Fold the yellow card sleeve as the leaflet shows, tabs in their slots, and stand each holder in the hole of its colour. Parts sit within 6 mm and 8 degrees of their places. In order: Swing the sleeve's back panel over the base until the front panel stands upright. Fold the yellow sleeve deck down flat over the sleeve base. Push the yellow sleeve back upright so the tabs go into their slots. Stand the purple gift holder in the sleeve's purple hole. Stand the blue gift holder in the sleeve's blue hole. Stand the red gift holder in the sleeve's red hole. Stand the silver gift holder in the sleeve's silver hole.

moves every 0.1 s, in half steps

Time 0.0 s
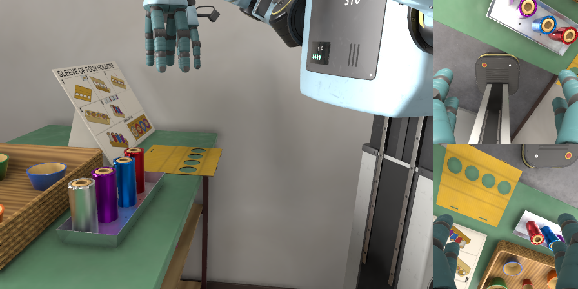C516 R476516482500600500530500405111t519434631i519566631m481566631r481434631e528475536 L475512408500600500470500595112t519566631i519434631m481434631r481566631e513474344

R504498499 L504500499t500499500i500501500m500501500r500499500
R497502486500498500500 L511504494501490502500t500488500i500512500m500512500r500488500
R489506468501494502500 L520512491501476504500
R478514448503492501500 L530520488503462508500t500489500i500511500m500511500r500489500
R471518434501490502500e372646460 L535526484503454509500t500489500i500511500m500511500r500489500
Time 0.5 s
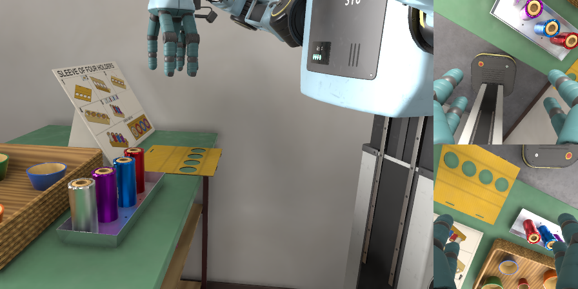C516 R474517477500600501534501406111t519434631i519566631m481566631r481434631e521481535 L478514407498600501458498591091t519553631i519446631m481446631r481554631e514475341

R468522426500490500500e377628443 L536528483501450510500t500489500i500511500m500511500r500489500
R468522420501488502500e398578438 L537526485501450508500t500489500i500511500m500511500r500489500
R469520416503488501500e411540438 L540526486503450508500t500489500i500511500m500511500r500489500
R468520414503486503500e418524435 L538526487503450508500t500489500i500511500m500511500r500489500
R467520416503488503500e426518435 L534528488503450509500t500489500i500511500m500511500r500489500
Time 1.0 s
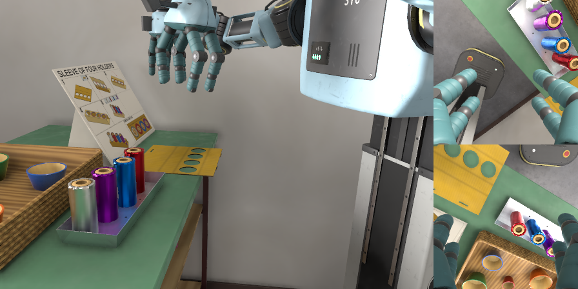C516 R467522462500600501541501409111t519434631i519566631m481566631r481434631e500499524 L484519404491600500430494571058t519536631i519462632m481462632r481538632e516476334

R465522417501486504500e435508436 L533528491503450509500t500488500i500511500m500511500r500489500
R465522417501488502500e444496441 L532528493503450509500t500489500i500512500m500512500r500488500
R465522419501488502500e447484440 L530528494503450508500t500494500i500511500m500511500r500489500
R465522419501488502500e453480444 L528528495501450508500t500496499i500506499m500506499r500494499
R465522419501486502500e458478445 L528528495501450508500t500497499i500503499m500503499r500497499
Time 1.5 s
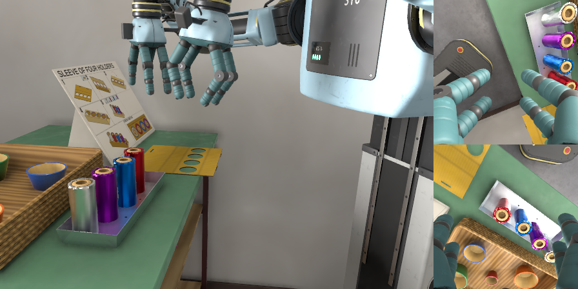C516 R460526447499600503547503412111t519434631i519566631m481566631r481434631e488498511 L489524403486599498412488546033t519524631i519475632m481475632r481525631e517476331

R465522419499486503500e458470440 L527528497501450510500t500499500i500502500m500502500r500498500
R465522419499486503500e462466439 L527528499503450509500
R465522419499488503500e466466438 L525528500503450509500i500501500m500501500r500499500e499502503
R465520419499488503500e468474431 L523526500503450509500e496498508
R465522419499488503500 L522528503503450508500e493506511
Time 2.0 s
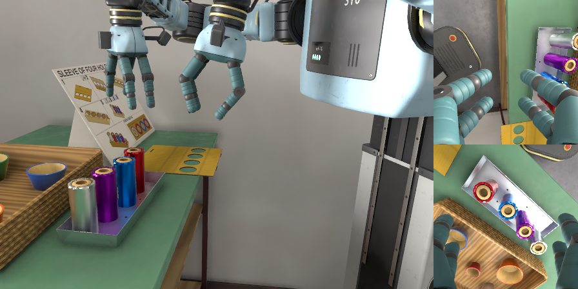C516 R452531430498600504556504417111t519434631i519566631m481566631r481434631e480492499 L494531403480598493402481511030t519524631i519477631m481477631r481523631e517476331

R465522419499488503500 L520528504503452509500e493506515
R464522419501488502500 L519530506503450508500
R465524417501488502500 L519530506501450510500
R465524417501486502500 L520530508501450510500
R465524419499486503500 L518528509501450510500
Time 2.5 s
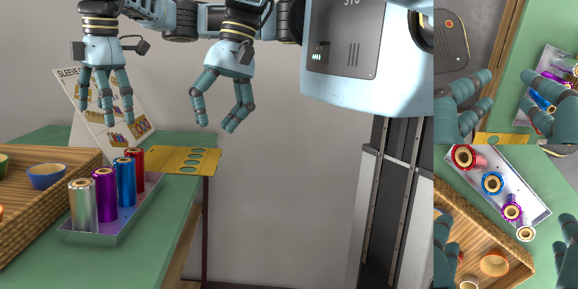C516 R445535414497600505563506423111t519434631i519566631m481566631r481434631e475492483 L497537404477596486406475477030t519524631i519477631m481477631r481523631e515477335

R465522419499486503500 L516528509503450509500
R465522419499488503500 L515530512503450509500
R465522419499488503500 L513530512503450509500
R465522419499488503500 L513530512503450509500
R467522425499488503500 L513530512503450509500
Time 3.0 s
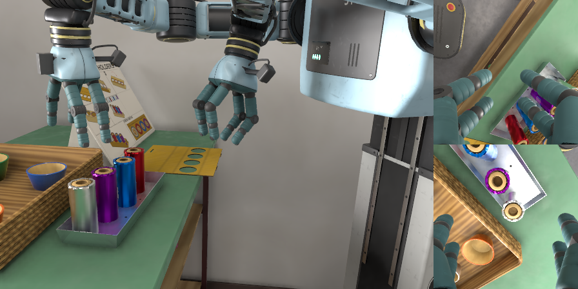C516 R437540398496600506570507428111t519434631i519566631m481566631r481434631e474492465 L500543406477595480421470447030t519524631i519477631m481477631r481523631e513479341

R469520430499488503500 L512530515503450509500
R477516447 L510524511501460508500
L507514508
R495506487
hold
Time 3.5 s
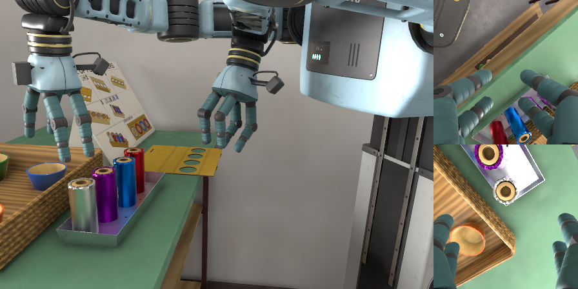C516 R434542389495600505573508432111t519434631i519566631m481566631r481434631e477492452 L501546408478594476435467431030t519524631i519477631m481477631r481523631e512481346

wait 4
R504498501
L504498499
hold
R504498501
hold
hold
R503498501
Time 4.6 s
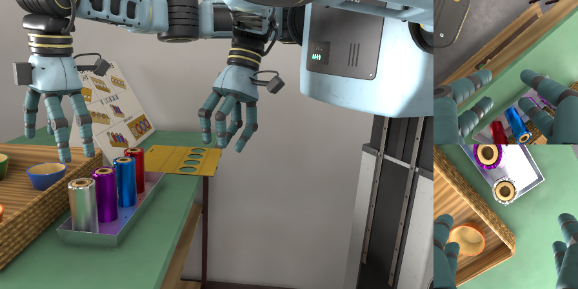C516 R434542389495600505572507431111t519434631i519566631m481566631r481434631e477492452 L501546408478595476435467431030t519524631i519477631m481477631r481523631e512481346

L503500501 B500499497
B502497490
B504494479
B506490468
B507486458
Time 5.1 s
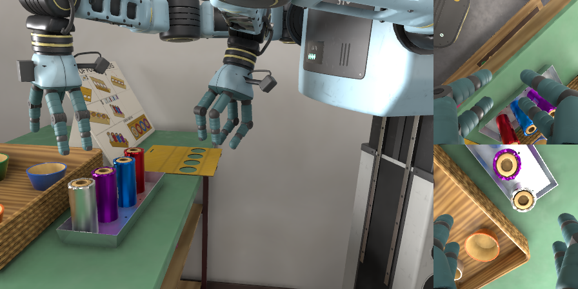C516 R430542401495600505568508427111t519434631i519566631m481566631r481434631e476492459 L498546415476595478431467436030t519524631i519477631m481477631r481523631e506481351

B508483449
B510481441
B511478433
B512476427
B512475422
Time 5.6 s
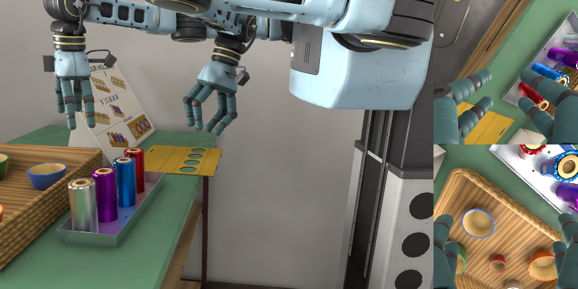C516 R422542439496600506552507415111t519434631i519566631m481566631r481434631e480492489 L492546439472595483419467451030t519524631i519477631m481477631r481523631e485481377

B513474418
B513472415
B513472415
B513472416
B513473417
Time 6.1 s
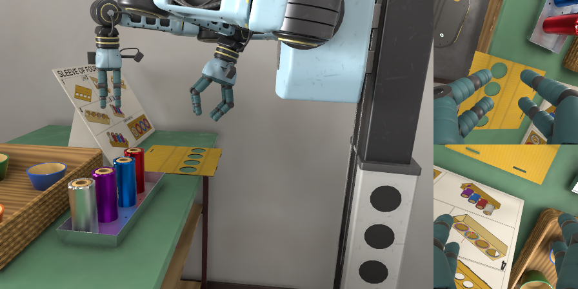C516 R425542496498600507524507403111t519434631i519566631m481566631r481434631e495492526 L491546476468595492408467477030t519524631i519477631m481477631r481523631e467481418

B512474420
B511476425
B511478432
B510480439
B509483447
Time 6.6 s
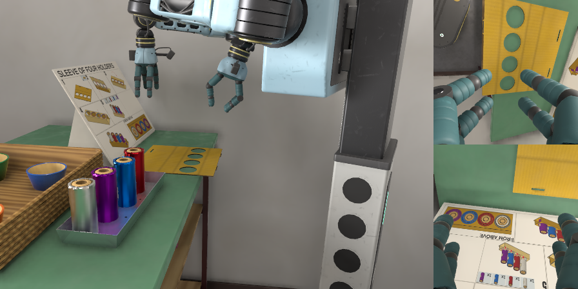C516 R441542543500600507499507400111t519434631i519566631m481566631r481434631e516492554 L500546506467594500406467501030t519524631i519477631m481477631r481523631e462481456

B507486456
B506489465
B504493476
B503496487
hold
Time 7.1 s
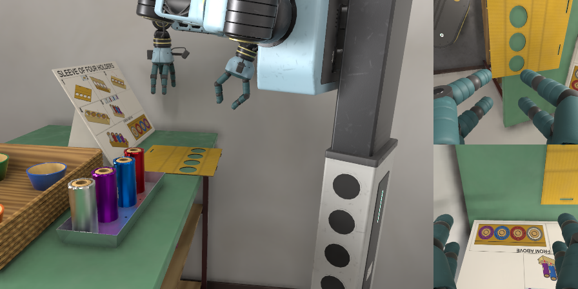C516 R452542562501600507487507401111t519434631i519566631m481566631r481434631e528492564 L506546518467594504406467512030t519524631i519477631m481477631r481523631e462481473

hold
hold
hold
hold
E502500
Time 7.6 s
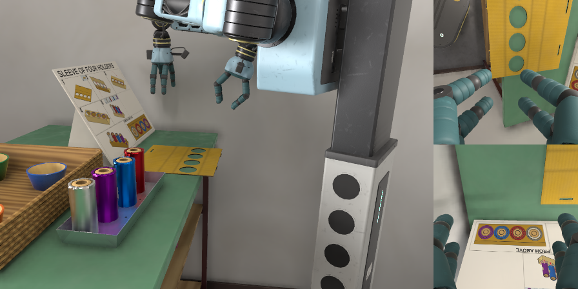C516 R452542562501600507488507401111t519434631i519566631m481566631r481434631e528492564 L506546518468595504406467512030t519524631i519477631m481477631r481523631e462481473

E515500
E541501
E575501
E609502
E635503
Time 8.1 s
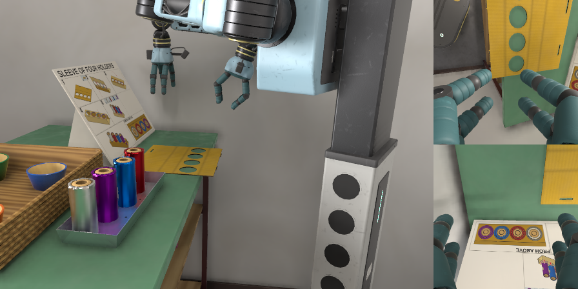C516 R452542562501600507488507401111t519434631i519566631m481566631r481434631e528492564 L506546518468595504406467512030t519524631i519477631m481477631r481523631e462481473

E652503
E656503
E649503
E630502
E601502
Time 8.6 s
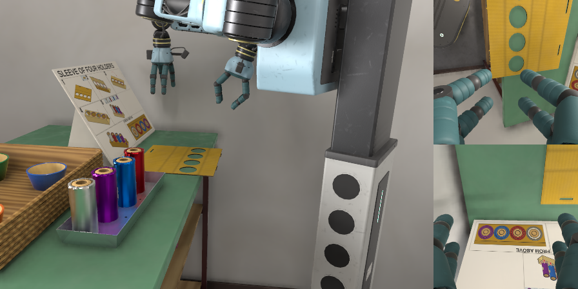C516 R452542562501600507488507401111t519434631i519566631m481566631r481434631e528492564 L506546518468595504406467512030t519524631i519477631m481477631r481523631e462481473

E565501
hold
hold
hold
hold
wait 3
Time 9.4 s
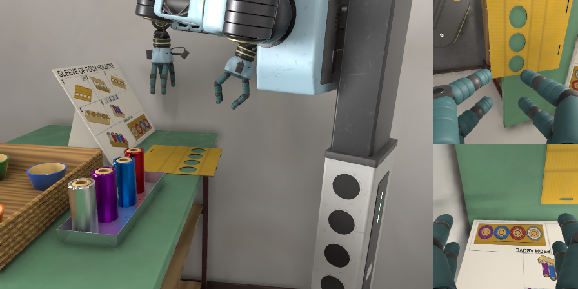C516 R452542562501600507488507401111t519434631i519566631m481566631r481434631e528492564 L506546518468595504406467512030t519524631i519477631m481477631r481523631e462481473

Rt500496498i500504498m500504498r500496498
Rt500488494i500513494m500513494r500487494
Rt500478487i500522487m500522487r500478487
Rt500476484i500524484m500524484r500476484
Rt500483487i500518486m500518486r500482486
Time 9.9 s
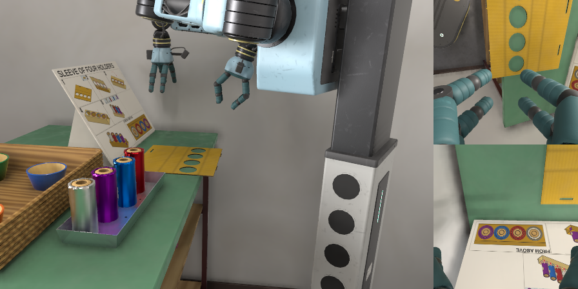C516 R452542562501600507488507401111t519411617i519587619m481587619r481413619e528492564 L506546518468595504406467512030t519524631i519477631m481477631r481523631e462481473

hold
hold
hold
R510530498 L500522508
R520564497 L501546520
R530598499500498500500 L501572532500498500500
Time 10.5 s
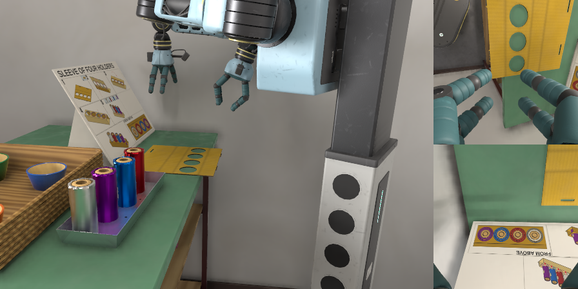C516 R452546562501600507487507401111t519408614i519591615m481591615r481409615e528494565 L506549519467594504406467512030t519524631i519477631m481477631r481523631e463482474

R534616499 L504586540
R534622499 L504596540502498504500
R530624499500498500500 L503600536502500510500
R524614497 L503598528505500520500
R516602497 L503592520505500528500e555556538
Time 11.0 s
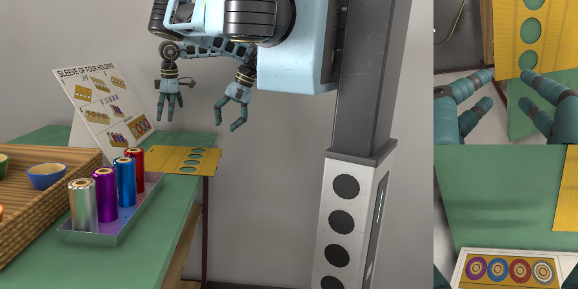C516 R458569562501600507489507401111t519408614i519591615m481591615r481409615e533505568 L506567527463593503408463511030t519524631i519477631m481477631r481523631e470491481

R510584498 L502584512505500534500e555564532
R506566498 L504572504505500534500e555570526
R504542498 L502548500505500526500e537550515
hold
hold
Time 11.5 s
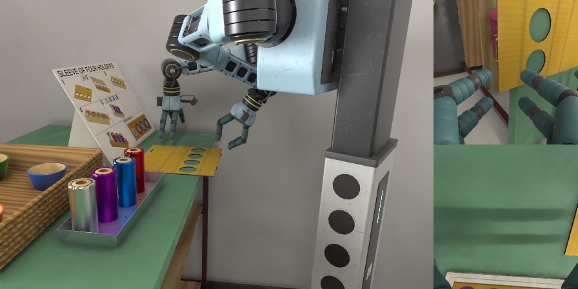C516 R459582562501600507489507401111t519408614i519591615m481591615r481409615e533510566 L506580529447585505416447510030t519524631i519477631m481477631r481523631e479502485

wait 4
R500496498
hold
hold
R500498496
hold
hold
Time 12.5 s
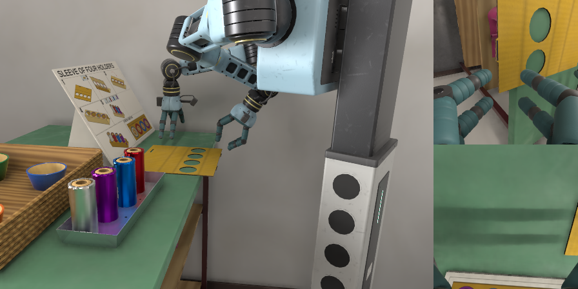C516 R459582562501600507489507401111t519408614i519591615m481591615r481409615e533510566 L506580529446584506417446509030t519524631i519477631m481477631r481523631e479502486

hold
R502520498
R502538500 Le496514494
R502546500502500500500
R502542500504500500500 Le492520490
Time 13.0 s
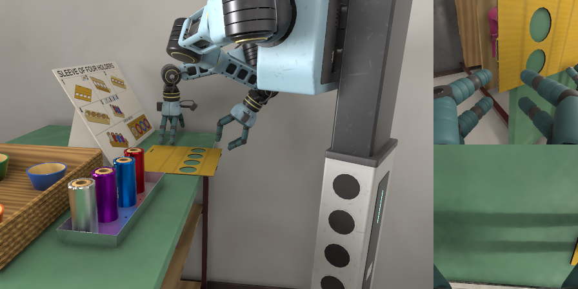C516 R459587562501600507489508401111t519408614i519591615m481591615r481409615e533512565 L506580529446584506417446509030t519524631i519477631m481477631r481523631e479503485

R502536498508500500500
R502536496510500498500
R504532496i500503497m500503497
Ri500503497m500503497
R502528496512500498500m500503497
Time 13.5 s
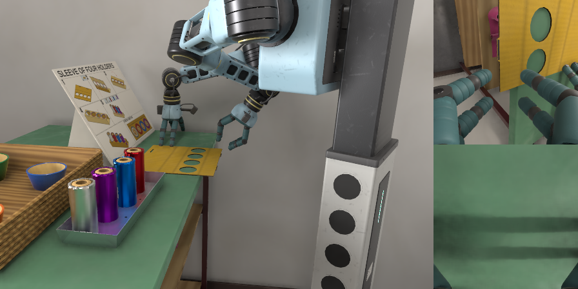C516 R459590562500600506488506401111t519408614i519594613m481594613r481409615e532514563 L506580529446584506417445509030t519524631i519477631m481477631r481523631e478505485

R502526494
Ri500502498m500502498
hold
hold
hold
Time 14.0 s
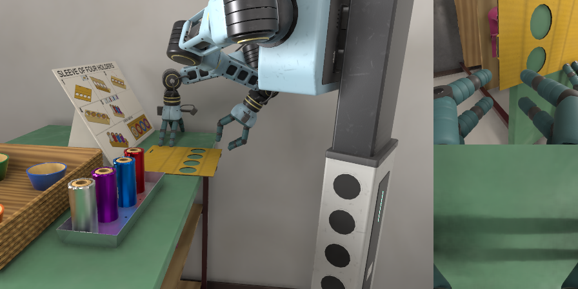C516 R459590562500600505489505401111t519408614i519597611m481597611r481409615e532514563 L506580529446584506417445509030t519524631i519477631m481477631r481523631e478505484

Ri500499501m500499501 L496498496
hold
Ri500498502m500498502
Ri500497503m500497503
Ri500496504
Ri500495504m500496504
Ri500495505m500495504
Ri500494505m500494505 L496514496500502502500
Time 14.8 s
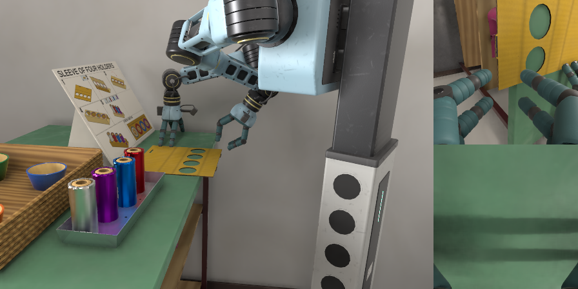C516 R459590562500600505489505401111t519408614i519597611m481596611r481409615e532514563 L506580528446584506417445509030t519524631i519477631m481477631r481523631e478505484

Ri500494505 L492538492500500504500e504534492
Rm500495504 L486552491e501548486
Ri500495504 L478546493e493540482
L470532497502500502500e487522484
L462516501
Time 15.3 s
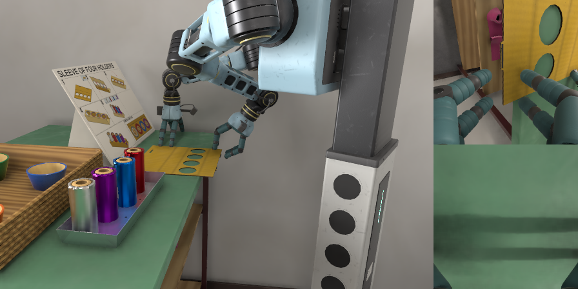C516 R459590561499600505489505401111t519408614i519595613m481594613r481409615e532514563 L503587527444583506418444509030t519524631i519477631m481477631r481523631e478511482

L462504501500500494500
L462488501497500480500
L464476501497500466500
L460464504496500456500
Rm500497503 L454458506496500452500
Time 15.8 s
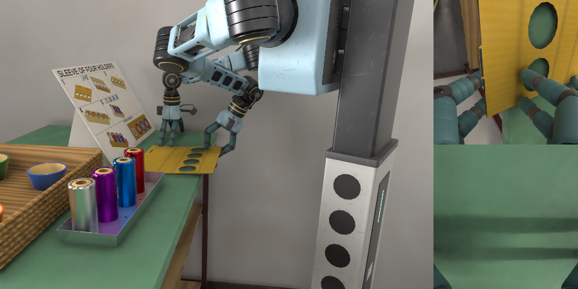C516 R459590561499600505489505401111t519408614i519595613m481594613r481409615e532514563 L496586528456590505411456510031t519523631i519476631m481476631r481523631e469509476

L446458506494500450500
L440462506494500450500i500502500m500502500
L440466506494500450500
Rm500495504 L442464504496500450500
L446462504496500450500i500503500m500503500
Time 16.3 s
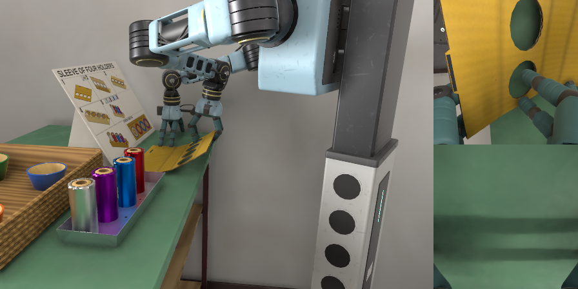C516 R459590561500600505489505401111t519408614i519595612m481596612r481409615e532514563 L487579529487599501401487511032t519523631i519475631m481475631r481523631e457506464

Ri500494505 L452458504496500448500
Rm500495504 L456456504494500448500i500504500
L458460504494500448500m500504500
L458464504494500448500
L460472504494500450500
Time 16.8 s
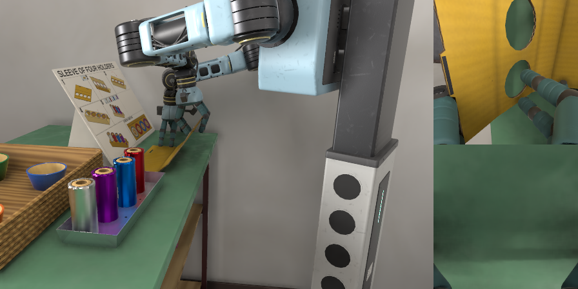C516 R459590561500600505489505401111t519408614i519595612m481594613r481409615e532514563 L480570530521598497403521511030t519523631i519477631m481477631r481523631e453506457

L464478503496500450500i500502499
L476496501496500454500m500502499
L490518500496500460500m500501499
L506540498497500470500
L520558495497500480500i500501500
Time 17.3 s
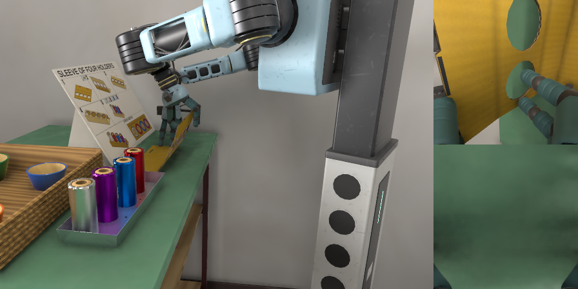C516 R459590561499600505489505401111t519408614i519594613m481594613r481409615e532514563 L477569530548587495413549510031t519523631i519476631m481476631r481523631e454511458

Rm500496503 L526568495498498492500i500502500
L522566495498500500500i500504500
L516550497i500505500m500505500
L508530498500500502500i500506500
Lm500506500r500499501
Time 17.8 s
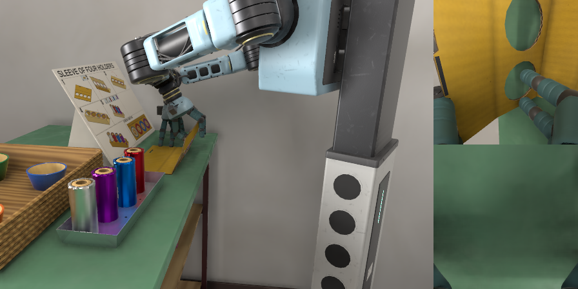C516 R459590561499600505489505401111t519408614i519594613m481594613r481409615e532514563 L481577530550586494414551510033t519523631i519475631m481475631r481524631e456515458

Rm500497503 Li500506500
Li500507500m500506500
Lm500506500
L500510498498500500500i500507500m500507500r500497501
Ri500494505 L508486496498502512500i500507500
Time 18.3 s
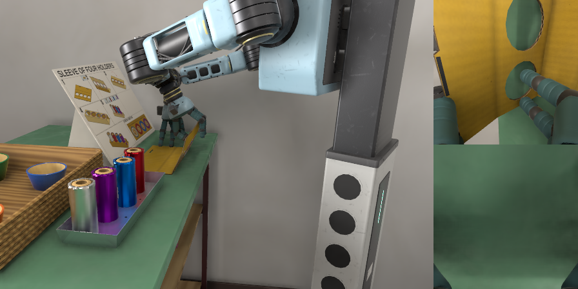C516 R459590561500600505488505401111t519408614i519595612m481595612r481409615e532514563 L482577530549587495414549510032t519523631i519475631m481476631r481525631e456515458

L514462495501502522500i500507500r500496500
L516458495501502522500
Ri500493506m500494505 Lr500494499
Lm500501500
Rm500494505 Li500500499r500492498
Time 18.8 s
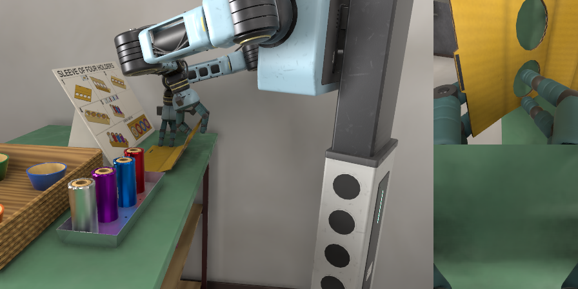C516 R459590561500600505489505401111t519408614i519595612m481595612r481409615e532514563 L483572529538592496408539511026t519523631i519482631m481481631r481527632e453511456

Ri500492506m500494505 Li500499499m500499500r500491498
Li500498500m500498500
L510496498500500506500i500497500m500497500r500491498
L528492497503500520500i500497500m500497500r500491498
L546500494503500528500i500497500r500491498
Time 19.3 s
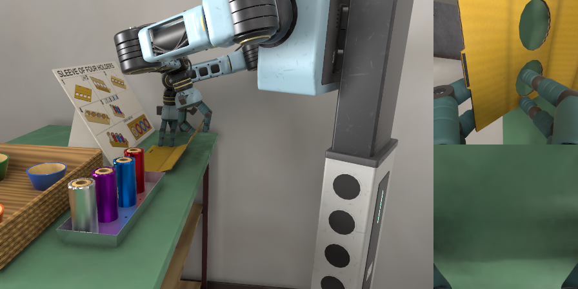C516 R459590561500600505489504401111t519408614i519594613m481594613r481409615e532514563 L486571529533594496406533511029t519523631i519478631m481478631r481523631e453510457

Ri500494505 L558518492m500498500r500491498
L552540492500500508500i500499500r500493498
L538558495500500492500
Ri500494505 L514560497497502476500m500501499r500494498
Rm500496503 L488556500497502464500i500502499
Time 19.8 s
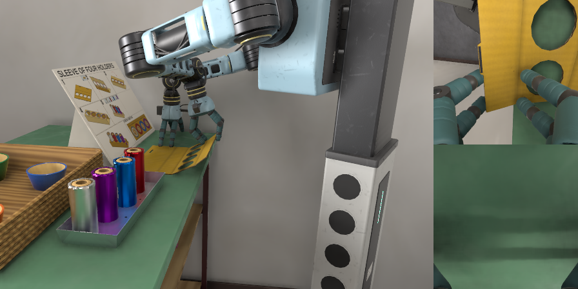C516 R459590561499600505489505401111t519408614i519594613m481594613r481409615e532514563 L493579528531595496406532511035t519523631i519472632m481472632r481520630e455512458

L462542503494502458500t500499500m500505499
L436530506496500458500m500506498r500500501
L430518507497498466500r500503501
hold
Lm500514499
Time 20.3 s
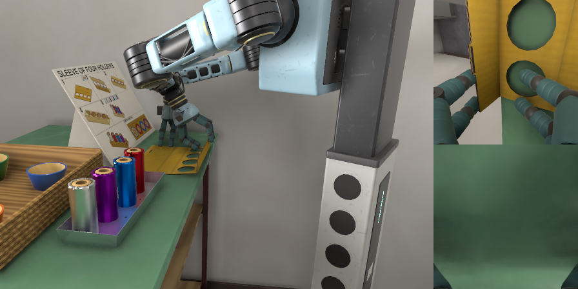C516 R459590561500600505487505401111t519408614i519594613m481594613r481409615e532514563 L486582529551586493415552510042t519522631i519464632m481464632r481519630e458517459

L482506501r500502501
Ri500494505m500497503 Lr500503501
hold
L490504500500500498500
L480508501500500492500
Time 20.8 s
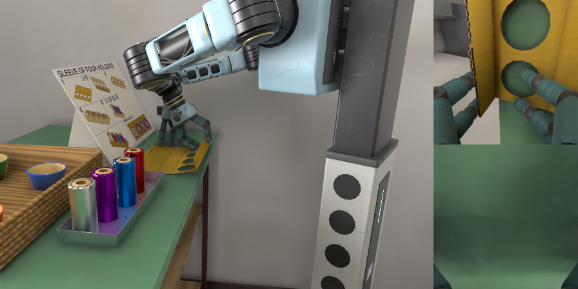C516 R459590561500600505488505401111t519408614i519595612m481596612r481409615e532514563 L485582529553585493416553510038t519522631i519469632m481469632r481518630e458518459

L472514501499502486500
Rm500495505 L472514501497500486500
Rm500494505
L484508499
hold
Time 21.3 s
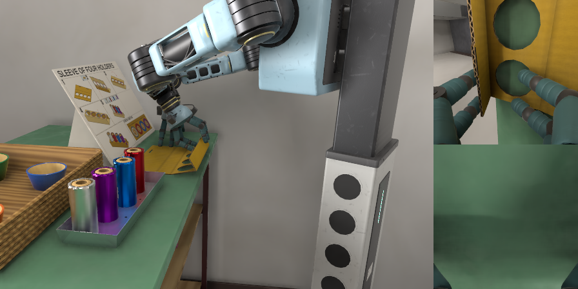C516 R459590561500600505488505401111t519408614i519595612m481595612r481409615e532514563 L483583530559581492420559510037t519521631i519467632m481468632r481514629e459519461

Rm500494505
Ri500493506
L488496498500500508500t500503501i500508499m500508499r500508503
L490478498503500520500t500507501i500505499m500505499r500512503
L492458498503500530500t500511500i500501499m500501499r500517502
Ri500492506 L494440498505498534500t500511500i500500499m500499499r500516501
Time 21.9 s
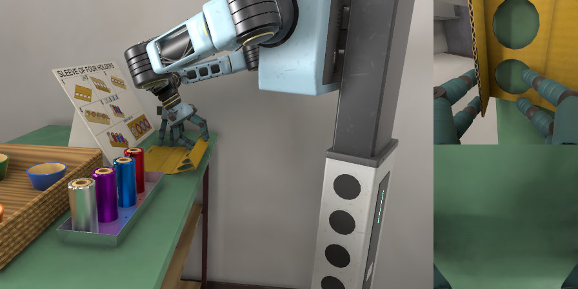C516 R459590561500600505488505401111t519408614i519595612m481595612r481409615e532514563 L482581530552585493416553511044t519526631i519466632m481467632r481523631e457517459

L494424498505498538500m500500499
L490410498506500542500
Ri500493506 L492400494506500544500m500502499
L502400488506500546500
L521412479504500546500m500501500
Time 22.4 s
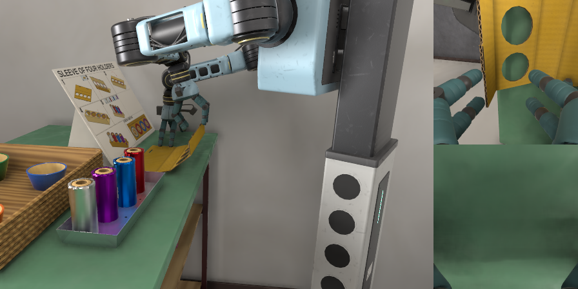C516 R458590561500600505489505401111t519408614i519594613m481594613r481409615e532514563 L481564529526596497404527512050t519533631i519467631m481467631r481533631e451504456

L543432470504500546500
L561458468504500546500
L573486465506500546500
L575516469506500546500
L567542477506500544500
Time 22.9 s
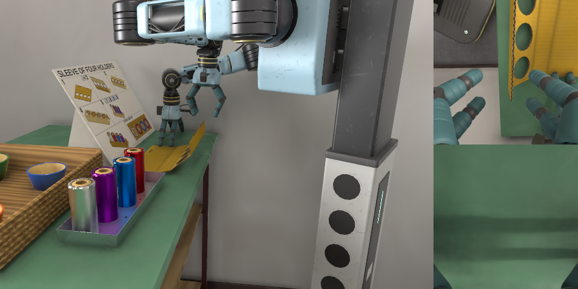C516 R459590561500600505489505401111t519408614i519595613m481594613r481409615e532514563 L491556523494600501401494512050t519533631i519467631m481467631r481533631e452495459

L552548486503500536500
L530536495
Rm500495504 L514518497
hold
hold
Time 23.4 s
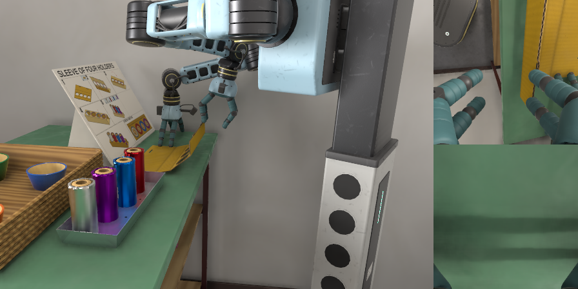C516 R459590561499600505488505401111t519408614i519595612m481594613r481409615e532514563 L497562522478598502403478512050t519533631i519467631m481467631r481533631e456495467

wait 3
L500502500
L500504502
Rm500496504
hold
hold
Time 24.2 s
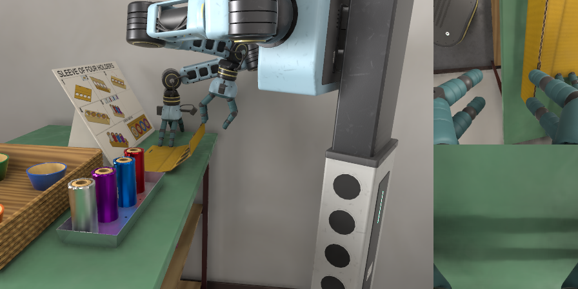C516 R459590561500600505488505401111t519408614i519595612m481596612r481409615e532514563 L498563522479598502403479512050t519533631i519467631m481467631r481533631e457495467

hold
Ri500491508m500493506
Ri500490508 Lt500509500i500508500m500490500r500510500
Lt500516500i500508502m500485500r500515500
Ri500490508m500493506 Li500517497m500486500
Li500517496m500491500r500509500
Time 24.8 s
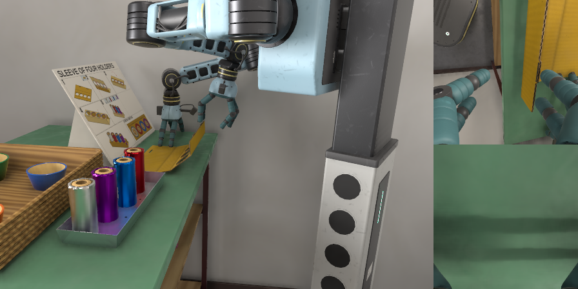C516 R459590561500600505488505401111t519408614i519594613m481594613r481409615e532514563 L498563522479598502403479512053t519547631i519478631m481454631r481546631e457495467

Li500517495
Ri500491507 Li500516494
Li500515493
Li500515492
Li500514491
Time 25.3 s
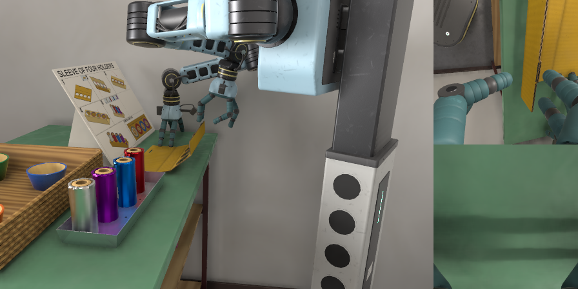C516 R459590561500600505488505401111t519408614i519594613m481594613r481409615e532514563 L498563522479598502403479512033t519549631i519499623m481452631r481548631e457496467

Li500513490
Li500512490
Li500509491
Li500507492
Li500504493
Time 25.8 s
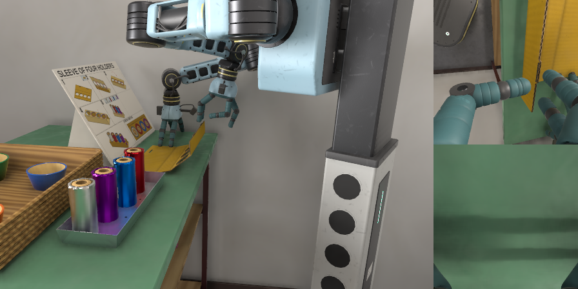C516 R459590561500600505488505401111t519408614i519594613m481594613r481409615e532514563 L498563522479598502403479512017t519549631i519516609m481452631r481548631e457496467

Li500503494
L510500498500500502500i500502494
L532502495502500504500i500501495
L542514492502500506500i500501496
L538534495502500508500
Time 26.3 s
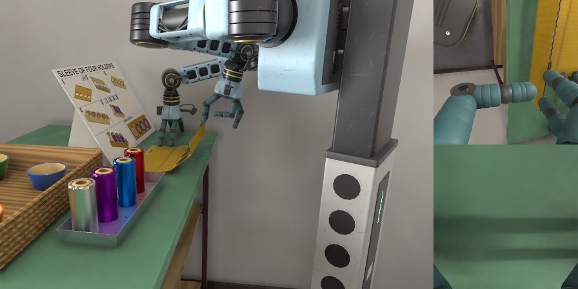C516 R459590561500600505488505401111t519408614i519594613m481594613r481409615e532514563 L502564521477597503404476512014t519549631i519518601m481452631r481548631e458496469

Ri500492507 L520548497500500510500
L500554500500500510500
L490544500
L490528498
hold
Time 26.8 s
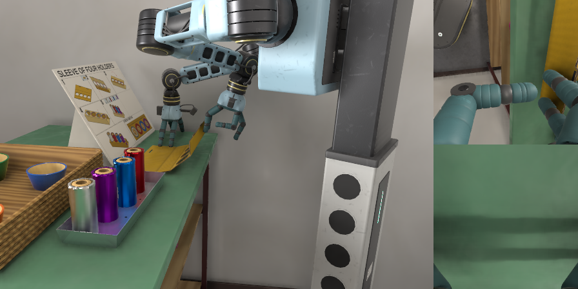C516 R459590561500600505488505401111t519408614i519595612m481595612r481409615e532514563 L502572521472596503405471512014t519549631i519518601m481452631r481548631e461499472

Ri500490508
hold
hold
L482496501502500508500
L464490503503500516500
L436478508503500528500
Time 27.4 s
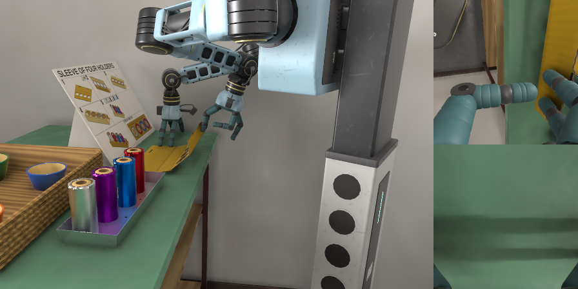C516 R459590561500600505488505401111t519408614i519594613m481594613r481409615e532514563 L500572521469595504406468512014t519548631i519518601m481452631r481548631e461499472

L414470511503500534500
L390474514503500536500r500501500
L382486514505500532500e481464481
L406494510503500522500
hold
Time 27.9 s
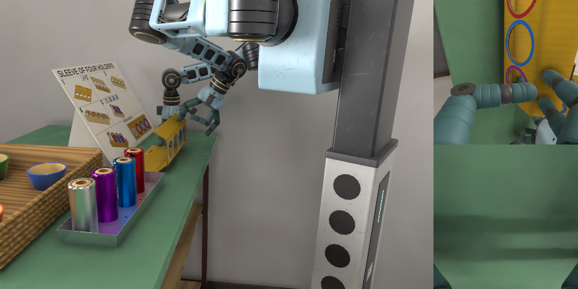C516 R459590561500600505488505401111t519408614i519594613m481594613r481409615e532514563 L480567524449586506415448510014t519548631i519518601m481452631r481548631e459492470

L476502501500500506500
L492502500
hold
hold
L468524503500500502500
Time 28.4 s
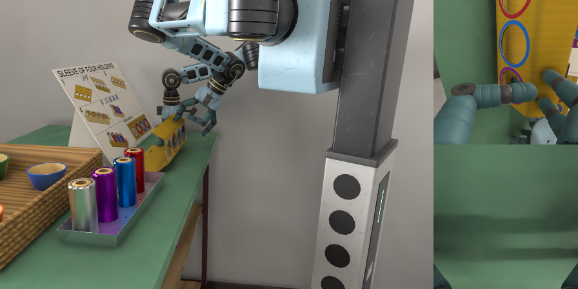C516 R459590561500600505488505401111t519408614i519594613m481594613r481409615e532514563 L478567524447584507416446510014t519548631i519518601m481452631r481548631e458492470

L438546508500500506500
L420566509500500508500
L424570509
L448554506
L472532503
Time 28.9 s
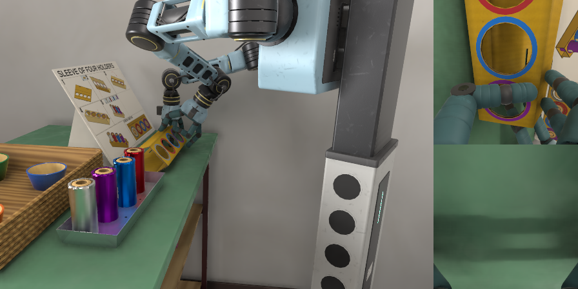C516 R459590561500600505488505401111t519408614i519594613m481594613r481409615e532514563 L466577526443582506419443510016t519550631i519518601m481452631r481550631e458496468

L488514500
hold
Lt500499500
hold
L492504500500500492500
L480508501497498478500
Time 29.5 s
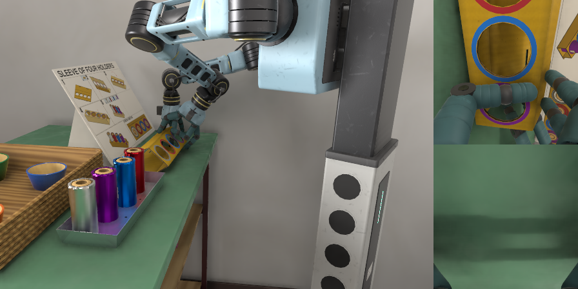C516 R459590561500600505488505401111t519408614i519594613m481594613r481409615e532514563 L465578526444582507418443510016t519550631i519518601m481452631r481550631e457496468

L468510503497498466500
L462506503496498458500
L460500504496500456500
L458496504496500456500r500499500
L456496504496500454500
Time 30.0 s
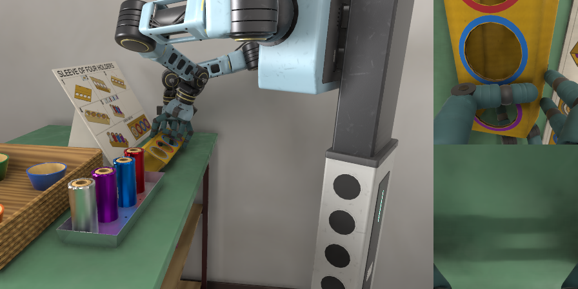C516 R459590561500600505488505401111t519408614i519594613m481594613r481409615e532514563 L460579526463593504408463511015t519550631i519518600m481447630r481550631e452497460

L454498504494500454500m500505501
L460500504497500462500
L472500503499500474500
hold
hold
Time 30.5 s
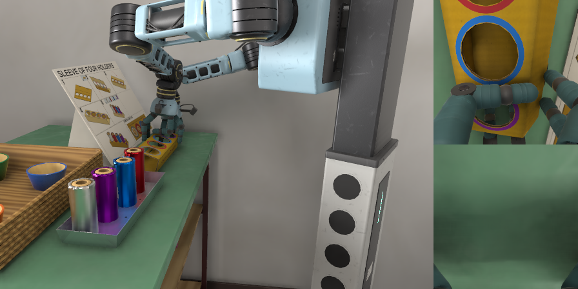C516 R459590561500600505488505401111t519408614i519594613m481594613r481409615e532514563 L454579527488599501401488512015t519550631i519519600m481443630r481550631e450499455

hold
hold
L490506500498500488500i500499501
L484510503497500476500i500499502
L484510503497500476500i500499503
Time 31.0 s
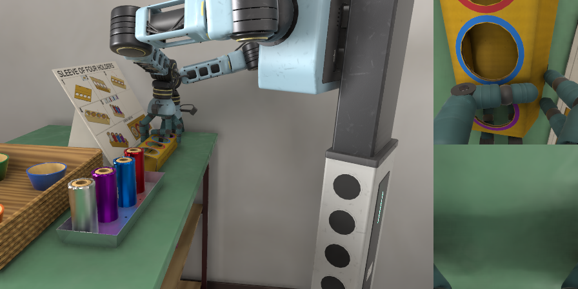C516 R459590561500600505488505401111t519408614i519594613m481594613r481409615e532514563 L453580527493600501401493512015t519550631i519518600m481443630r481550631e450500455

Li500498504
Li500498504
Li500498504
hold
hold
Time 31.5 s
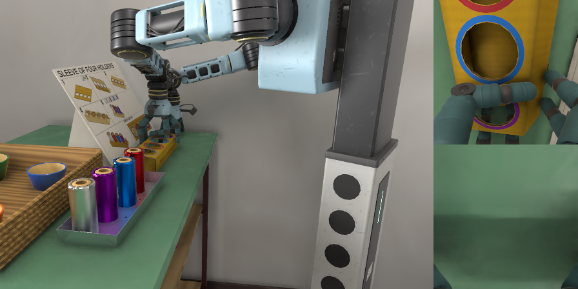C516 R459590561500600505488505401111t519408614i519594613m481594613r481409615e532514563 L452580527500600500401500513015t519550631i519518602m481443630r481550631e450501455

hold
hold
Lt500483500i500500501r500483500
Li500500497
Lt500476499r500482500
Lt500474496i500501495r500483498
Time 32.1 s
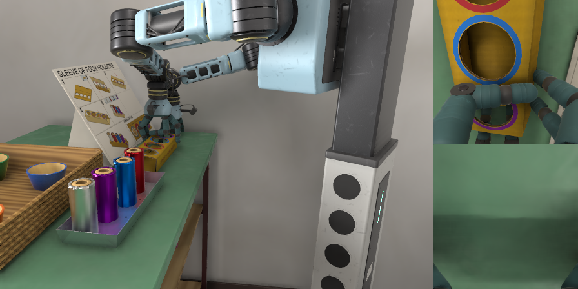C516 R459590561500600505488505401111t519408614i519594613m481594613r481409615e532514563 L452581527500600500401500513000t519534631i519518599m481441629r481536631e450501455

Lt500473495r500483498
Ri500491507 Lt500477495i500500499r500484497
Lt500486497i500499504r500493499
hold
L500500498t500521501i500498507r500517502
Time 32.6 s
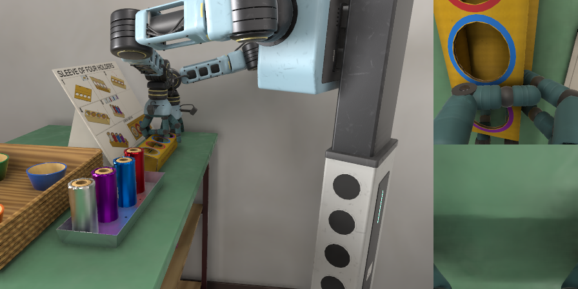C516 R459590561500600505489505401111t519408614i519594613m481594613r481409615e532514563 L452581527499600500401499513000t519522630i519520596m481438629r481524630e450501455

Ri500492507 Lt500526501r500517502
Lt500527500i500496508r500518501
Lt500515498i500495508r500514499
Ri500491508 Lt500494500i500499502r500504500
Lt500486500i500501498r500498500
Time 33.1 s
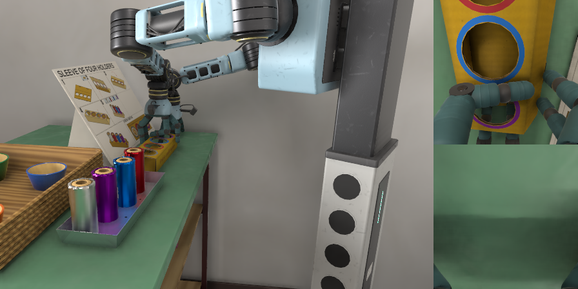C516 R459590561499600505488505401111t519408614i519595612m481595612r481409615e532514563 L452580527500600500401500513013t519545631i519517604m481444630r481546631e450501455

hold
Ri500490509 Lt500485500r500497500
Lt500479499
Ri500489509m500493506 Lt500475497i500501498
Lt500474495
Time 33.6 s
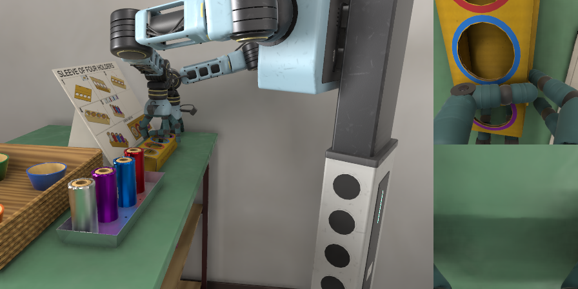C516 R459590561499600505489505401111t519408614i519595612m481595612r481409615e532514563 L452581527500600500401500513000t519529631i519519599m481440629r481542631e450501455

Li500501500
Ri500489509 Lt500487496i500500502
Ri500489509m500493506
Lt500508501i500499502
L498500500t500502501m500507502
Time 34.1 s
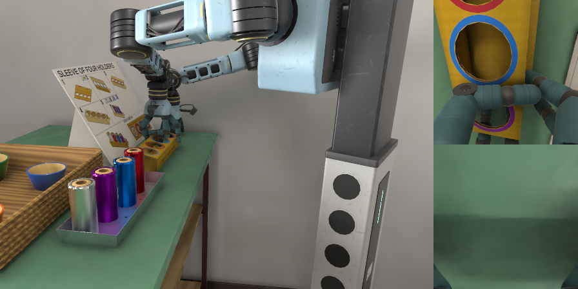C516 R459590561500600505489505401111t519408614i519595612m481595612r481409615e532514563 L452581527499600500401499513000t519524630i519520597m481439629r481542631e450501455

L494500500t500502501
L492502500t500502500
Lt500501500
Li500499501
Ri500488509 Lt500501500m500505501
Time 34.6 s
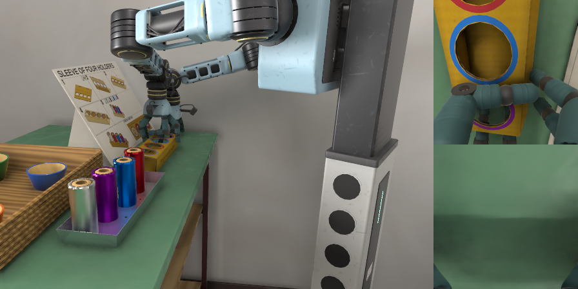C516 R459590561500600505488505401111t519408614i519595612m481595612r481409615e532514563 L451581527500600500401500513000t519533632i519519599m481438629r481542631e450501455

Rm500492506
Rm500492506
Ri500489509m500493506
hold
L496502500i500500501
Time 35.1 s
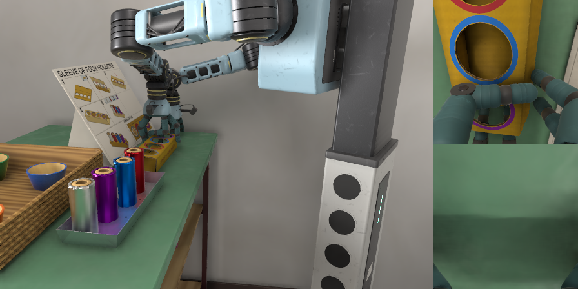C516 R459590561500600505488505401111t519408614i519594613m481594613r481409615e532514563 L451581527500600500401500512000t519535632i519518600m481438629r481542631e450501455

Rm500494505 L494500500
Ri500489509 L490500500
hold
hold
hold
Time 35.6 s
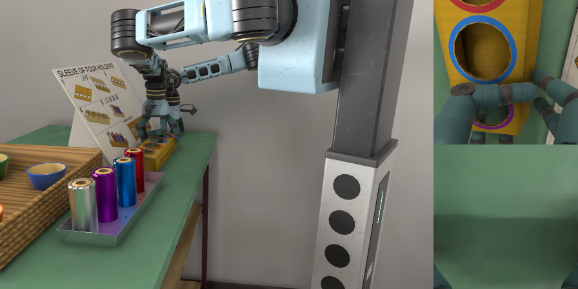C516 R459590561500600505488505401111t519408614i519595613m481594613r481409615e532514563 L450581528500600500401500512001t519535632i519518601m481437628r481542631e450501455

hold
Lt500488499m500510503r500490500
Lt500484499m500511503r500489500
Lm500512503r500490500
Lt500490499m500514503r500491500
Lt500494499m500515503r500492500
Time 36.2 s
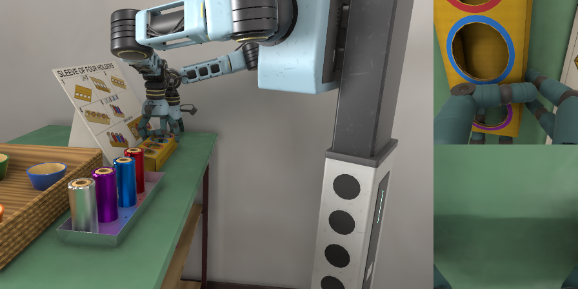C516 R459590561500600505489505401111t519408614i519595613m481594613r481409615e532514563 L450581528500600500401500513000t519527632i519518601m481436628r481532631e450501455

Lr500492500
Lr500495500
hold
hold
L498506500500498496500
L498508500500498494500
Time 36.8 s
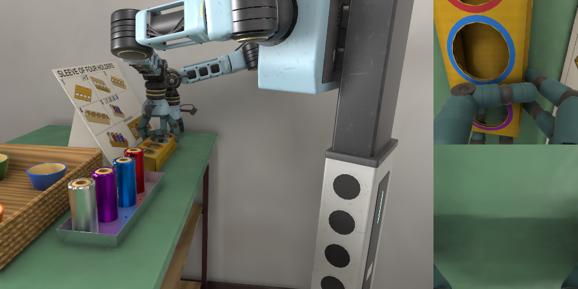C516 R459590561500600505488505401111t519408614i519595613m481594613r481409615e532514563 L450581528500600500401500513000t519527632i519518601m481436628r481528632e450501455

L498512500500498492500
L498514498498498492500
L498516500498498492500
L498516500498498492500
L498514500
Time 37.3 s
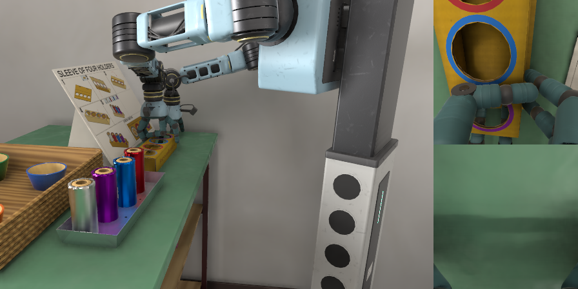C516 R459590561500600505488505401111t519408614i519595613m481594613r481409615e532514563 L450582528505600499401505512000t519527632i519519600m481437628r481527632e451503456

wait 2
Li500499502m500512503r500493499
Li500498503r500491498
Li500498504r500489498
Lt500487498i500497504r500490498
Li500497505
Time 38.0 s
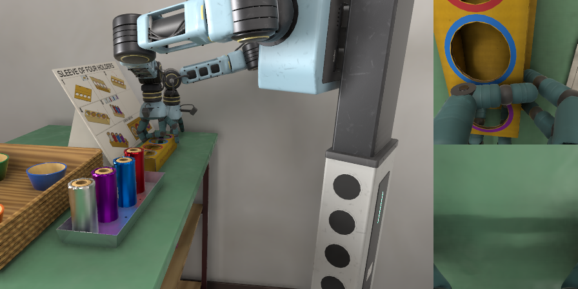C516 R459590561500600505488505401111t519408614i519595613m481594613r481409615e532514563 L450583528506600499401506512000t519525632i519518600m481435627r481525632e451504456

hold
Lm500513503r500493499
hold
Ri500488510
hold
hold
Ri500488510
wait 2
Lt500487498i500500501r500493500
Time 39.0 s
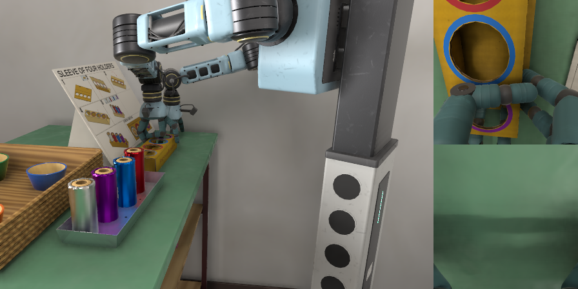C516 R459590561499600505489505401111t519408614i519595612m481594613r481409615e532514563 L450583528506600499401506512000t519523632i519518600m481435627r481524632e451503456

hold
Li500500502
Lt500490498i500500503m500513503r500496500
Lr500496500
Ri500487510 Lr500495500
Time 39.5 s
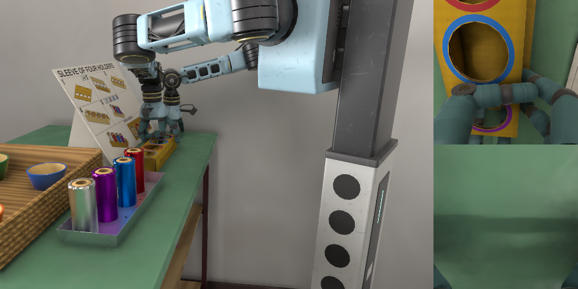C516 R459590561499600505489505401111t519408614i519594613m481594613r481409615e532514563 L450583528506600499401506512000t519521633i519519601m481434626r481521633e451504456

hold
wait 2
Lt500506499i500497505m500496498r500508500
Lt500516501i500496506m500493498r500512501
Lt500520502i500494507
Rm500494505 L500506498500500498500t500521501m500500501r500512501
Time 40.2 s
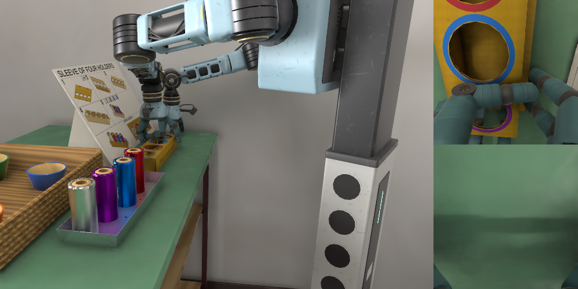C516 R459590561500600505488505401111t519408614i519594613m481594613r481409615e532514563 L450583528506600499401506512002t519537635i519519601m481429625r481531634e451504456

Ri500488509 Lt500521498m500501501r500512500
L502506498t500519497i500494508m500501502r500512500
Ri500489509m500495505 Lt500515496m500500501r500512499
Lt500508498i500494508m500500501r500512499
Lr500512498
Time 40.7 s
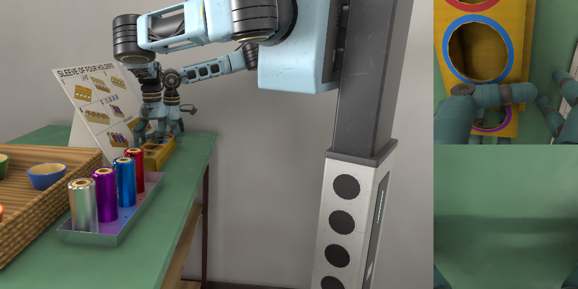C516 R459590561500600505488505401111t519408614i519595612m481596612r481409615e532514563 L450583528507600499401507512026t519560631i519518601m481430627r481548634e451504456

Lr500510498
Lr500507499
Rm500492506
Ri500487511m500492507
hold
L502492500
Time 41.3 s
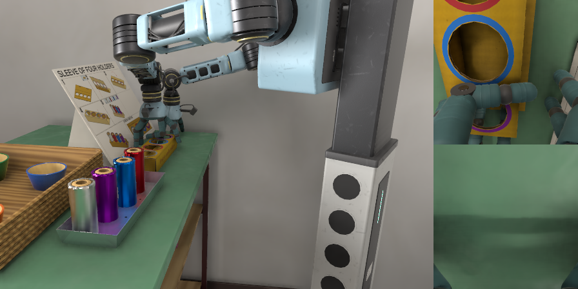C516 R459590561500600505488505401111t519408614i519595612m481595612r481409615e532514563 L450583528507600499401507512026t519560631i519518601m481430627r481557633e451504456

Ri500486511m500492507 L502468500500500502500
L502436496502500504500i500494508
L500402488502498508500i500496506
Ri500486511m500491507 L497384474502498508500t500499500i500500502m500501502r500500499
Ri500486511 L496378456500500510500t500498500i500502500m500504503
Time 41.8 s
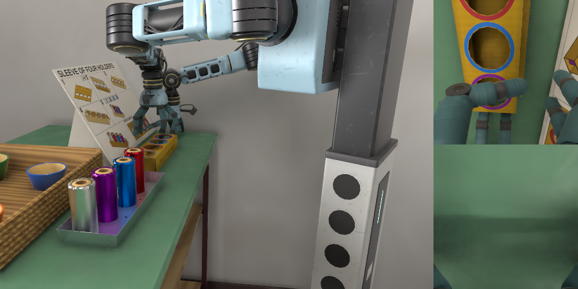C516 R459590561500600505489505401111t519408614i519595613m481595613r481409615e532514563 L450570526503600500401503512032t519560631i519512610m481430627r481557632e448497452

Rm500492507 L496400452500500508500t500498500i500503498r500501499
L497436464t500498500m500502502
hold
hold
Lm500498500
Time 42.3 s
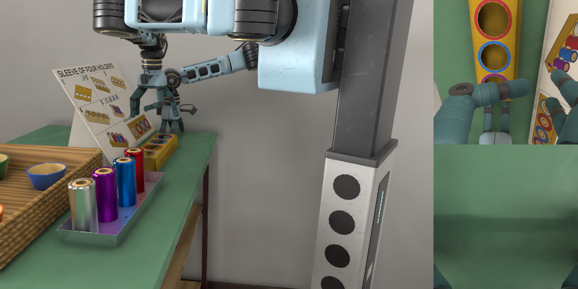C516 R459590561500600505489505401111t519408614i519594613m481594613r481409615e532514563 L449557520500600501401500512026t519557631i519515608m481433630r481557632e445490445

hold
R506520502 L500500494t500494500i500481514m500509501r500495499
R504506496514500497500 L497500464t500488500i500447523m500515501r500489499
R500492494510500498500e494500494 L495500426t500488500m500514501e485488431
R500480502508500498500i500487510e496492502 L494500388t500488500m500512500r500488500
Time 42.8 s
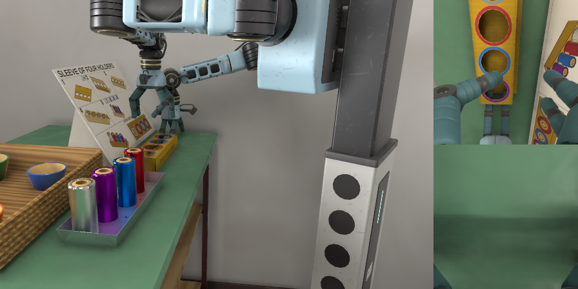C516 R459590561500600505488505401111t519408614i519593614m481593614r481409615e532514563 L449557516500600500401500512052t519547631i519480629m481443631r481549631e444490440

R501468514 L495498366t500495500m500512500r500489500
R501450530506500500500i500492506m500496503 L497498354t500495500m500512500r500494500
R495432534i500497503m500502498 L496498352t500496500m500512500r500495500
R481418531i500508494m500506495 L496498352i500503500m500503500r500496500
R469414519i500511491m500506494 L496500352t500490499i500514499m500511500r500485499
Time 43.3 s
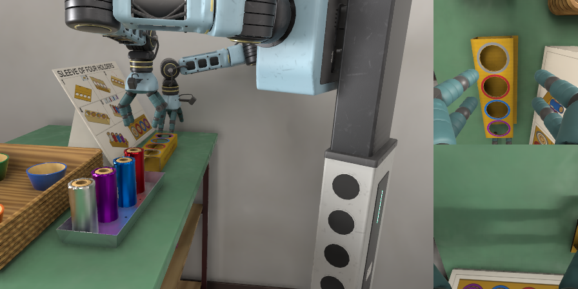C516 R458582565501600507488507401111t519408614i519584622m481589618r481409615e532509566 L447557492499600501401499512061t519539631i519463631m481458631r481540631e444488413

R462422509m500505496 L494500352t500498500i500503500m500504500r500496500
R466436503 L494500350t500501500i500496500r500502500
R480460503 L496500350498502498500
R492478502 L496500352
L496500352r500502500
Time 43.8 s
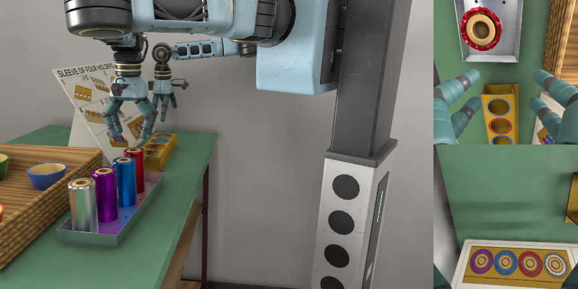C516 R451568567501600507489507401111t519408614i519593614m481595613r481409615e527504562 L446557460500600501401500512058t519537631i519463631m481462631r481537631e457490385

L497498354
L496498352e624520403
R502500500 L496500352
L497500356
L497500362
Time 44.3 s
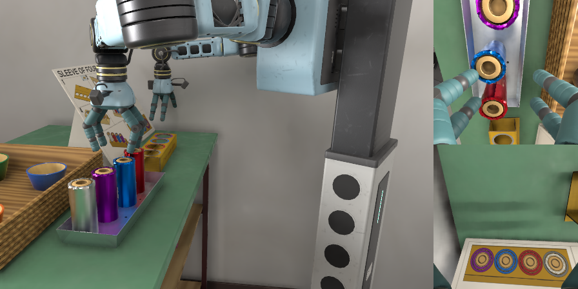C516 R451568567501600507489507401111t519408614i519593614m481595613r481409615e527504561 L444557432500600501401500512059t519538631i519462631m481462631r481538631e482494365

L495498378
L498498398e583506475
L499500432e554510486
L501500462e526508495
hold
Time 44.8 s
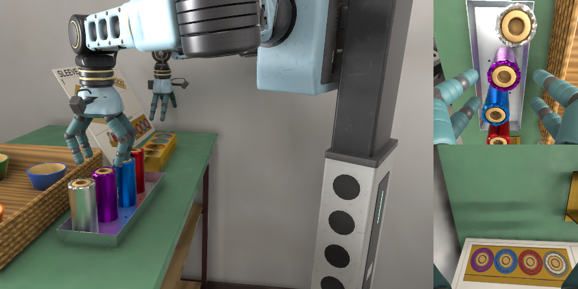C516 R451568567501600507488507401111t519408614i519593614m481595613r481409615e527503561 L443557413500600501401500513059t519538631i519462631m481462631r481538631e498495359

hold
hold
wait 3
R504500502 L506496502
R506500504
hold
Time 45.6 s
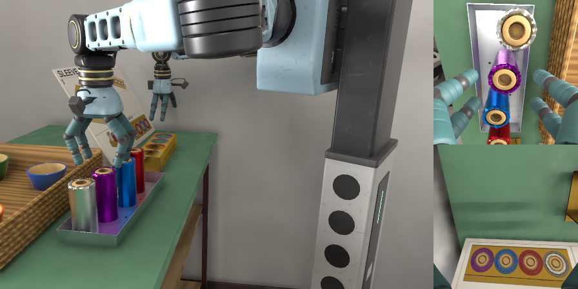C516 R451568567501600507489507401111t519408614i519593614m481595613r481409615e527504561 L444557413501600500401500512059t519538631i519462631m481462631r481538631e498495359

hold
hold
hold
Rt500512508i500488508m500488508r500512508 L502528498t500495500i500505500m500505500r500495500
Rt500513509i500487509m500486509r500513509 L504552498
Rt500513508i500487508r500513508 L504564498t500495500i500505500m500505500r500495500
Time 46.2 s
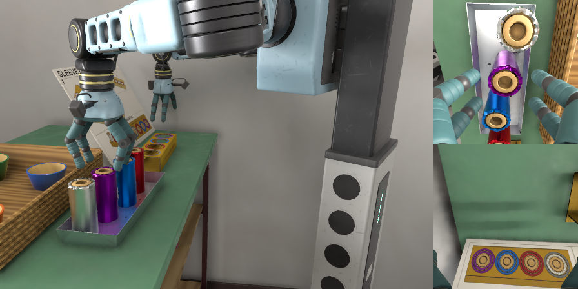C516 R451568567501600507489507401111t519416620i519586619m481587619r481416620e527504562 L444560413501600500401501512053t519534631i519465631m481465631r481535631e498495359

Rt500510506i500489507m500490506r500510506 L504554498t500495500i500505500m500505500r500495500
Rt500510506i500490506m500490506r500509505 L504534500500500502500t500495500i500505500m500505500r500495500
Rt500512507i500487508m500490507r500513507 Lt500495500i500505500m500505500r500495500
Rt500512505i500487506m500487507r500512505 Lt500495500i500505500m500505500r500495500
Rt500512503i500488504m500487505r500511504 Lt500495500i500505500m500505500r500495500
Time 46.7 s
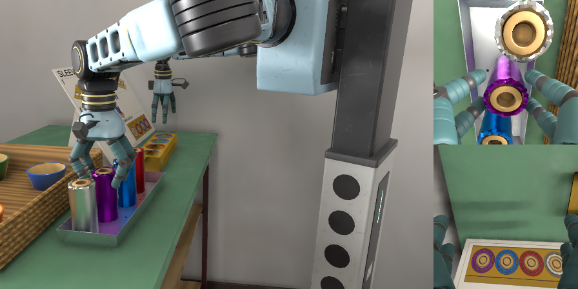C516 R451568567501600507489507401111t519431629i519571628m481574627r481430628e527504562 L444567412500600500401500512041t519528631i519471631m481471631r481529631e497494359

Ri500489502m500487503r500509502 Lt500495500i500505500m500506500r500495500
Rt500505500i500493501m500490501r500507501 Lt500495500i500505500m500506500r500495500
Rt500501500i500497501m500496501r500503501 Lt500495500i500505500m500506500r500495500
Rt500505501i500494502m500494502r500507502 L502498500t500495500i500505500m500506500r500495500
Rt500503501i500497501m500496501r500503501 Lt500501500i500499500m500501500r500495500
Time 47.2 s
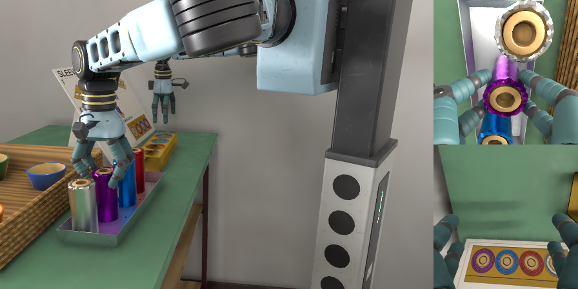C516 R451568567501600507489507401101t519442631i519559632m481559631r481441632e527504562 L444567412500600500401500513028t519521631i519477631m481478632r481522631e497494359

Rt500506501i500492501m500491501r500508501 Lt500498499i500502499m500504499r500498499
Rt500508501i500488501m500487501r500512501 L502490500t500495498i500508498m500509497r500493498
R502498500t500497499i500502499m500503499r500498499 L502476500t500493498i500511497m500511496r500492497
L502456500e510506498
Ri500508498 L502436502r500492498e510506498
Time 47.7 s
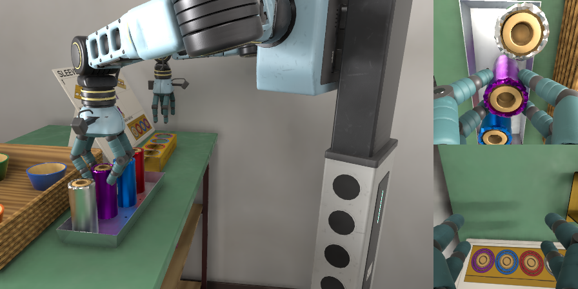C516 R451568567501600507489507401093t519444632i519554632m481554632r481446632e527504562 L444565412500600500401500513026t519521631i519479631m481480631r481521631e497494359

L502412500i500508498m500508498e508508500
L502388500t499493498i500509497m500509497r500491497e504508500
L505380518500500498500t499492498i500511497m500511497r500490497e482506505
L508388548500500496500t500491497i500512496m500512496r500488496
L511414586500500494500
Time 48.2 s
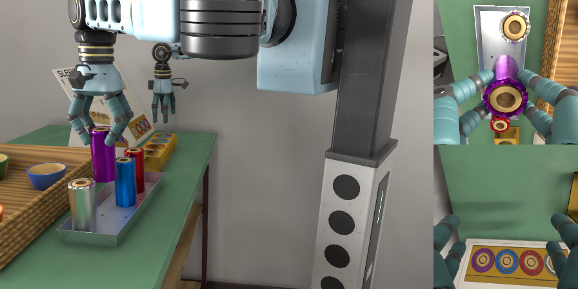C516 R451568567501600507489507401099t519442631i519558631m481558631r481443631e527503561 L444545414500600500401500512025t519520631i519479631m481480631r481520631e497496359

L514448618498500494500
L515474638500500494500t499492498r500489497
L518490647500500494500
L520496649502500494500
L520498651502500494500
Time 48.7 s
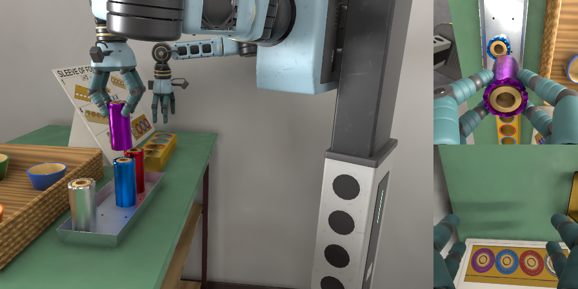C516 R451568567501600507489507401100t519442631i519558631m481558631r481443631e527503562 L446538439504600499401504512024t519520631i519479631m481480631r481520631e473491369

L520498651502500494500
L518498653
L520498653502500496500
L520500653502500496500e417480641
L520500651502498494500e433478643
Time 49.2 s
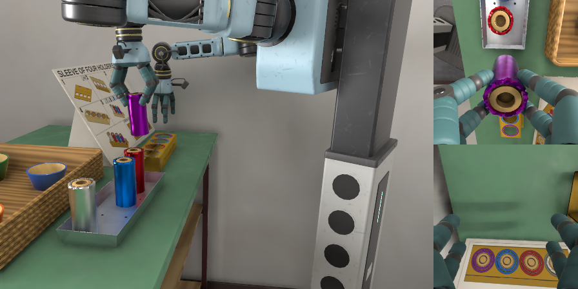C516 R451568567501600507489507401100t519442631i519558631m481558631r481443631e527503562 L449538469508600499401508513024t519520631i519479631m481480631r481520631e451486393

L520500651
L518498651502498496500
L518498651502500496500
L518498651502500496500
L518500651502500496500
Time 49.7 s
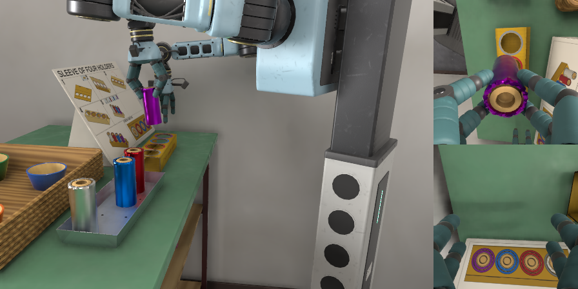C516 R451568567501600507489507401100t519442631i519558631m481558631r481443631e527504562 L452538495511599498401511512024t519520631i519479631m481480631r481520631e444483423

L520500651
L520500647502498496500
L517500633
L514500616
L511500584
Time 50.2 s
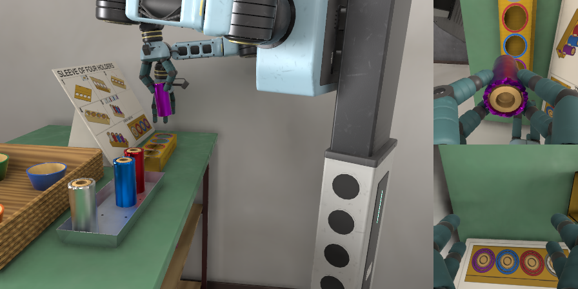C516 R451568567501600507489507401100t519442631i519558631m481558631r481443631e527504562 L455538526515599498402515511024t519520631i519479631m481480631r481520631e448484450

L508500550504500500500
hold
L500500506502500500500
hold
hold
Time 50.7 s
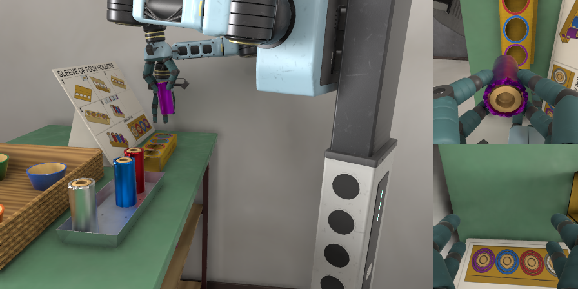C516 R451568567501600507489507401100t519442631i519558631m481558631r481443631e527504562 L456538532515599499402515512024t519520631i519479631m481480631r481520631e450484456

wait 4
L502498496
hold
hold
hold
L496532500500500494500
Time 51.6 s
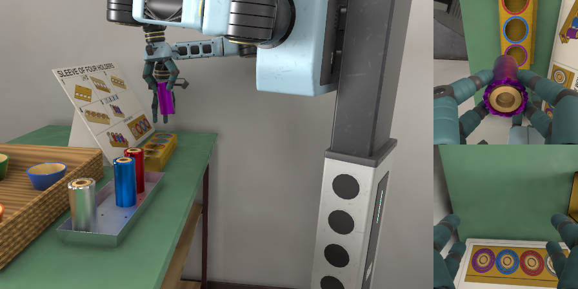C516 R451568567501600507489507401100t519442631i519558631m481558631r481443631e527504562 L456538532515599499402515512024t519520631i519479631m481480631r481520631e450484456

L490564500500500488500
L488588500498500488500
L488588500
L486572499
L484552499
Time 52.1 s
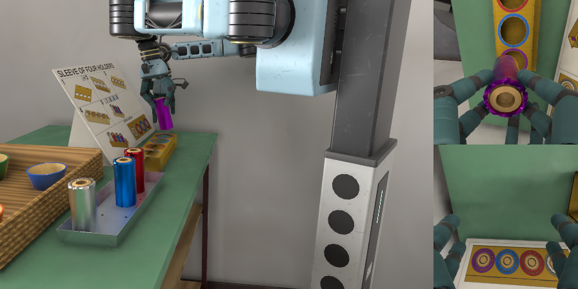C516 R451568567501600507489507401100t519442631i519558631m481558631r481443631e527504562 L454551532521598498403521511024t519520631i519479631m481480631r481520631e451492457

L484534499502500500500
L486524499
L496520498502500504500
L506518498502500510500i501512496m501512496r501489496
L518524497501500522500
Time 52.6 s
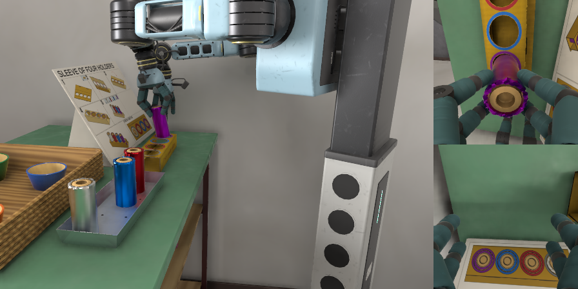C516 R451568567501600507489507401100t519442631i519558631m481558631r481443631e527504562 L451558533520598498403520512024t519520631i519479631m481480631r481520631e451495458

L528532497501500528500
L530538497501500530500
L526540497503500526500i501512496m501512496r501489496
L518532497503500518500i501512496m501512496r501489496
L510524498i501512496m501512496r501489496
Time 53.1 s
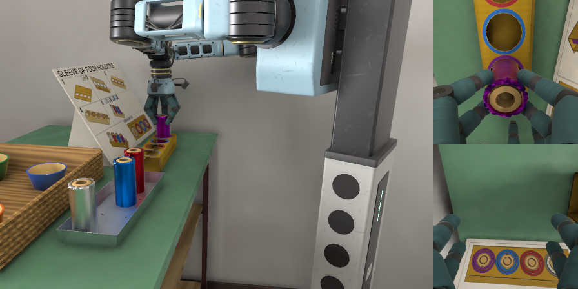C516 R451568567501600507489507401100t519442631i519558631m481558631r481443631e527504562 L455566532502600500401502512024t519520631i519479631m481480631r481519630e451494457

Li501512496m501512496r501489496
Li501512496m501512496r501490496
Li501512496m501512496r501490496
Li501512496m501512496r501489496
Li501512496m501512496r501489496
Li501512496m501512496r501489497
Lt499496499i501506498m501506498r501495498
Lt500501500i500501500m500501500r500500499
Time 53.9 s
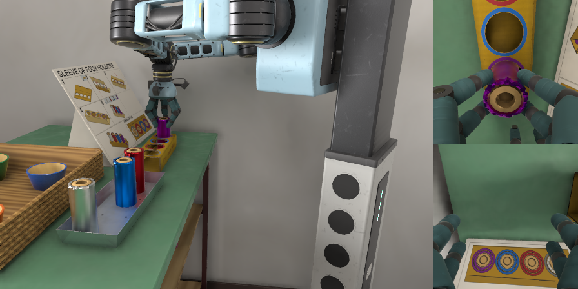C516 R451568567501600507489507401100t519442631i519558631m481558631r481443631e527504562 L455567532500600500401500512025t519520631i519479631m481480631r481520630e451495457

L502496500t500502500i500498500m500498500r500502500
Lt500504500i500496500m500496500r500504500
L502480500t500510500i500489500m500489500r500510501
L502458498t500519500i500481500m500481500r500519501
L502430488t500514500i500487500m500485500r500515500e492462488
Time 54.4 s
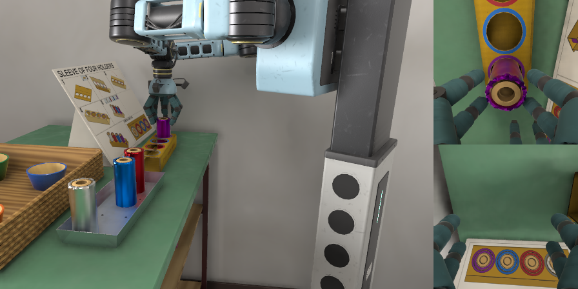C516 R451568567501600507489507401100t519442631i519558631m481558631r481443631e527504562 L456564532500600500401500512053t519535631i519466631m481467631r481533631e451494457

L499410472m500491500r500509500
L498414440500498500500t499501500
L496440404
L493470376498498500500
L493492358498498500500
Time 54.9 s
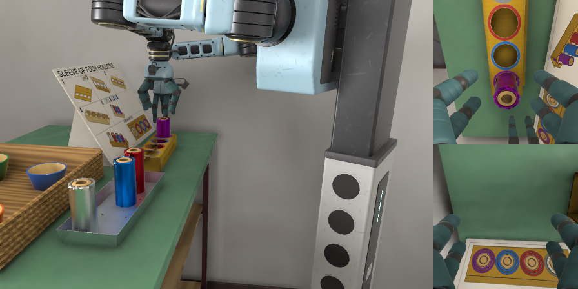C516 R451568567501600507489507401100t519442631i519558631m481558631r481443631e527503562 L454551518500600501401500511060t518538631i519462631m481462631r481538631e446486444

L492502352498496500500
L494508350
L494510350498496498500
L494510350
L494510350498496498500
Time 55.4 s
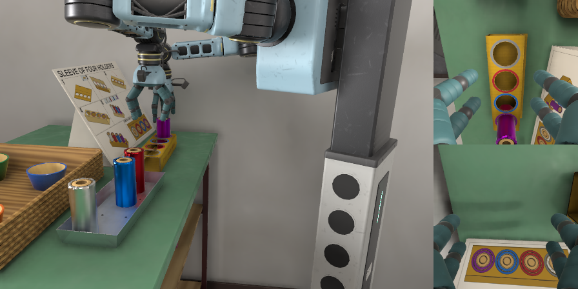C516 R451568567501600507489507401100t519442631i519558631m481558631r481443631e527503562 L452553489500600501400500508060t518538631i519462631m481462631r481538631e444486416

L494510350
L494510350
L494510350498498500500
L494510350498496500500
L494510350
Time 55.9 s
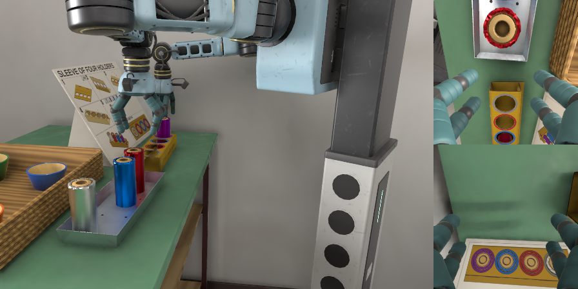C516 R451568567501600507489507401100t519442631i519558631m481558631r481443631e527503562 L451554463500600501400499507060t518538631i519462631m481462631r481538631e456490386

L496510352
L497510356498498498500e628524397
L497508368498496498500
L498508386
L499506416
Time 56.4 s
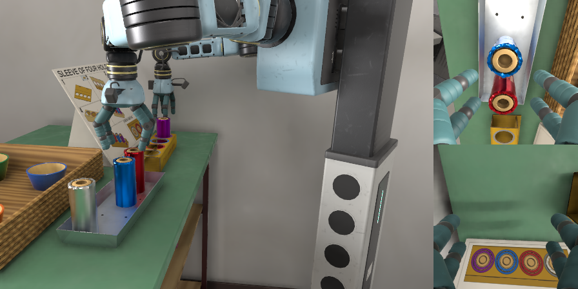C516 R451568567501600507489507401100t519442631i519558631m481558631r481443631e527504562 L449556434501600501400500504060t518538631i519462631m481462631r481538631e480494365

L500504448
hold
hold
hold
hold
L504526500t500495500i500505500m500505500r500495500
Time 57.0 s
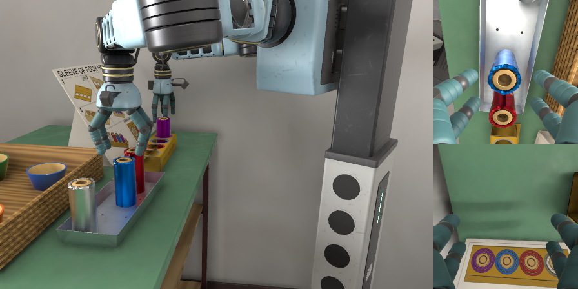C516 R451568567501600507489507401100t519442631i519558631m481558631r481443631e527504562 L449557429501600500400501504060t518538631i519462631m481462631r481538631e486494362

L504552500
L506564500t500495500i500505500m500505500r500495500
L504554500t500495500i500505500m500505500r500495500
L504534498t500495500i500505500m500505500r500495500
Lt500495500i500505500m500505500r500495500
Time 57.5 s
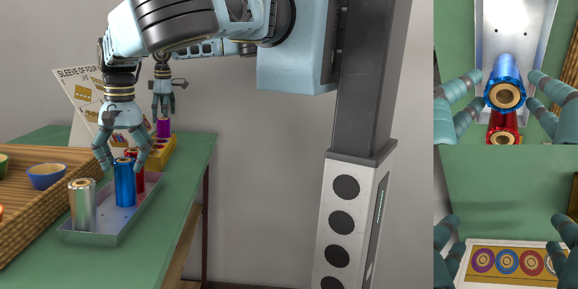C516 R451568567501600507489507401100t519442631i519558631m481558631r481443631e527504562 L449566429501600500400501504046t518531631i519468631m481468631r481532631e484493363

L504504500500500502500t500495500i500505500m500505500r500495500
Lt500495500i500505500m500505500r500495500
Lt500495500i500505500m500505500r500495500
Lt500495500i500505500m500506500r500495500
Lt500495500i500505500m500506500r500495500
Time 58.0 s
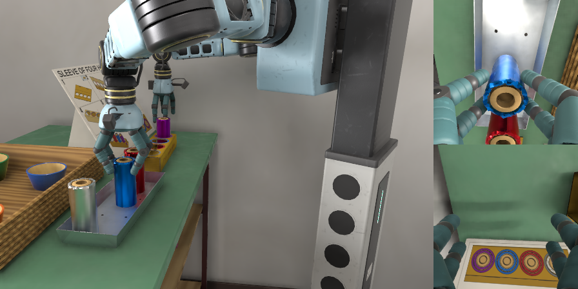C516 R451568567501600507489507401100t519442631i519558631m481558631r481443631e527504562 L449567429500600500400500504032t518523631i519475631m481475631r481525631e484493363

Lt500495500i500505500m500506500r500495500
Lt501500500i500505500m500501500r500495500
Lt500501500i500499500r500498500
L502498502t500496499i500505499m500507498r500495499
Lt500492498i500510497m500512497r500490497
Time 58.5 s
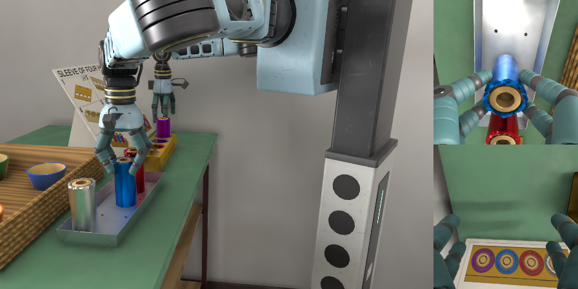C516 R451568567501600507489507401100t519442631i519558631m481558631r481443631e527504562 L449567429500600500400500504027t519521631i519478631m481478631r481521631e484493363

Lt500491497i500512496m500514496r500488496
hold
hold
L504482500i500511497m500513496r500488496
L504464500t500492498e508506498
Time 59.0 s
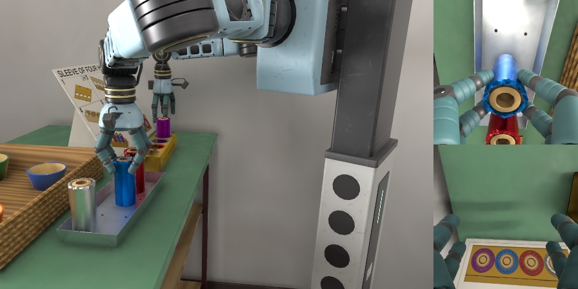C516 R451568567501600507489507401100t519442631i519558631m481558631r481443631e527504562 L449566429500600500400500504025t519520631i519479631m481479631r481520631e484493363

L502440500i500512496e512512498
L504420502m500514495
L502394502i500513496r500487496
L502378506500500498500
L503384538500500496500
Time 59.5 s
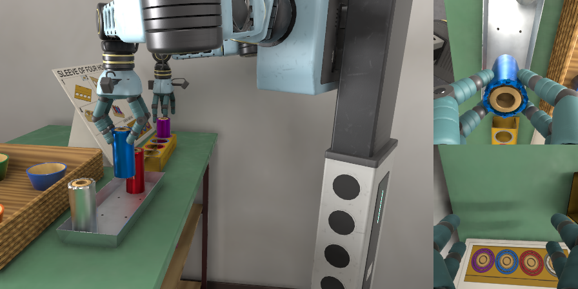C516 R451568567501600507489507401100t519442631i519558631m481558631r481443631e527503562 L449548429500600501400500504024t519520631i519479631m481479631r481520631e487495362

L507404576498502492500
L508438614498502492500
L509464638498502492500
L512484650500502492500
L514494654
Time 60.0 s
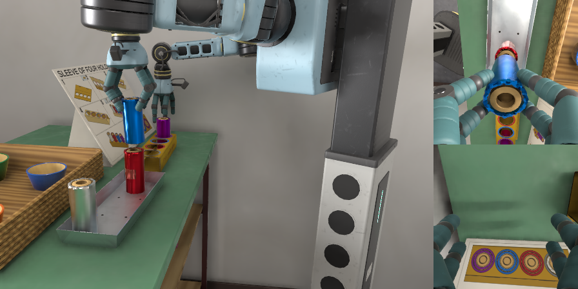C516 R451568567501600507489507401100t519442631i519558631m481558631r481443631e527503562 L450538452505600499400505505024t519520631i519479631m481479631r481520631e465489376

L516498656502500494500e393466638
L516500656502500494500e409468646
L514500656502500492500e426470651
L512500658
L512500658502502494500
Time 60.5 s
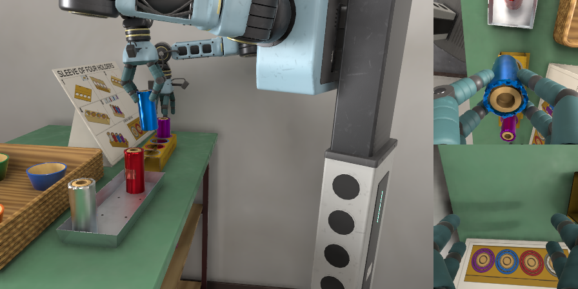C516 R451568567501600507489507401100t519442631i519558631m481558631r481443631e527503562 L452538482510599498401510505024t519520631i519480631m481479631r481520631e447483404

L514500656502502494500
L514500654
L514500648504500494500
L511500630504500496500
L510500606504500496500
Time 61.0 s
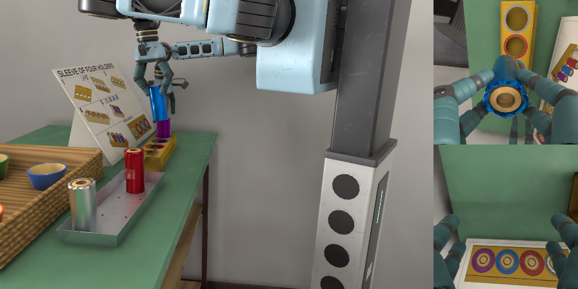C516 R451568567501600507489507401100t519442631i519558631m481558631r481443631e527503562 L454538511514599498401514506024t519520631i519480631m481479631r481520631e444482433

L507500570
hold
hold
hold
hold
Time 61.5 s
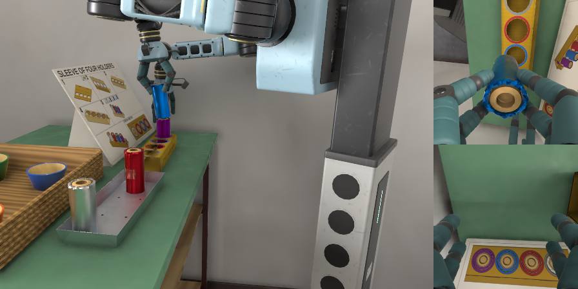C516 R451568567501600507489507401100t519442631i519558631m481558631r481443631e527503562 L454538517515599499401515506024t519520631i519480631m481479631r481520631e445482441

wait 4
Li501512496m501514495r501488495
Li501512496m501514495r501488495
Li501512496m501514495r501487495
Li501512496m501513495r501487496
Lt499492497i501512496m501513495r501488496
Li501512496m501513495r501488496
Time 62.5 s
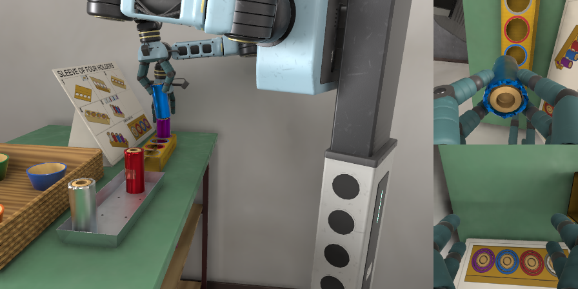C516 R451568567501600507489507401100t519442631i519558631m481558631r481443631e527503562 L454538517515599499401515506024t519519631i519480631m481479631r481520631e445482441

L500518498500500496500i501512496m501513496r501487496
L494550498500500490500t499492498i501512496m501514496r501487496
L490578496497500486500i501512496m501514496r501488496
L488590498i501512496m501514496r501488496
L488580498i501512496m501514495r501488496
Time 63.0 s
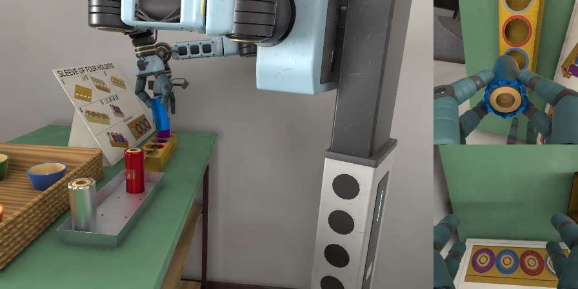C516 R451568567501600507489507401100t519442631i519558631m481558631r481443631e527503562 L453550517521598498402521506024t519520631i519480631m481479631r481520631e445488442

L488562498i502512496m502514495r502488496
L486542499i502512496m502514495r502488496
L484528499i502512496m502514495r502488496
L490520500502500504500i502512496m502514495r502488496
L498518500502500508500i502512496m502514495r502488496
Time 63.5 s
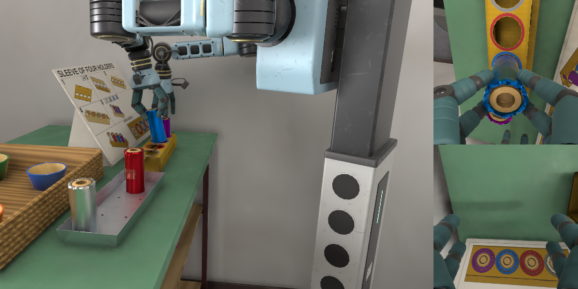C516 R451568567501600507489507401100t519442631i519558631m481558631r481443631e527503562 L450558517521598498402521506024t519520631i519480631m481479631r481520631e445492442

L512522500503500516500i502512496m502514495r502488496e500494502
L524528497503500524500i502512496m502513495r502488496
L530534497501500530500i502512496m502513495r502488496
L530538497501500528500i502512496m502513495r502488496
L524536499501500522500i502512496m502514496r502488496
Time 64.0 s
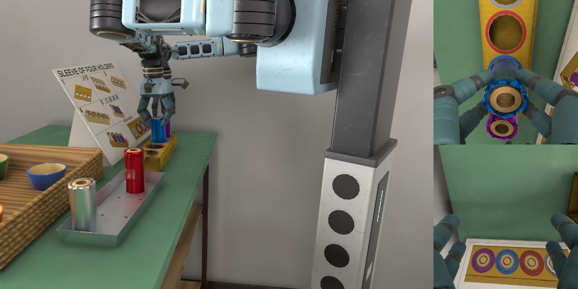C516 R451568567501600507488507401100t519442631i519558631m481558631r481443631e527503562 L454564517505600499400505506024t519520631i519480631m481479631r481520631e445491443

L514530499i502512496m502514496r502488496
L508520500i502512496m502514496r502488496
L504510498i502512496m502514496r502488496
Li502512496m502514495r502488496
Li502512496m502514495r502488496
Li502512496m502514495r502488496
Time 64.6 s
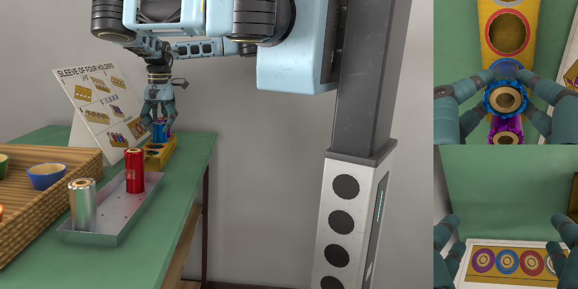C516 R451568567501600507489507401100t519442631i519558631m481558631r481443631e527503562 L455567517501600500400501507025t519520631i519479631m481478631r481521631e445492444

Li502512496m502514496r502488496
Lt499494498i501509497m501510497r501491497
Lt500498499i500503499m500503499r500497499
Lt500501500i500499500m500499500r500501500
Lt500503500i500497500m500497500r500503500
Lt500505500i500495500m500495500r500505500
L502498500t500518500i500482500m500483500r500518500
Li500484500m500483500
Lt500512500i500489500m500489500r500511500
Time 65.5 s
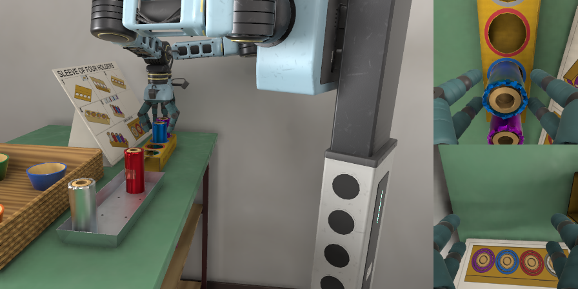C516 R451568567501600507489507401100t519442631i519558631m481558631r481443631e527503562 L454567517501600500400501507056t519537631i519464631m481463631r481536631e445492444

Lt499504500
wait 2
L502498498
L502492498
L502470498
L502444496
L501416478
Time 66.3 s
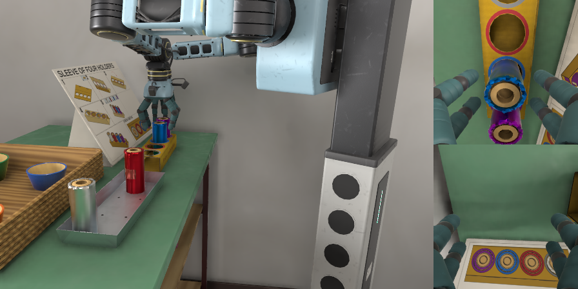C516 R451568567501600507489507401100t519442631i519558631m481558631r481443631e527503562 L455564517501600500400501507060t518539631i519462631m481462631r481538631e445490443

L498406454
L497426416
L496460382500498500500
L495490360
L492506350
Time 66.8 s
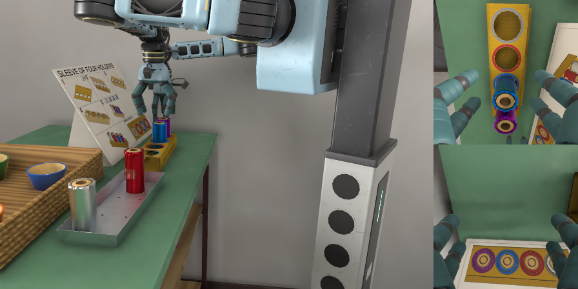C516 R451568567501600507489507401100t519442631i519558631m481558631r481443631e527503562 L453552501500600501400500506060t518539631i519462631m481462631r481538631e443485426

L494512346498498500500
L494514346e534508353
L496514346
L496514346
L496514350498498500500
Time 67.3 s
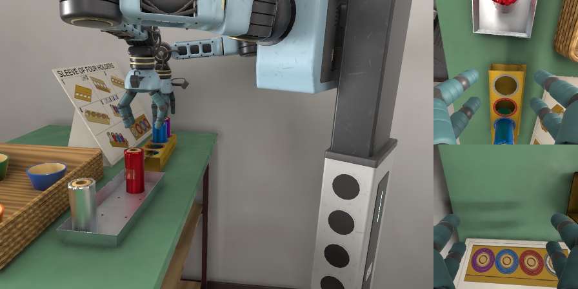C516 R451568567501600507489507401100t519442631i519558631m481558631r481443631e527503561 L452554475500600501400500505060t518539631i519462631m481462631r481538631e450487395

L497514354
L497512372
L498510394e585526413
L499508432
L501504464
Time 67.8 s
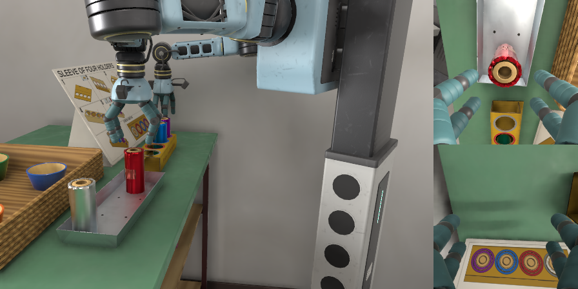C516 R451568567501600507489507401100t519442631i519558631m481558631r481443631e527504562 L451557448500600501400500504060t518539631i519462631m481462631r481538631e468492373

hold
hold
hold
hold
L504526500t500495500i500505500m500505500r500495500
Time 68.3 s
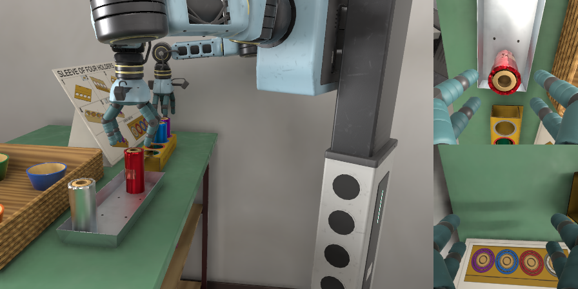C516 R451568567501600507489507401100t519442631i519558631m481558631r481443631e527504562 L450557446500600500400500504060t518539631i519462631m481462631r481538631e469492372

L506552500
L506564502t500495500i500505500m500505500r500495500
L506556500t500495500i500505500m500505500r500495500
L504534500t500495500i500505500m500505500r500495500
L504516500t500495500i500505500m500505500r500495500
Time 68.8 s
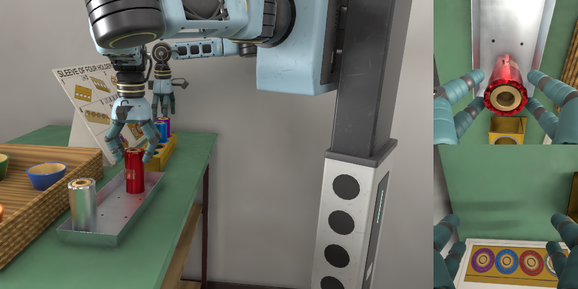C516 R451568567501600507489507401100t519442631i519558631m481558631r481443631e527504562 L451567446500600500400500504046t518531631i519469631m481468631r481531631e467493374

Lt500495500i500505500m500505500r500495500
Lt500495500i500505500m500505500r500495500
Lt500495500i500505500m500505500r500495500
Lt500495500i500505500m500505500r500495500
Lt500495500i500505500m500506500r500495500
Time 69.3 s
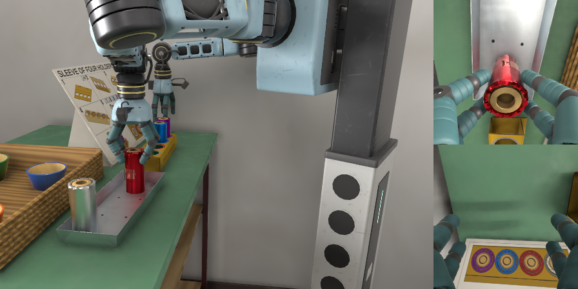C516 R451568567501600507489507401100t519442631i519558631m481558631r481443631e527504562 L451567446500600500400500504032t518524631i519476631m481475631r481524631e467493374

Lt500495500i500505500m500505500r500495500
Lt501500500i500505500m500501500r500495500
Lt500499499i500502499m500503499r500498499
Lt500495498i500506498m500509497r500494498
L504498502t500491497i500511496m500514495r500489496
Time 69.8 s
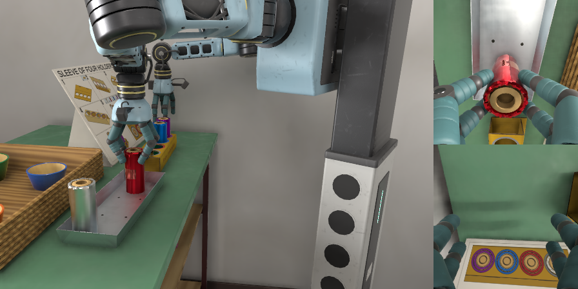C516 R451568567501600507489507401100t519442631i519558631m481558631r481443631e527504562 L451567446500600500400500504025t519521630i519479631m481478631r481522631e467493374

Lt500491498i500513496m500514496r500487496
Lr500487496
hold
L502498500
hold
L502490500
L502476500
L502456500
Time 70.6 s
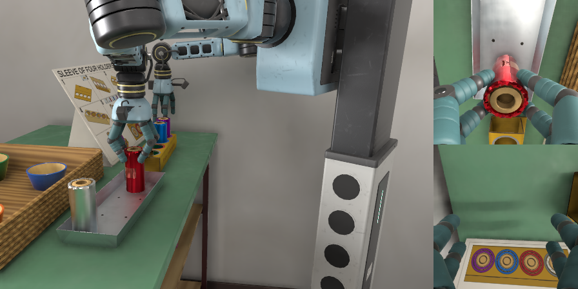C516 R451568567501600507489507401100t519442631i519558631m481558631r481443631e527504562 L451566446500600500400500504023t519519631i519480631m481479631r481521631e468493374

L504438502
L505422516
L503410538500500498500
L505414568500500494500
Re496500496 L506430600500502492500e415464589
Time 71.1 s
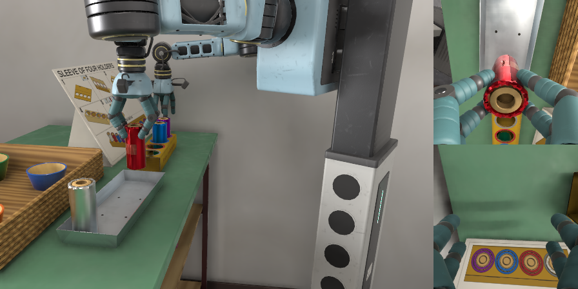C516 R451568567501600507489507401100t519442631i519558631m481558631r481443631e527504562 L451552451501600500400501504023t519519631i519480631m481479631r481521631e465491376

L509448624500502490500
L509460636500502490500
L509466640500500490500
L511468642500502490500
L511470640500502490500
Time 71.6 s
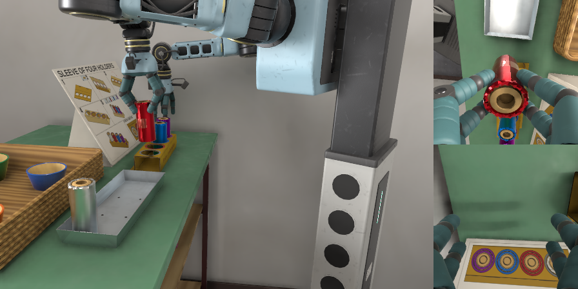C516 R451568567501600507489507401100t519442631i519558631m481558631r481443631e527504562 L452544473507600499400507505023t519519631i519480631m481479631r481521631e449483400

L511472638502502490500
L511474626502500490500
L508478608502500492500
L507484580
L506490546
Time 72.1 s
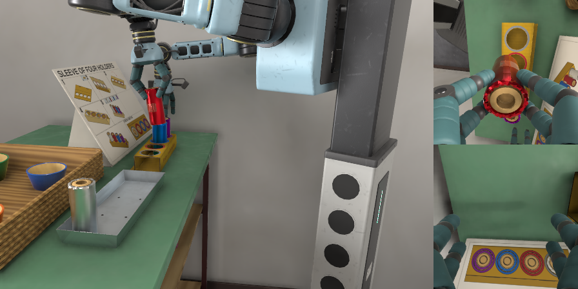C516 R451568567501600507489507401100t519442631i519558631m481558631r481443631e527504562 L454539498514599498401514506023t519519631i519480631m481479631r481521631e444480424

hold
L502498506502500500500
hold
hold
L494534500502500494500e498512504
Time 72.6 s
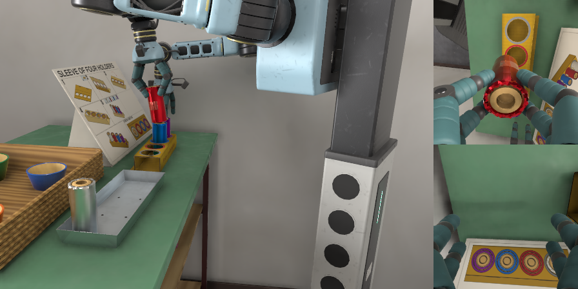C516 R451568567501600507489507401100t519442631i519558631m481558631r481443631e527504562 L454538502515599499401515506023t519519631i519480631m481479631r481521631e444480426

L490566500500500488500
L486590499499500486500i501511496m501512496r501487496
L488588500i501511496m501512496r501487496
L486572501i501511496m501512496r501487496
L486552501i501511496m501512496r501487496
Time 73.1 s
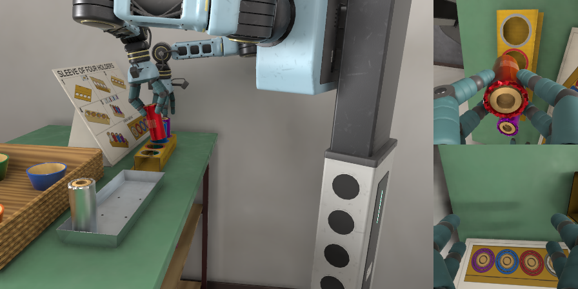C516 R451568567501600507489507401100t519442631i519558631m481558631r481443631e527503562 L452551502521598498403521506023t519519631i519480631m481479631r481520631e443486428

L484534499i501511496m501512496r501487496
L486524499i501511496m501512496r501487496
L494520500500500506500i501511496m501512496r501487496
L504518500500500512500i502511496m502512496r502487496
L518526499501500522500i502511496m502512496r502487496
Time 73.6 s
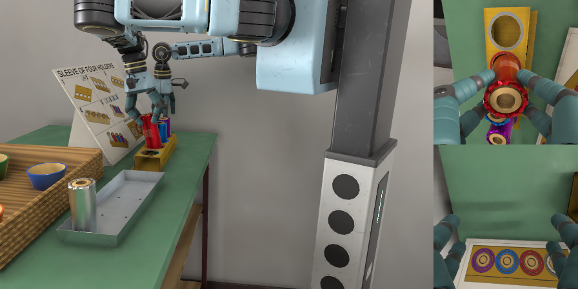C516 R451568567501600507489507401100t519442631i519558631m481558631r481443631e527503562 L449558503520598499402520506022t519519631i519480630m481479631r481520631e443489428

L528532499503500528500i502511496m502512496r502487496
L532538499503500530500i502511496m502512496r502487496
L528538497503500526500i502511496m502512496r502487496
L520532497503500518500i502511496m502512496r502487496
L512524500i502511496m502512496r502487496
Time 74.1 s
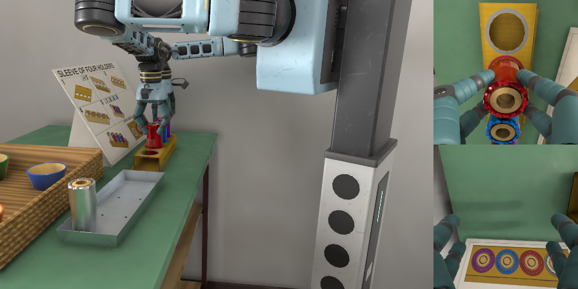C516 R451568567501600507489507401100t519442631i519558631m481558631r481443631e527503562 L453566502502600500400502506022t519519631i519480630m481479631r481520631e443489429

L504514500500500504500t499493498i502511496m502512496r502487496
L502506500i502511496m502512496r502487496
Li502511496m502512496r502487496
Li502511496m502512496r502488496
Li502511496m502512496r502488496
Li502511496m502512496r502488496
Lt500497499i501506498m501506498r501494498
Lt500501500i500500501m500501500r500499500
L502498498t500502500i500498500m500498500r500502500
Lt500504500i500496500m500496500r500504500
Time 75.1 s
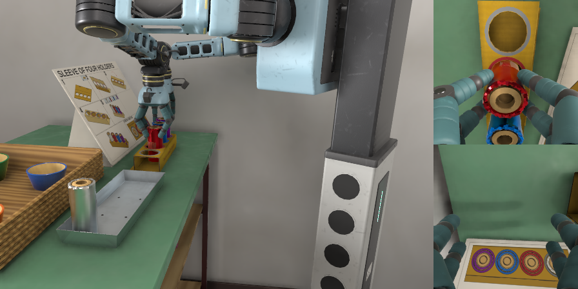C516 R451568567501600507489507401100t519442631i519558631m481558631r481443631e527503562 L453567502500600500400500506025t519520631i519479631m481478631r481521631e443490430

Lt500511500i500490500m500490500r500511500
L502498500t500520500i500481500m500481500r500519500
Lt500514500i500485500m500486500r500514500
Li500491500m500492500r500508500
hold
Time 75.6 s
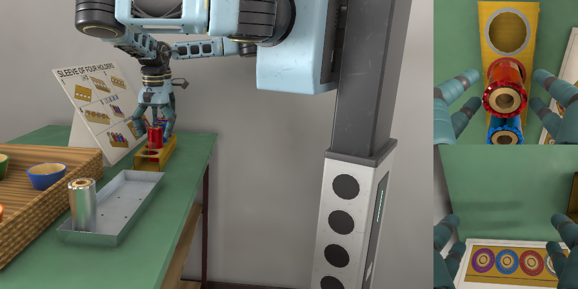C516 R451568567501600507489507401100t519442631i519558631m481558631r481443631e527503562 L453567502500600500400500506060t519538631i519462631m481462631r481538631e443490430

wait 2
L502496500
L502482500
L502458500
L502430488
L499408470e503456462
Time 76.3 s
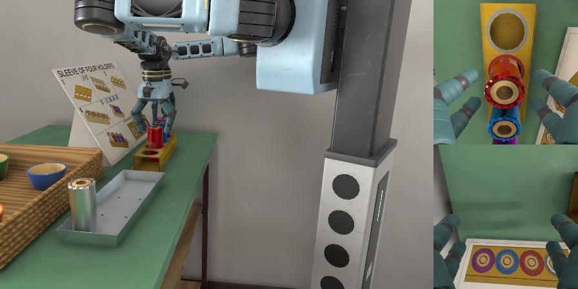C516 R451568567501600507489507401100t519442631i519558631m481558631r481443631e527503562 L453562502500600500400500506060t519538631i519462631m481462631r481538631e443488428

L496412438
L488440402
L485470372
L483494357
L482504351498498500500
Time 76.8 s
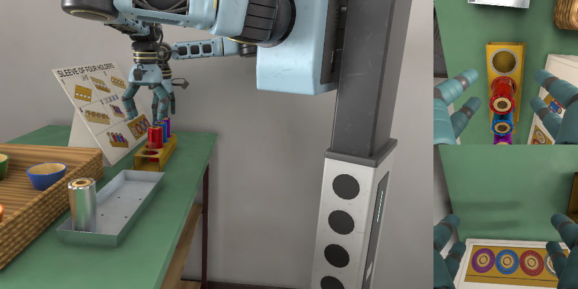C516 R451568567501600507489507401100t519442631i519558631m481558631r481443631e527504562 L451551484500600501400500506060t519538631i519462631m481462631r481538631e446483408

L482508351
L482508351
L482510349
L484510348
L484510348
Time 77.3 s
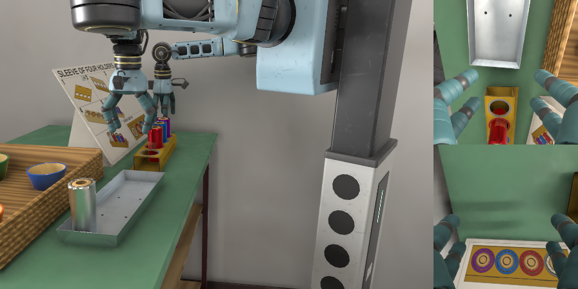C516 R451568567501600507489507401100t519442631i519558631m481558631r481443631e527504562 L446553455500600501400500505060t519538631i519462631m481462631r481538631e461490380

L484510348
L482510349e629540417
L482510349496498500500
L482510349
L484510350
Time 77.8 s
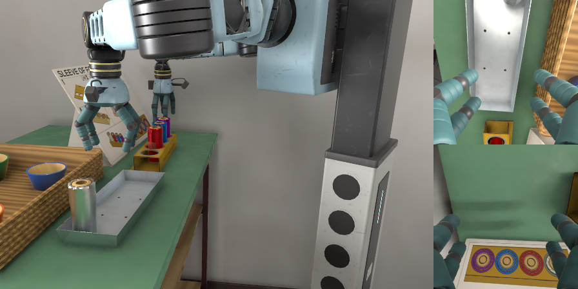C516 R451568567501600507489507401100t519442631i519558631m481558631r481443631e527504562 L443555429500600501400500505060t519538631i519462631m481462631r481538631e487497363

L484508352e603516472
L487508364e585516483
L488506382
L491506412
L496504446
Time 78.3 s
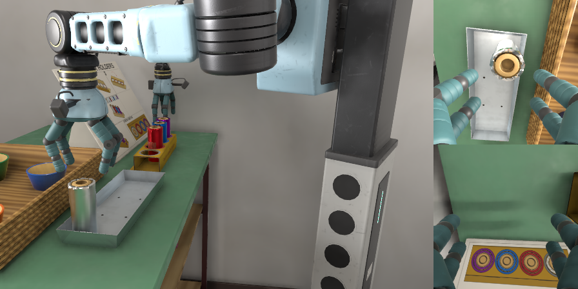C516 R451568567501600507489507401100t519442631i519558631m481558631r481443631e527504562 L439556402500600501400500505060t519538631i519462631m481462631r481538631e503500359

hold
hold
hold
hold
L502526498t500495500i500505500m500505500r500495500
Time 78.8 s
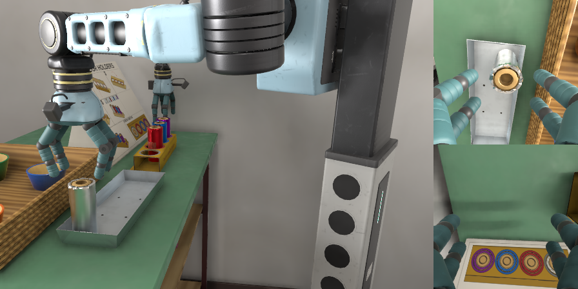C516 R451568567501600507489507401100t519442631i519558631m481558631r481443631e527504562 L439557398500600500400500505060t519538631i519462631m481462631r481538631e505499358

L500550496
L500562496t500495500i500505500m500505500r500495500
L502552498t500495500i500505500m500505500r500495500e496504500
L504532500t500495500i500505500m500505500r500495500
Lt500495500i500505500m500505500r500495500
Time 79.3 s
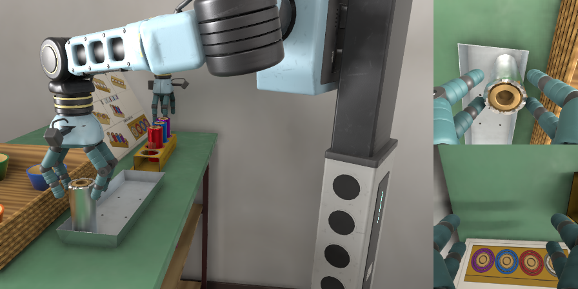C516 R451568567501600507489507401100t519442631i519558631m481558631r481443631e527504562 L439567397500600500400500505045t519530631i519469631m481469631r481531631e504499359

L504506500t500495500i500505500m500505500r500495500
L502500500t500495500i500505500m500505500r500495500
Lt500495500i500505500m500505500r500495500
Lt500496500i500505500m500505500r500495500
Lt500496500i500505500m500506500r500495500
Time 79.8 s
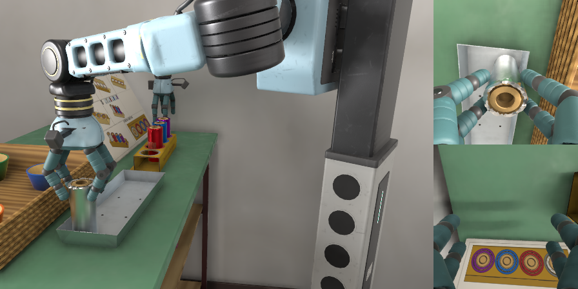C516 R451568567501600507489507401100t519442631i519558631m481558631r481443631e527504562 L439567397500600500400500505032t519524631i519475631m481475631r481525631e504500359

Lt500496500i500505500m500505500r500495500
Lt500496500i500505500m500502500r500495500
Lt500501500i500502500m500500499r500499500
Lt500498499i500505498m500507498r500495498
L502492500t500494498i500510496m500513496r500490496
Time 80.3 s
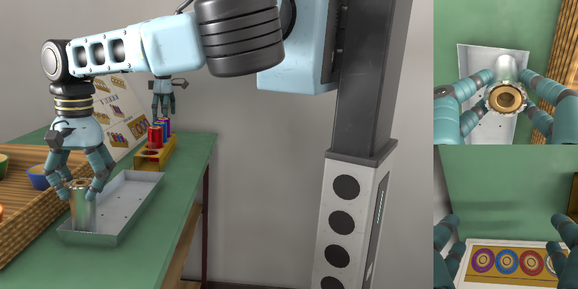C516 R451568567501600507489507401100t519442631i519558631m481558631r481443631e527504562 L439567397500600500400500505026t519521631i519479631m481478631r481522631e504500359

L502478500t500491497i500513495m500516495r500486495
L502456502i500512496m500513496
L504438502t499493498
L507422516e498502500
L510412540500500498500
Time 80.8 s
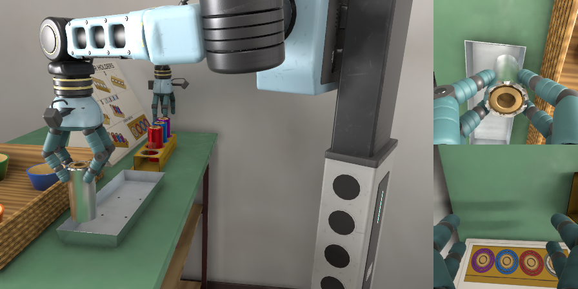C516 R451568567501600507489507401100t519442631i519558631m481558631r481443631e527504562 L439559397500600500400500505023t519520630i519481630m481480631r481521631e505499358

L513416572500500496500
L518436603500500494500
L521458625500500494500
L523472637502500494500e395482530
L525478641502502492500e385484540
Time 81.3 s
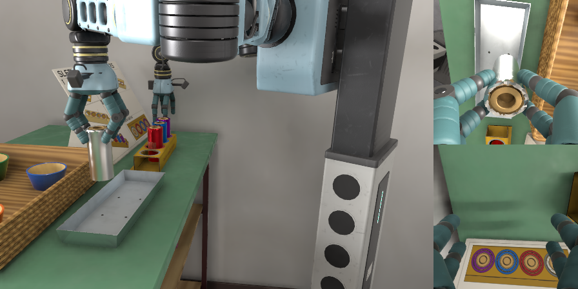C516 R451568567501600507489507401100t519442631i519558631m481558631r481443631e527504562 L442547419503600499400503504023t519520630i519481630m481480631r481521631e492497361

L525480643502502492500
L525480643
L525480643500502494500
L525480645502502494500
L525480645502500492500
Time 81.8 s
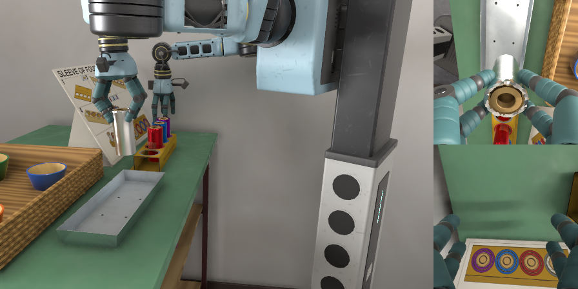C516 R451568567501600507489507401100t519442631i519558631m481558631r481443631e527504562 L446543444507600499400507506023t519520630i519481630m481480631r481521631e468491373

L525482645502500492500
L525482645502500492500
L525482643e421462627
L525480639502502494500e435462629
L525482627502500494500
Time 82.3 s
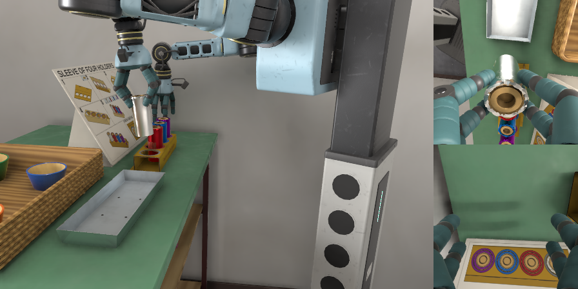C516 R451568567501600507489507401100t519442631i519558631m481558631r481443631e527504562 L450539474512599498401512506023t519520630i519481630m481480631r481521631e450483396

L522484609
L517490581502500496500
L510494550
hold
hold
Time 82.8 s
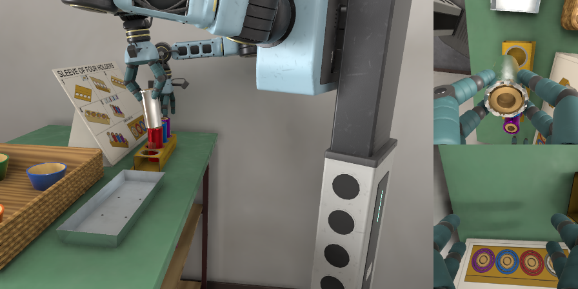C516 R451568567501600507489507401100t519442631i519558631m481558631r481443631e527504562 L452538487515599498401515507023t519520630i519481630m481480631r481521631e445480411

hold
hold
L496532500502500494500
L490566500501500486500
L488588500
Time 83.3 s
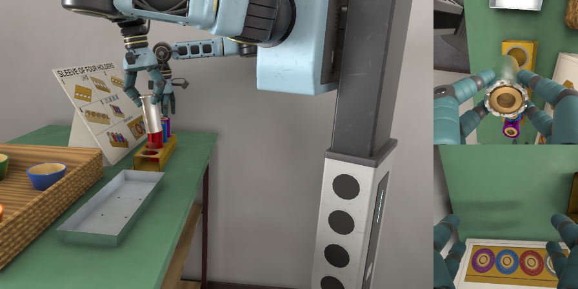C516 R451568567501600507489507401100t519442631i519558631m481558631r481443631e527504562 L452544487519598499402519507023t519520630i519481630m481480631r481521631e445482411

L488588500
L488570500
L486552501
L484534501
L486524501
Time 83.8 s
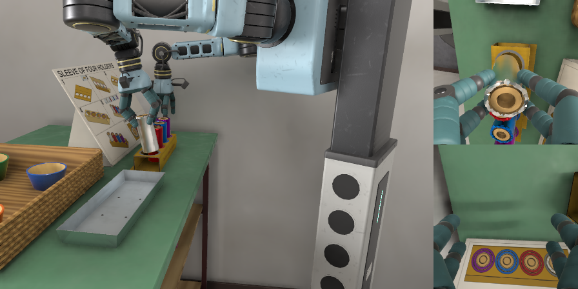C516 R451568567501600507489507401100t519442631i519558631m481558631r481443631e527504562 L448556488521598499403521507023t519520630i519481630m481480631r481521631e444488413

L494520500500500504500
L506520500500500510500
L520526499501500520500
L530532499503500528500
L532536499503500530500
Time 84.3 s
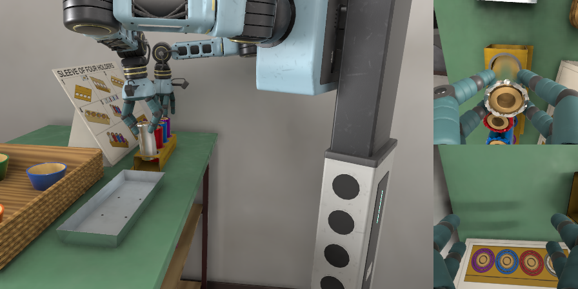C516 R451568567501600507489507401100t519442631i519558631m481558631r481443631e527504562 L449561488513599500401513507023t519520630i519481630m481480631r481521631e444489413

L528538499503500528500e498500510
L518532499
L510524500
L506512500500500504500
L504506500
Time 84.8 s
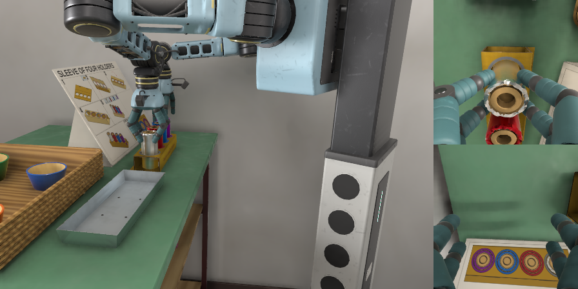C516 R451568567501600507489507401100t519442631i519558631m481558631r481443631e527504562 L452567487501600501400501507023t519520630i519481630m481480631r481521631e444489414

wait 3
Lt500497499i500505498m500506498r500493498
L502498500t500501500i500501500m500499500r500501500
Lt500502500i500498500m500498500r500502500
Lt500504500i500496500m500496500r500504500
Lt500511500i500489500m500489500r500510500
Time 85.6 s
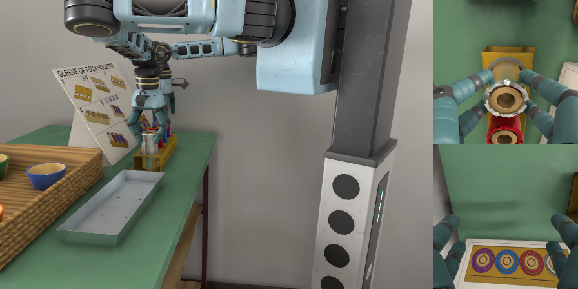C516 R451568567501600507489507401100t519442631i519558631m481558631r481443631e527504562 L452567487501600501400500507029t519523630i519477631m481476631r481524631e444489414

Lt499519500i500481500m500482500r500518500
Lt499514500i500485500m500486500r500514500
Lt500507500i500491500m500492500r500508500
Lm500498500
hold
L502498500
L502496500
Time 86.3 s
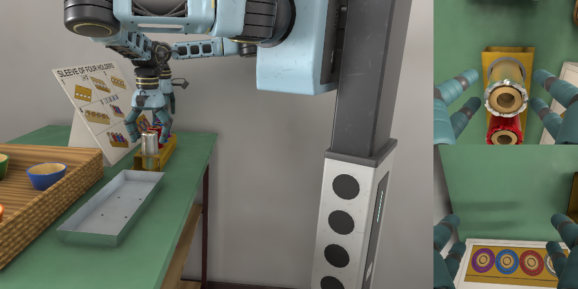C516 R451568567501600507489507401100t519442631i519558631m481558631r481443631e527504562 L452567487501600501400501507060t519538630i519462631m481462631r481538631e444489414

L502482500
L502462500
L502436500
L502414500
L504396500
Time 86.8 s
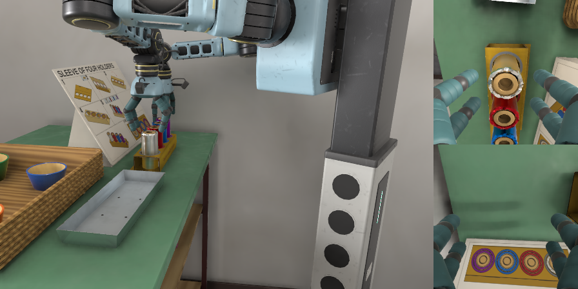C516 R451568567501600507489507401100t519442631i519558631m481558631r481443631e527504562 L452557487500600501400500507060t519538630i519462631m481462631r481538631e444486413

L504382500
L502382500
L502390500e506460496
L502414500e506464500
hold
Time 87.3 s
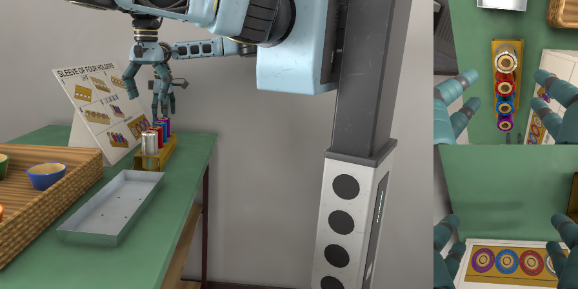C516 R451568567501600507489507401100t519442631i519558631m481558631r481443631e527504562 L452538487500600501400500507060t519538630i519462631m481462631r481538631e446479410

L504476500
hold
hold
L502498500
hold
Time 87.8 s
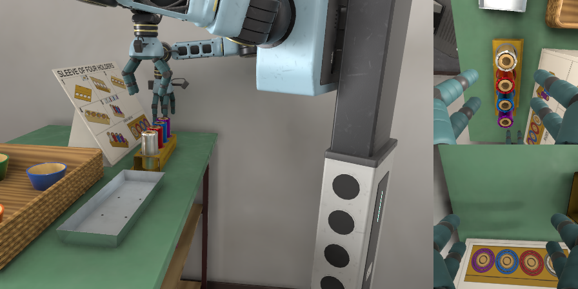C516 R451568567501600507489507401100t519442631i519558631m481558631r481443631e527504562 L452535487501600501400500507060t519538630i519462631m481462631r481538631e446478410

hold
hold
hold
hold
hold
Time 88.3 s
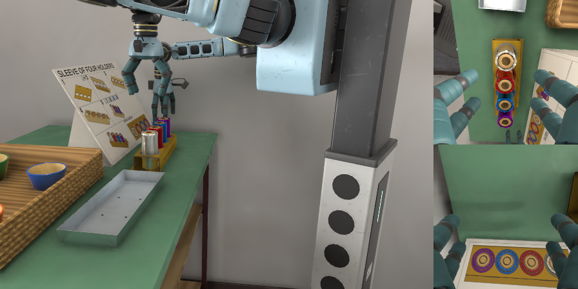C516 R451568567501600507489507401100t519442631i519558631m481558631r481443631e527504562 L452535487501600501400500507060t519538630i519462631m481462631r481538631e446478410

done
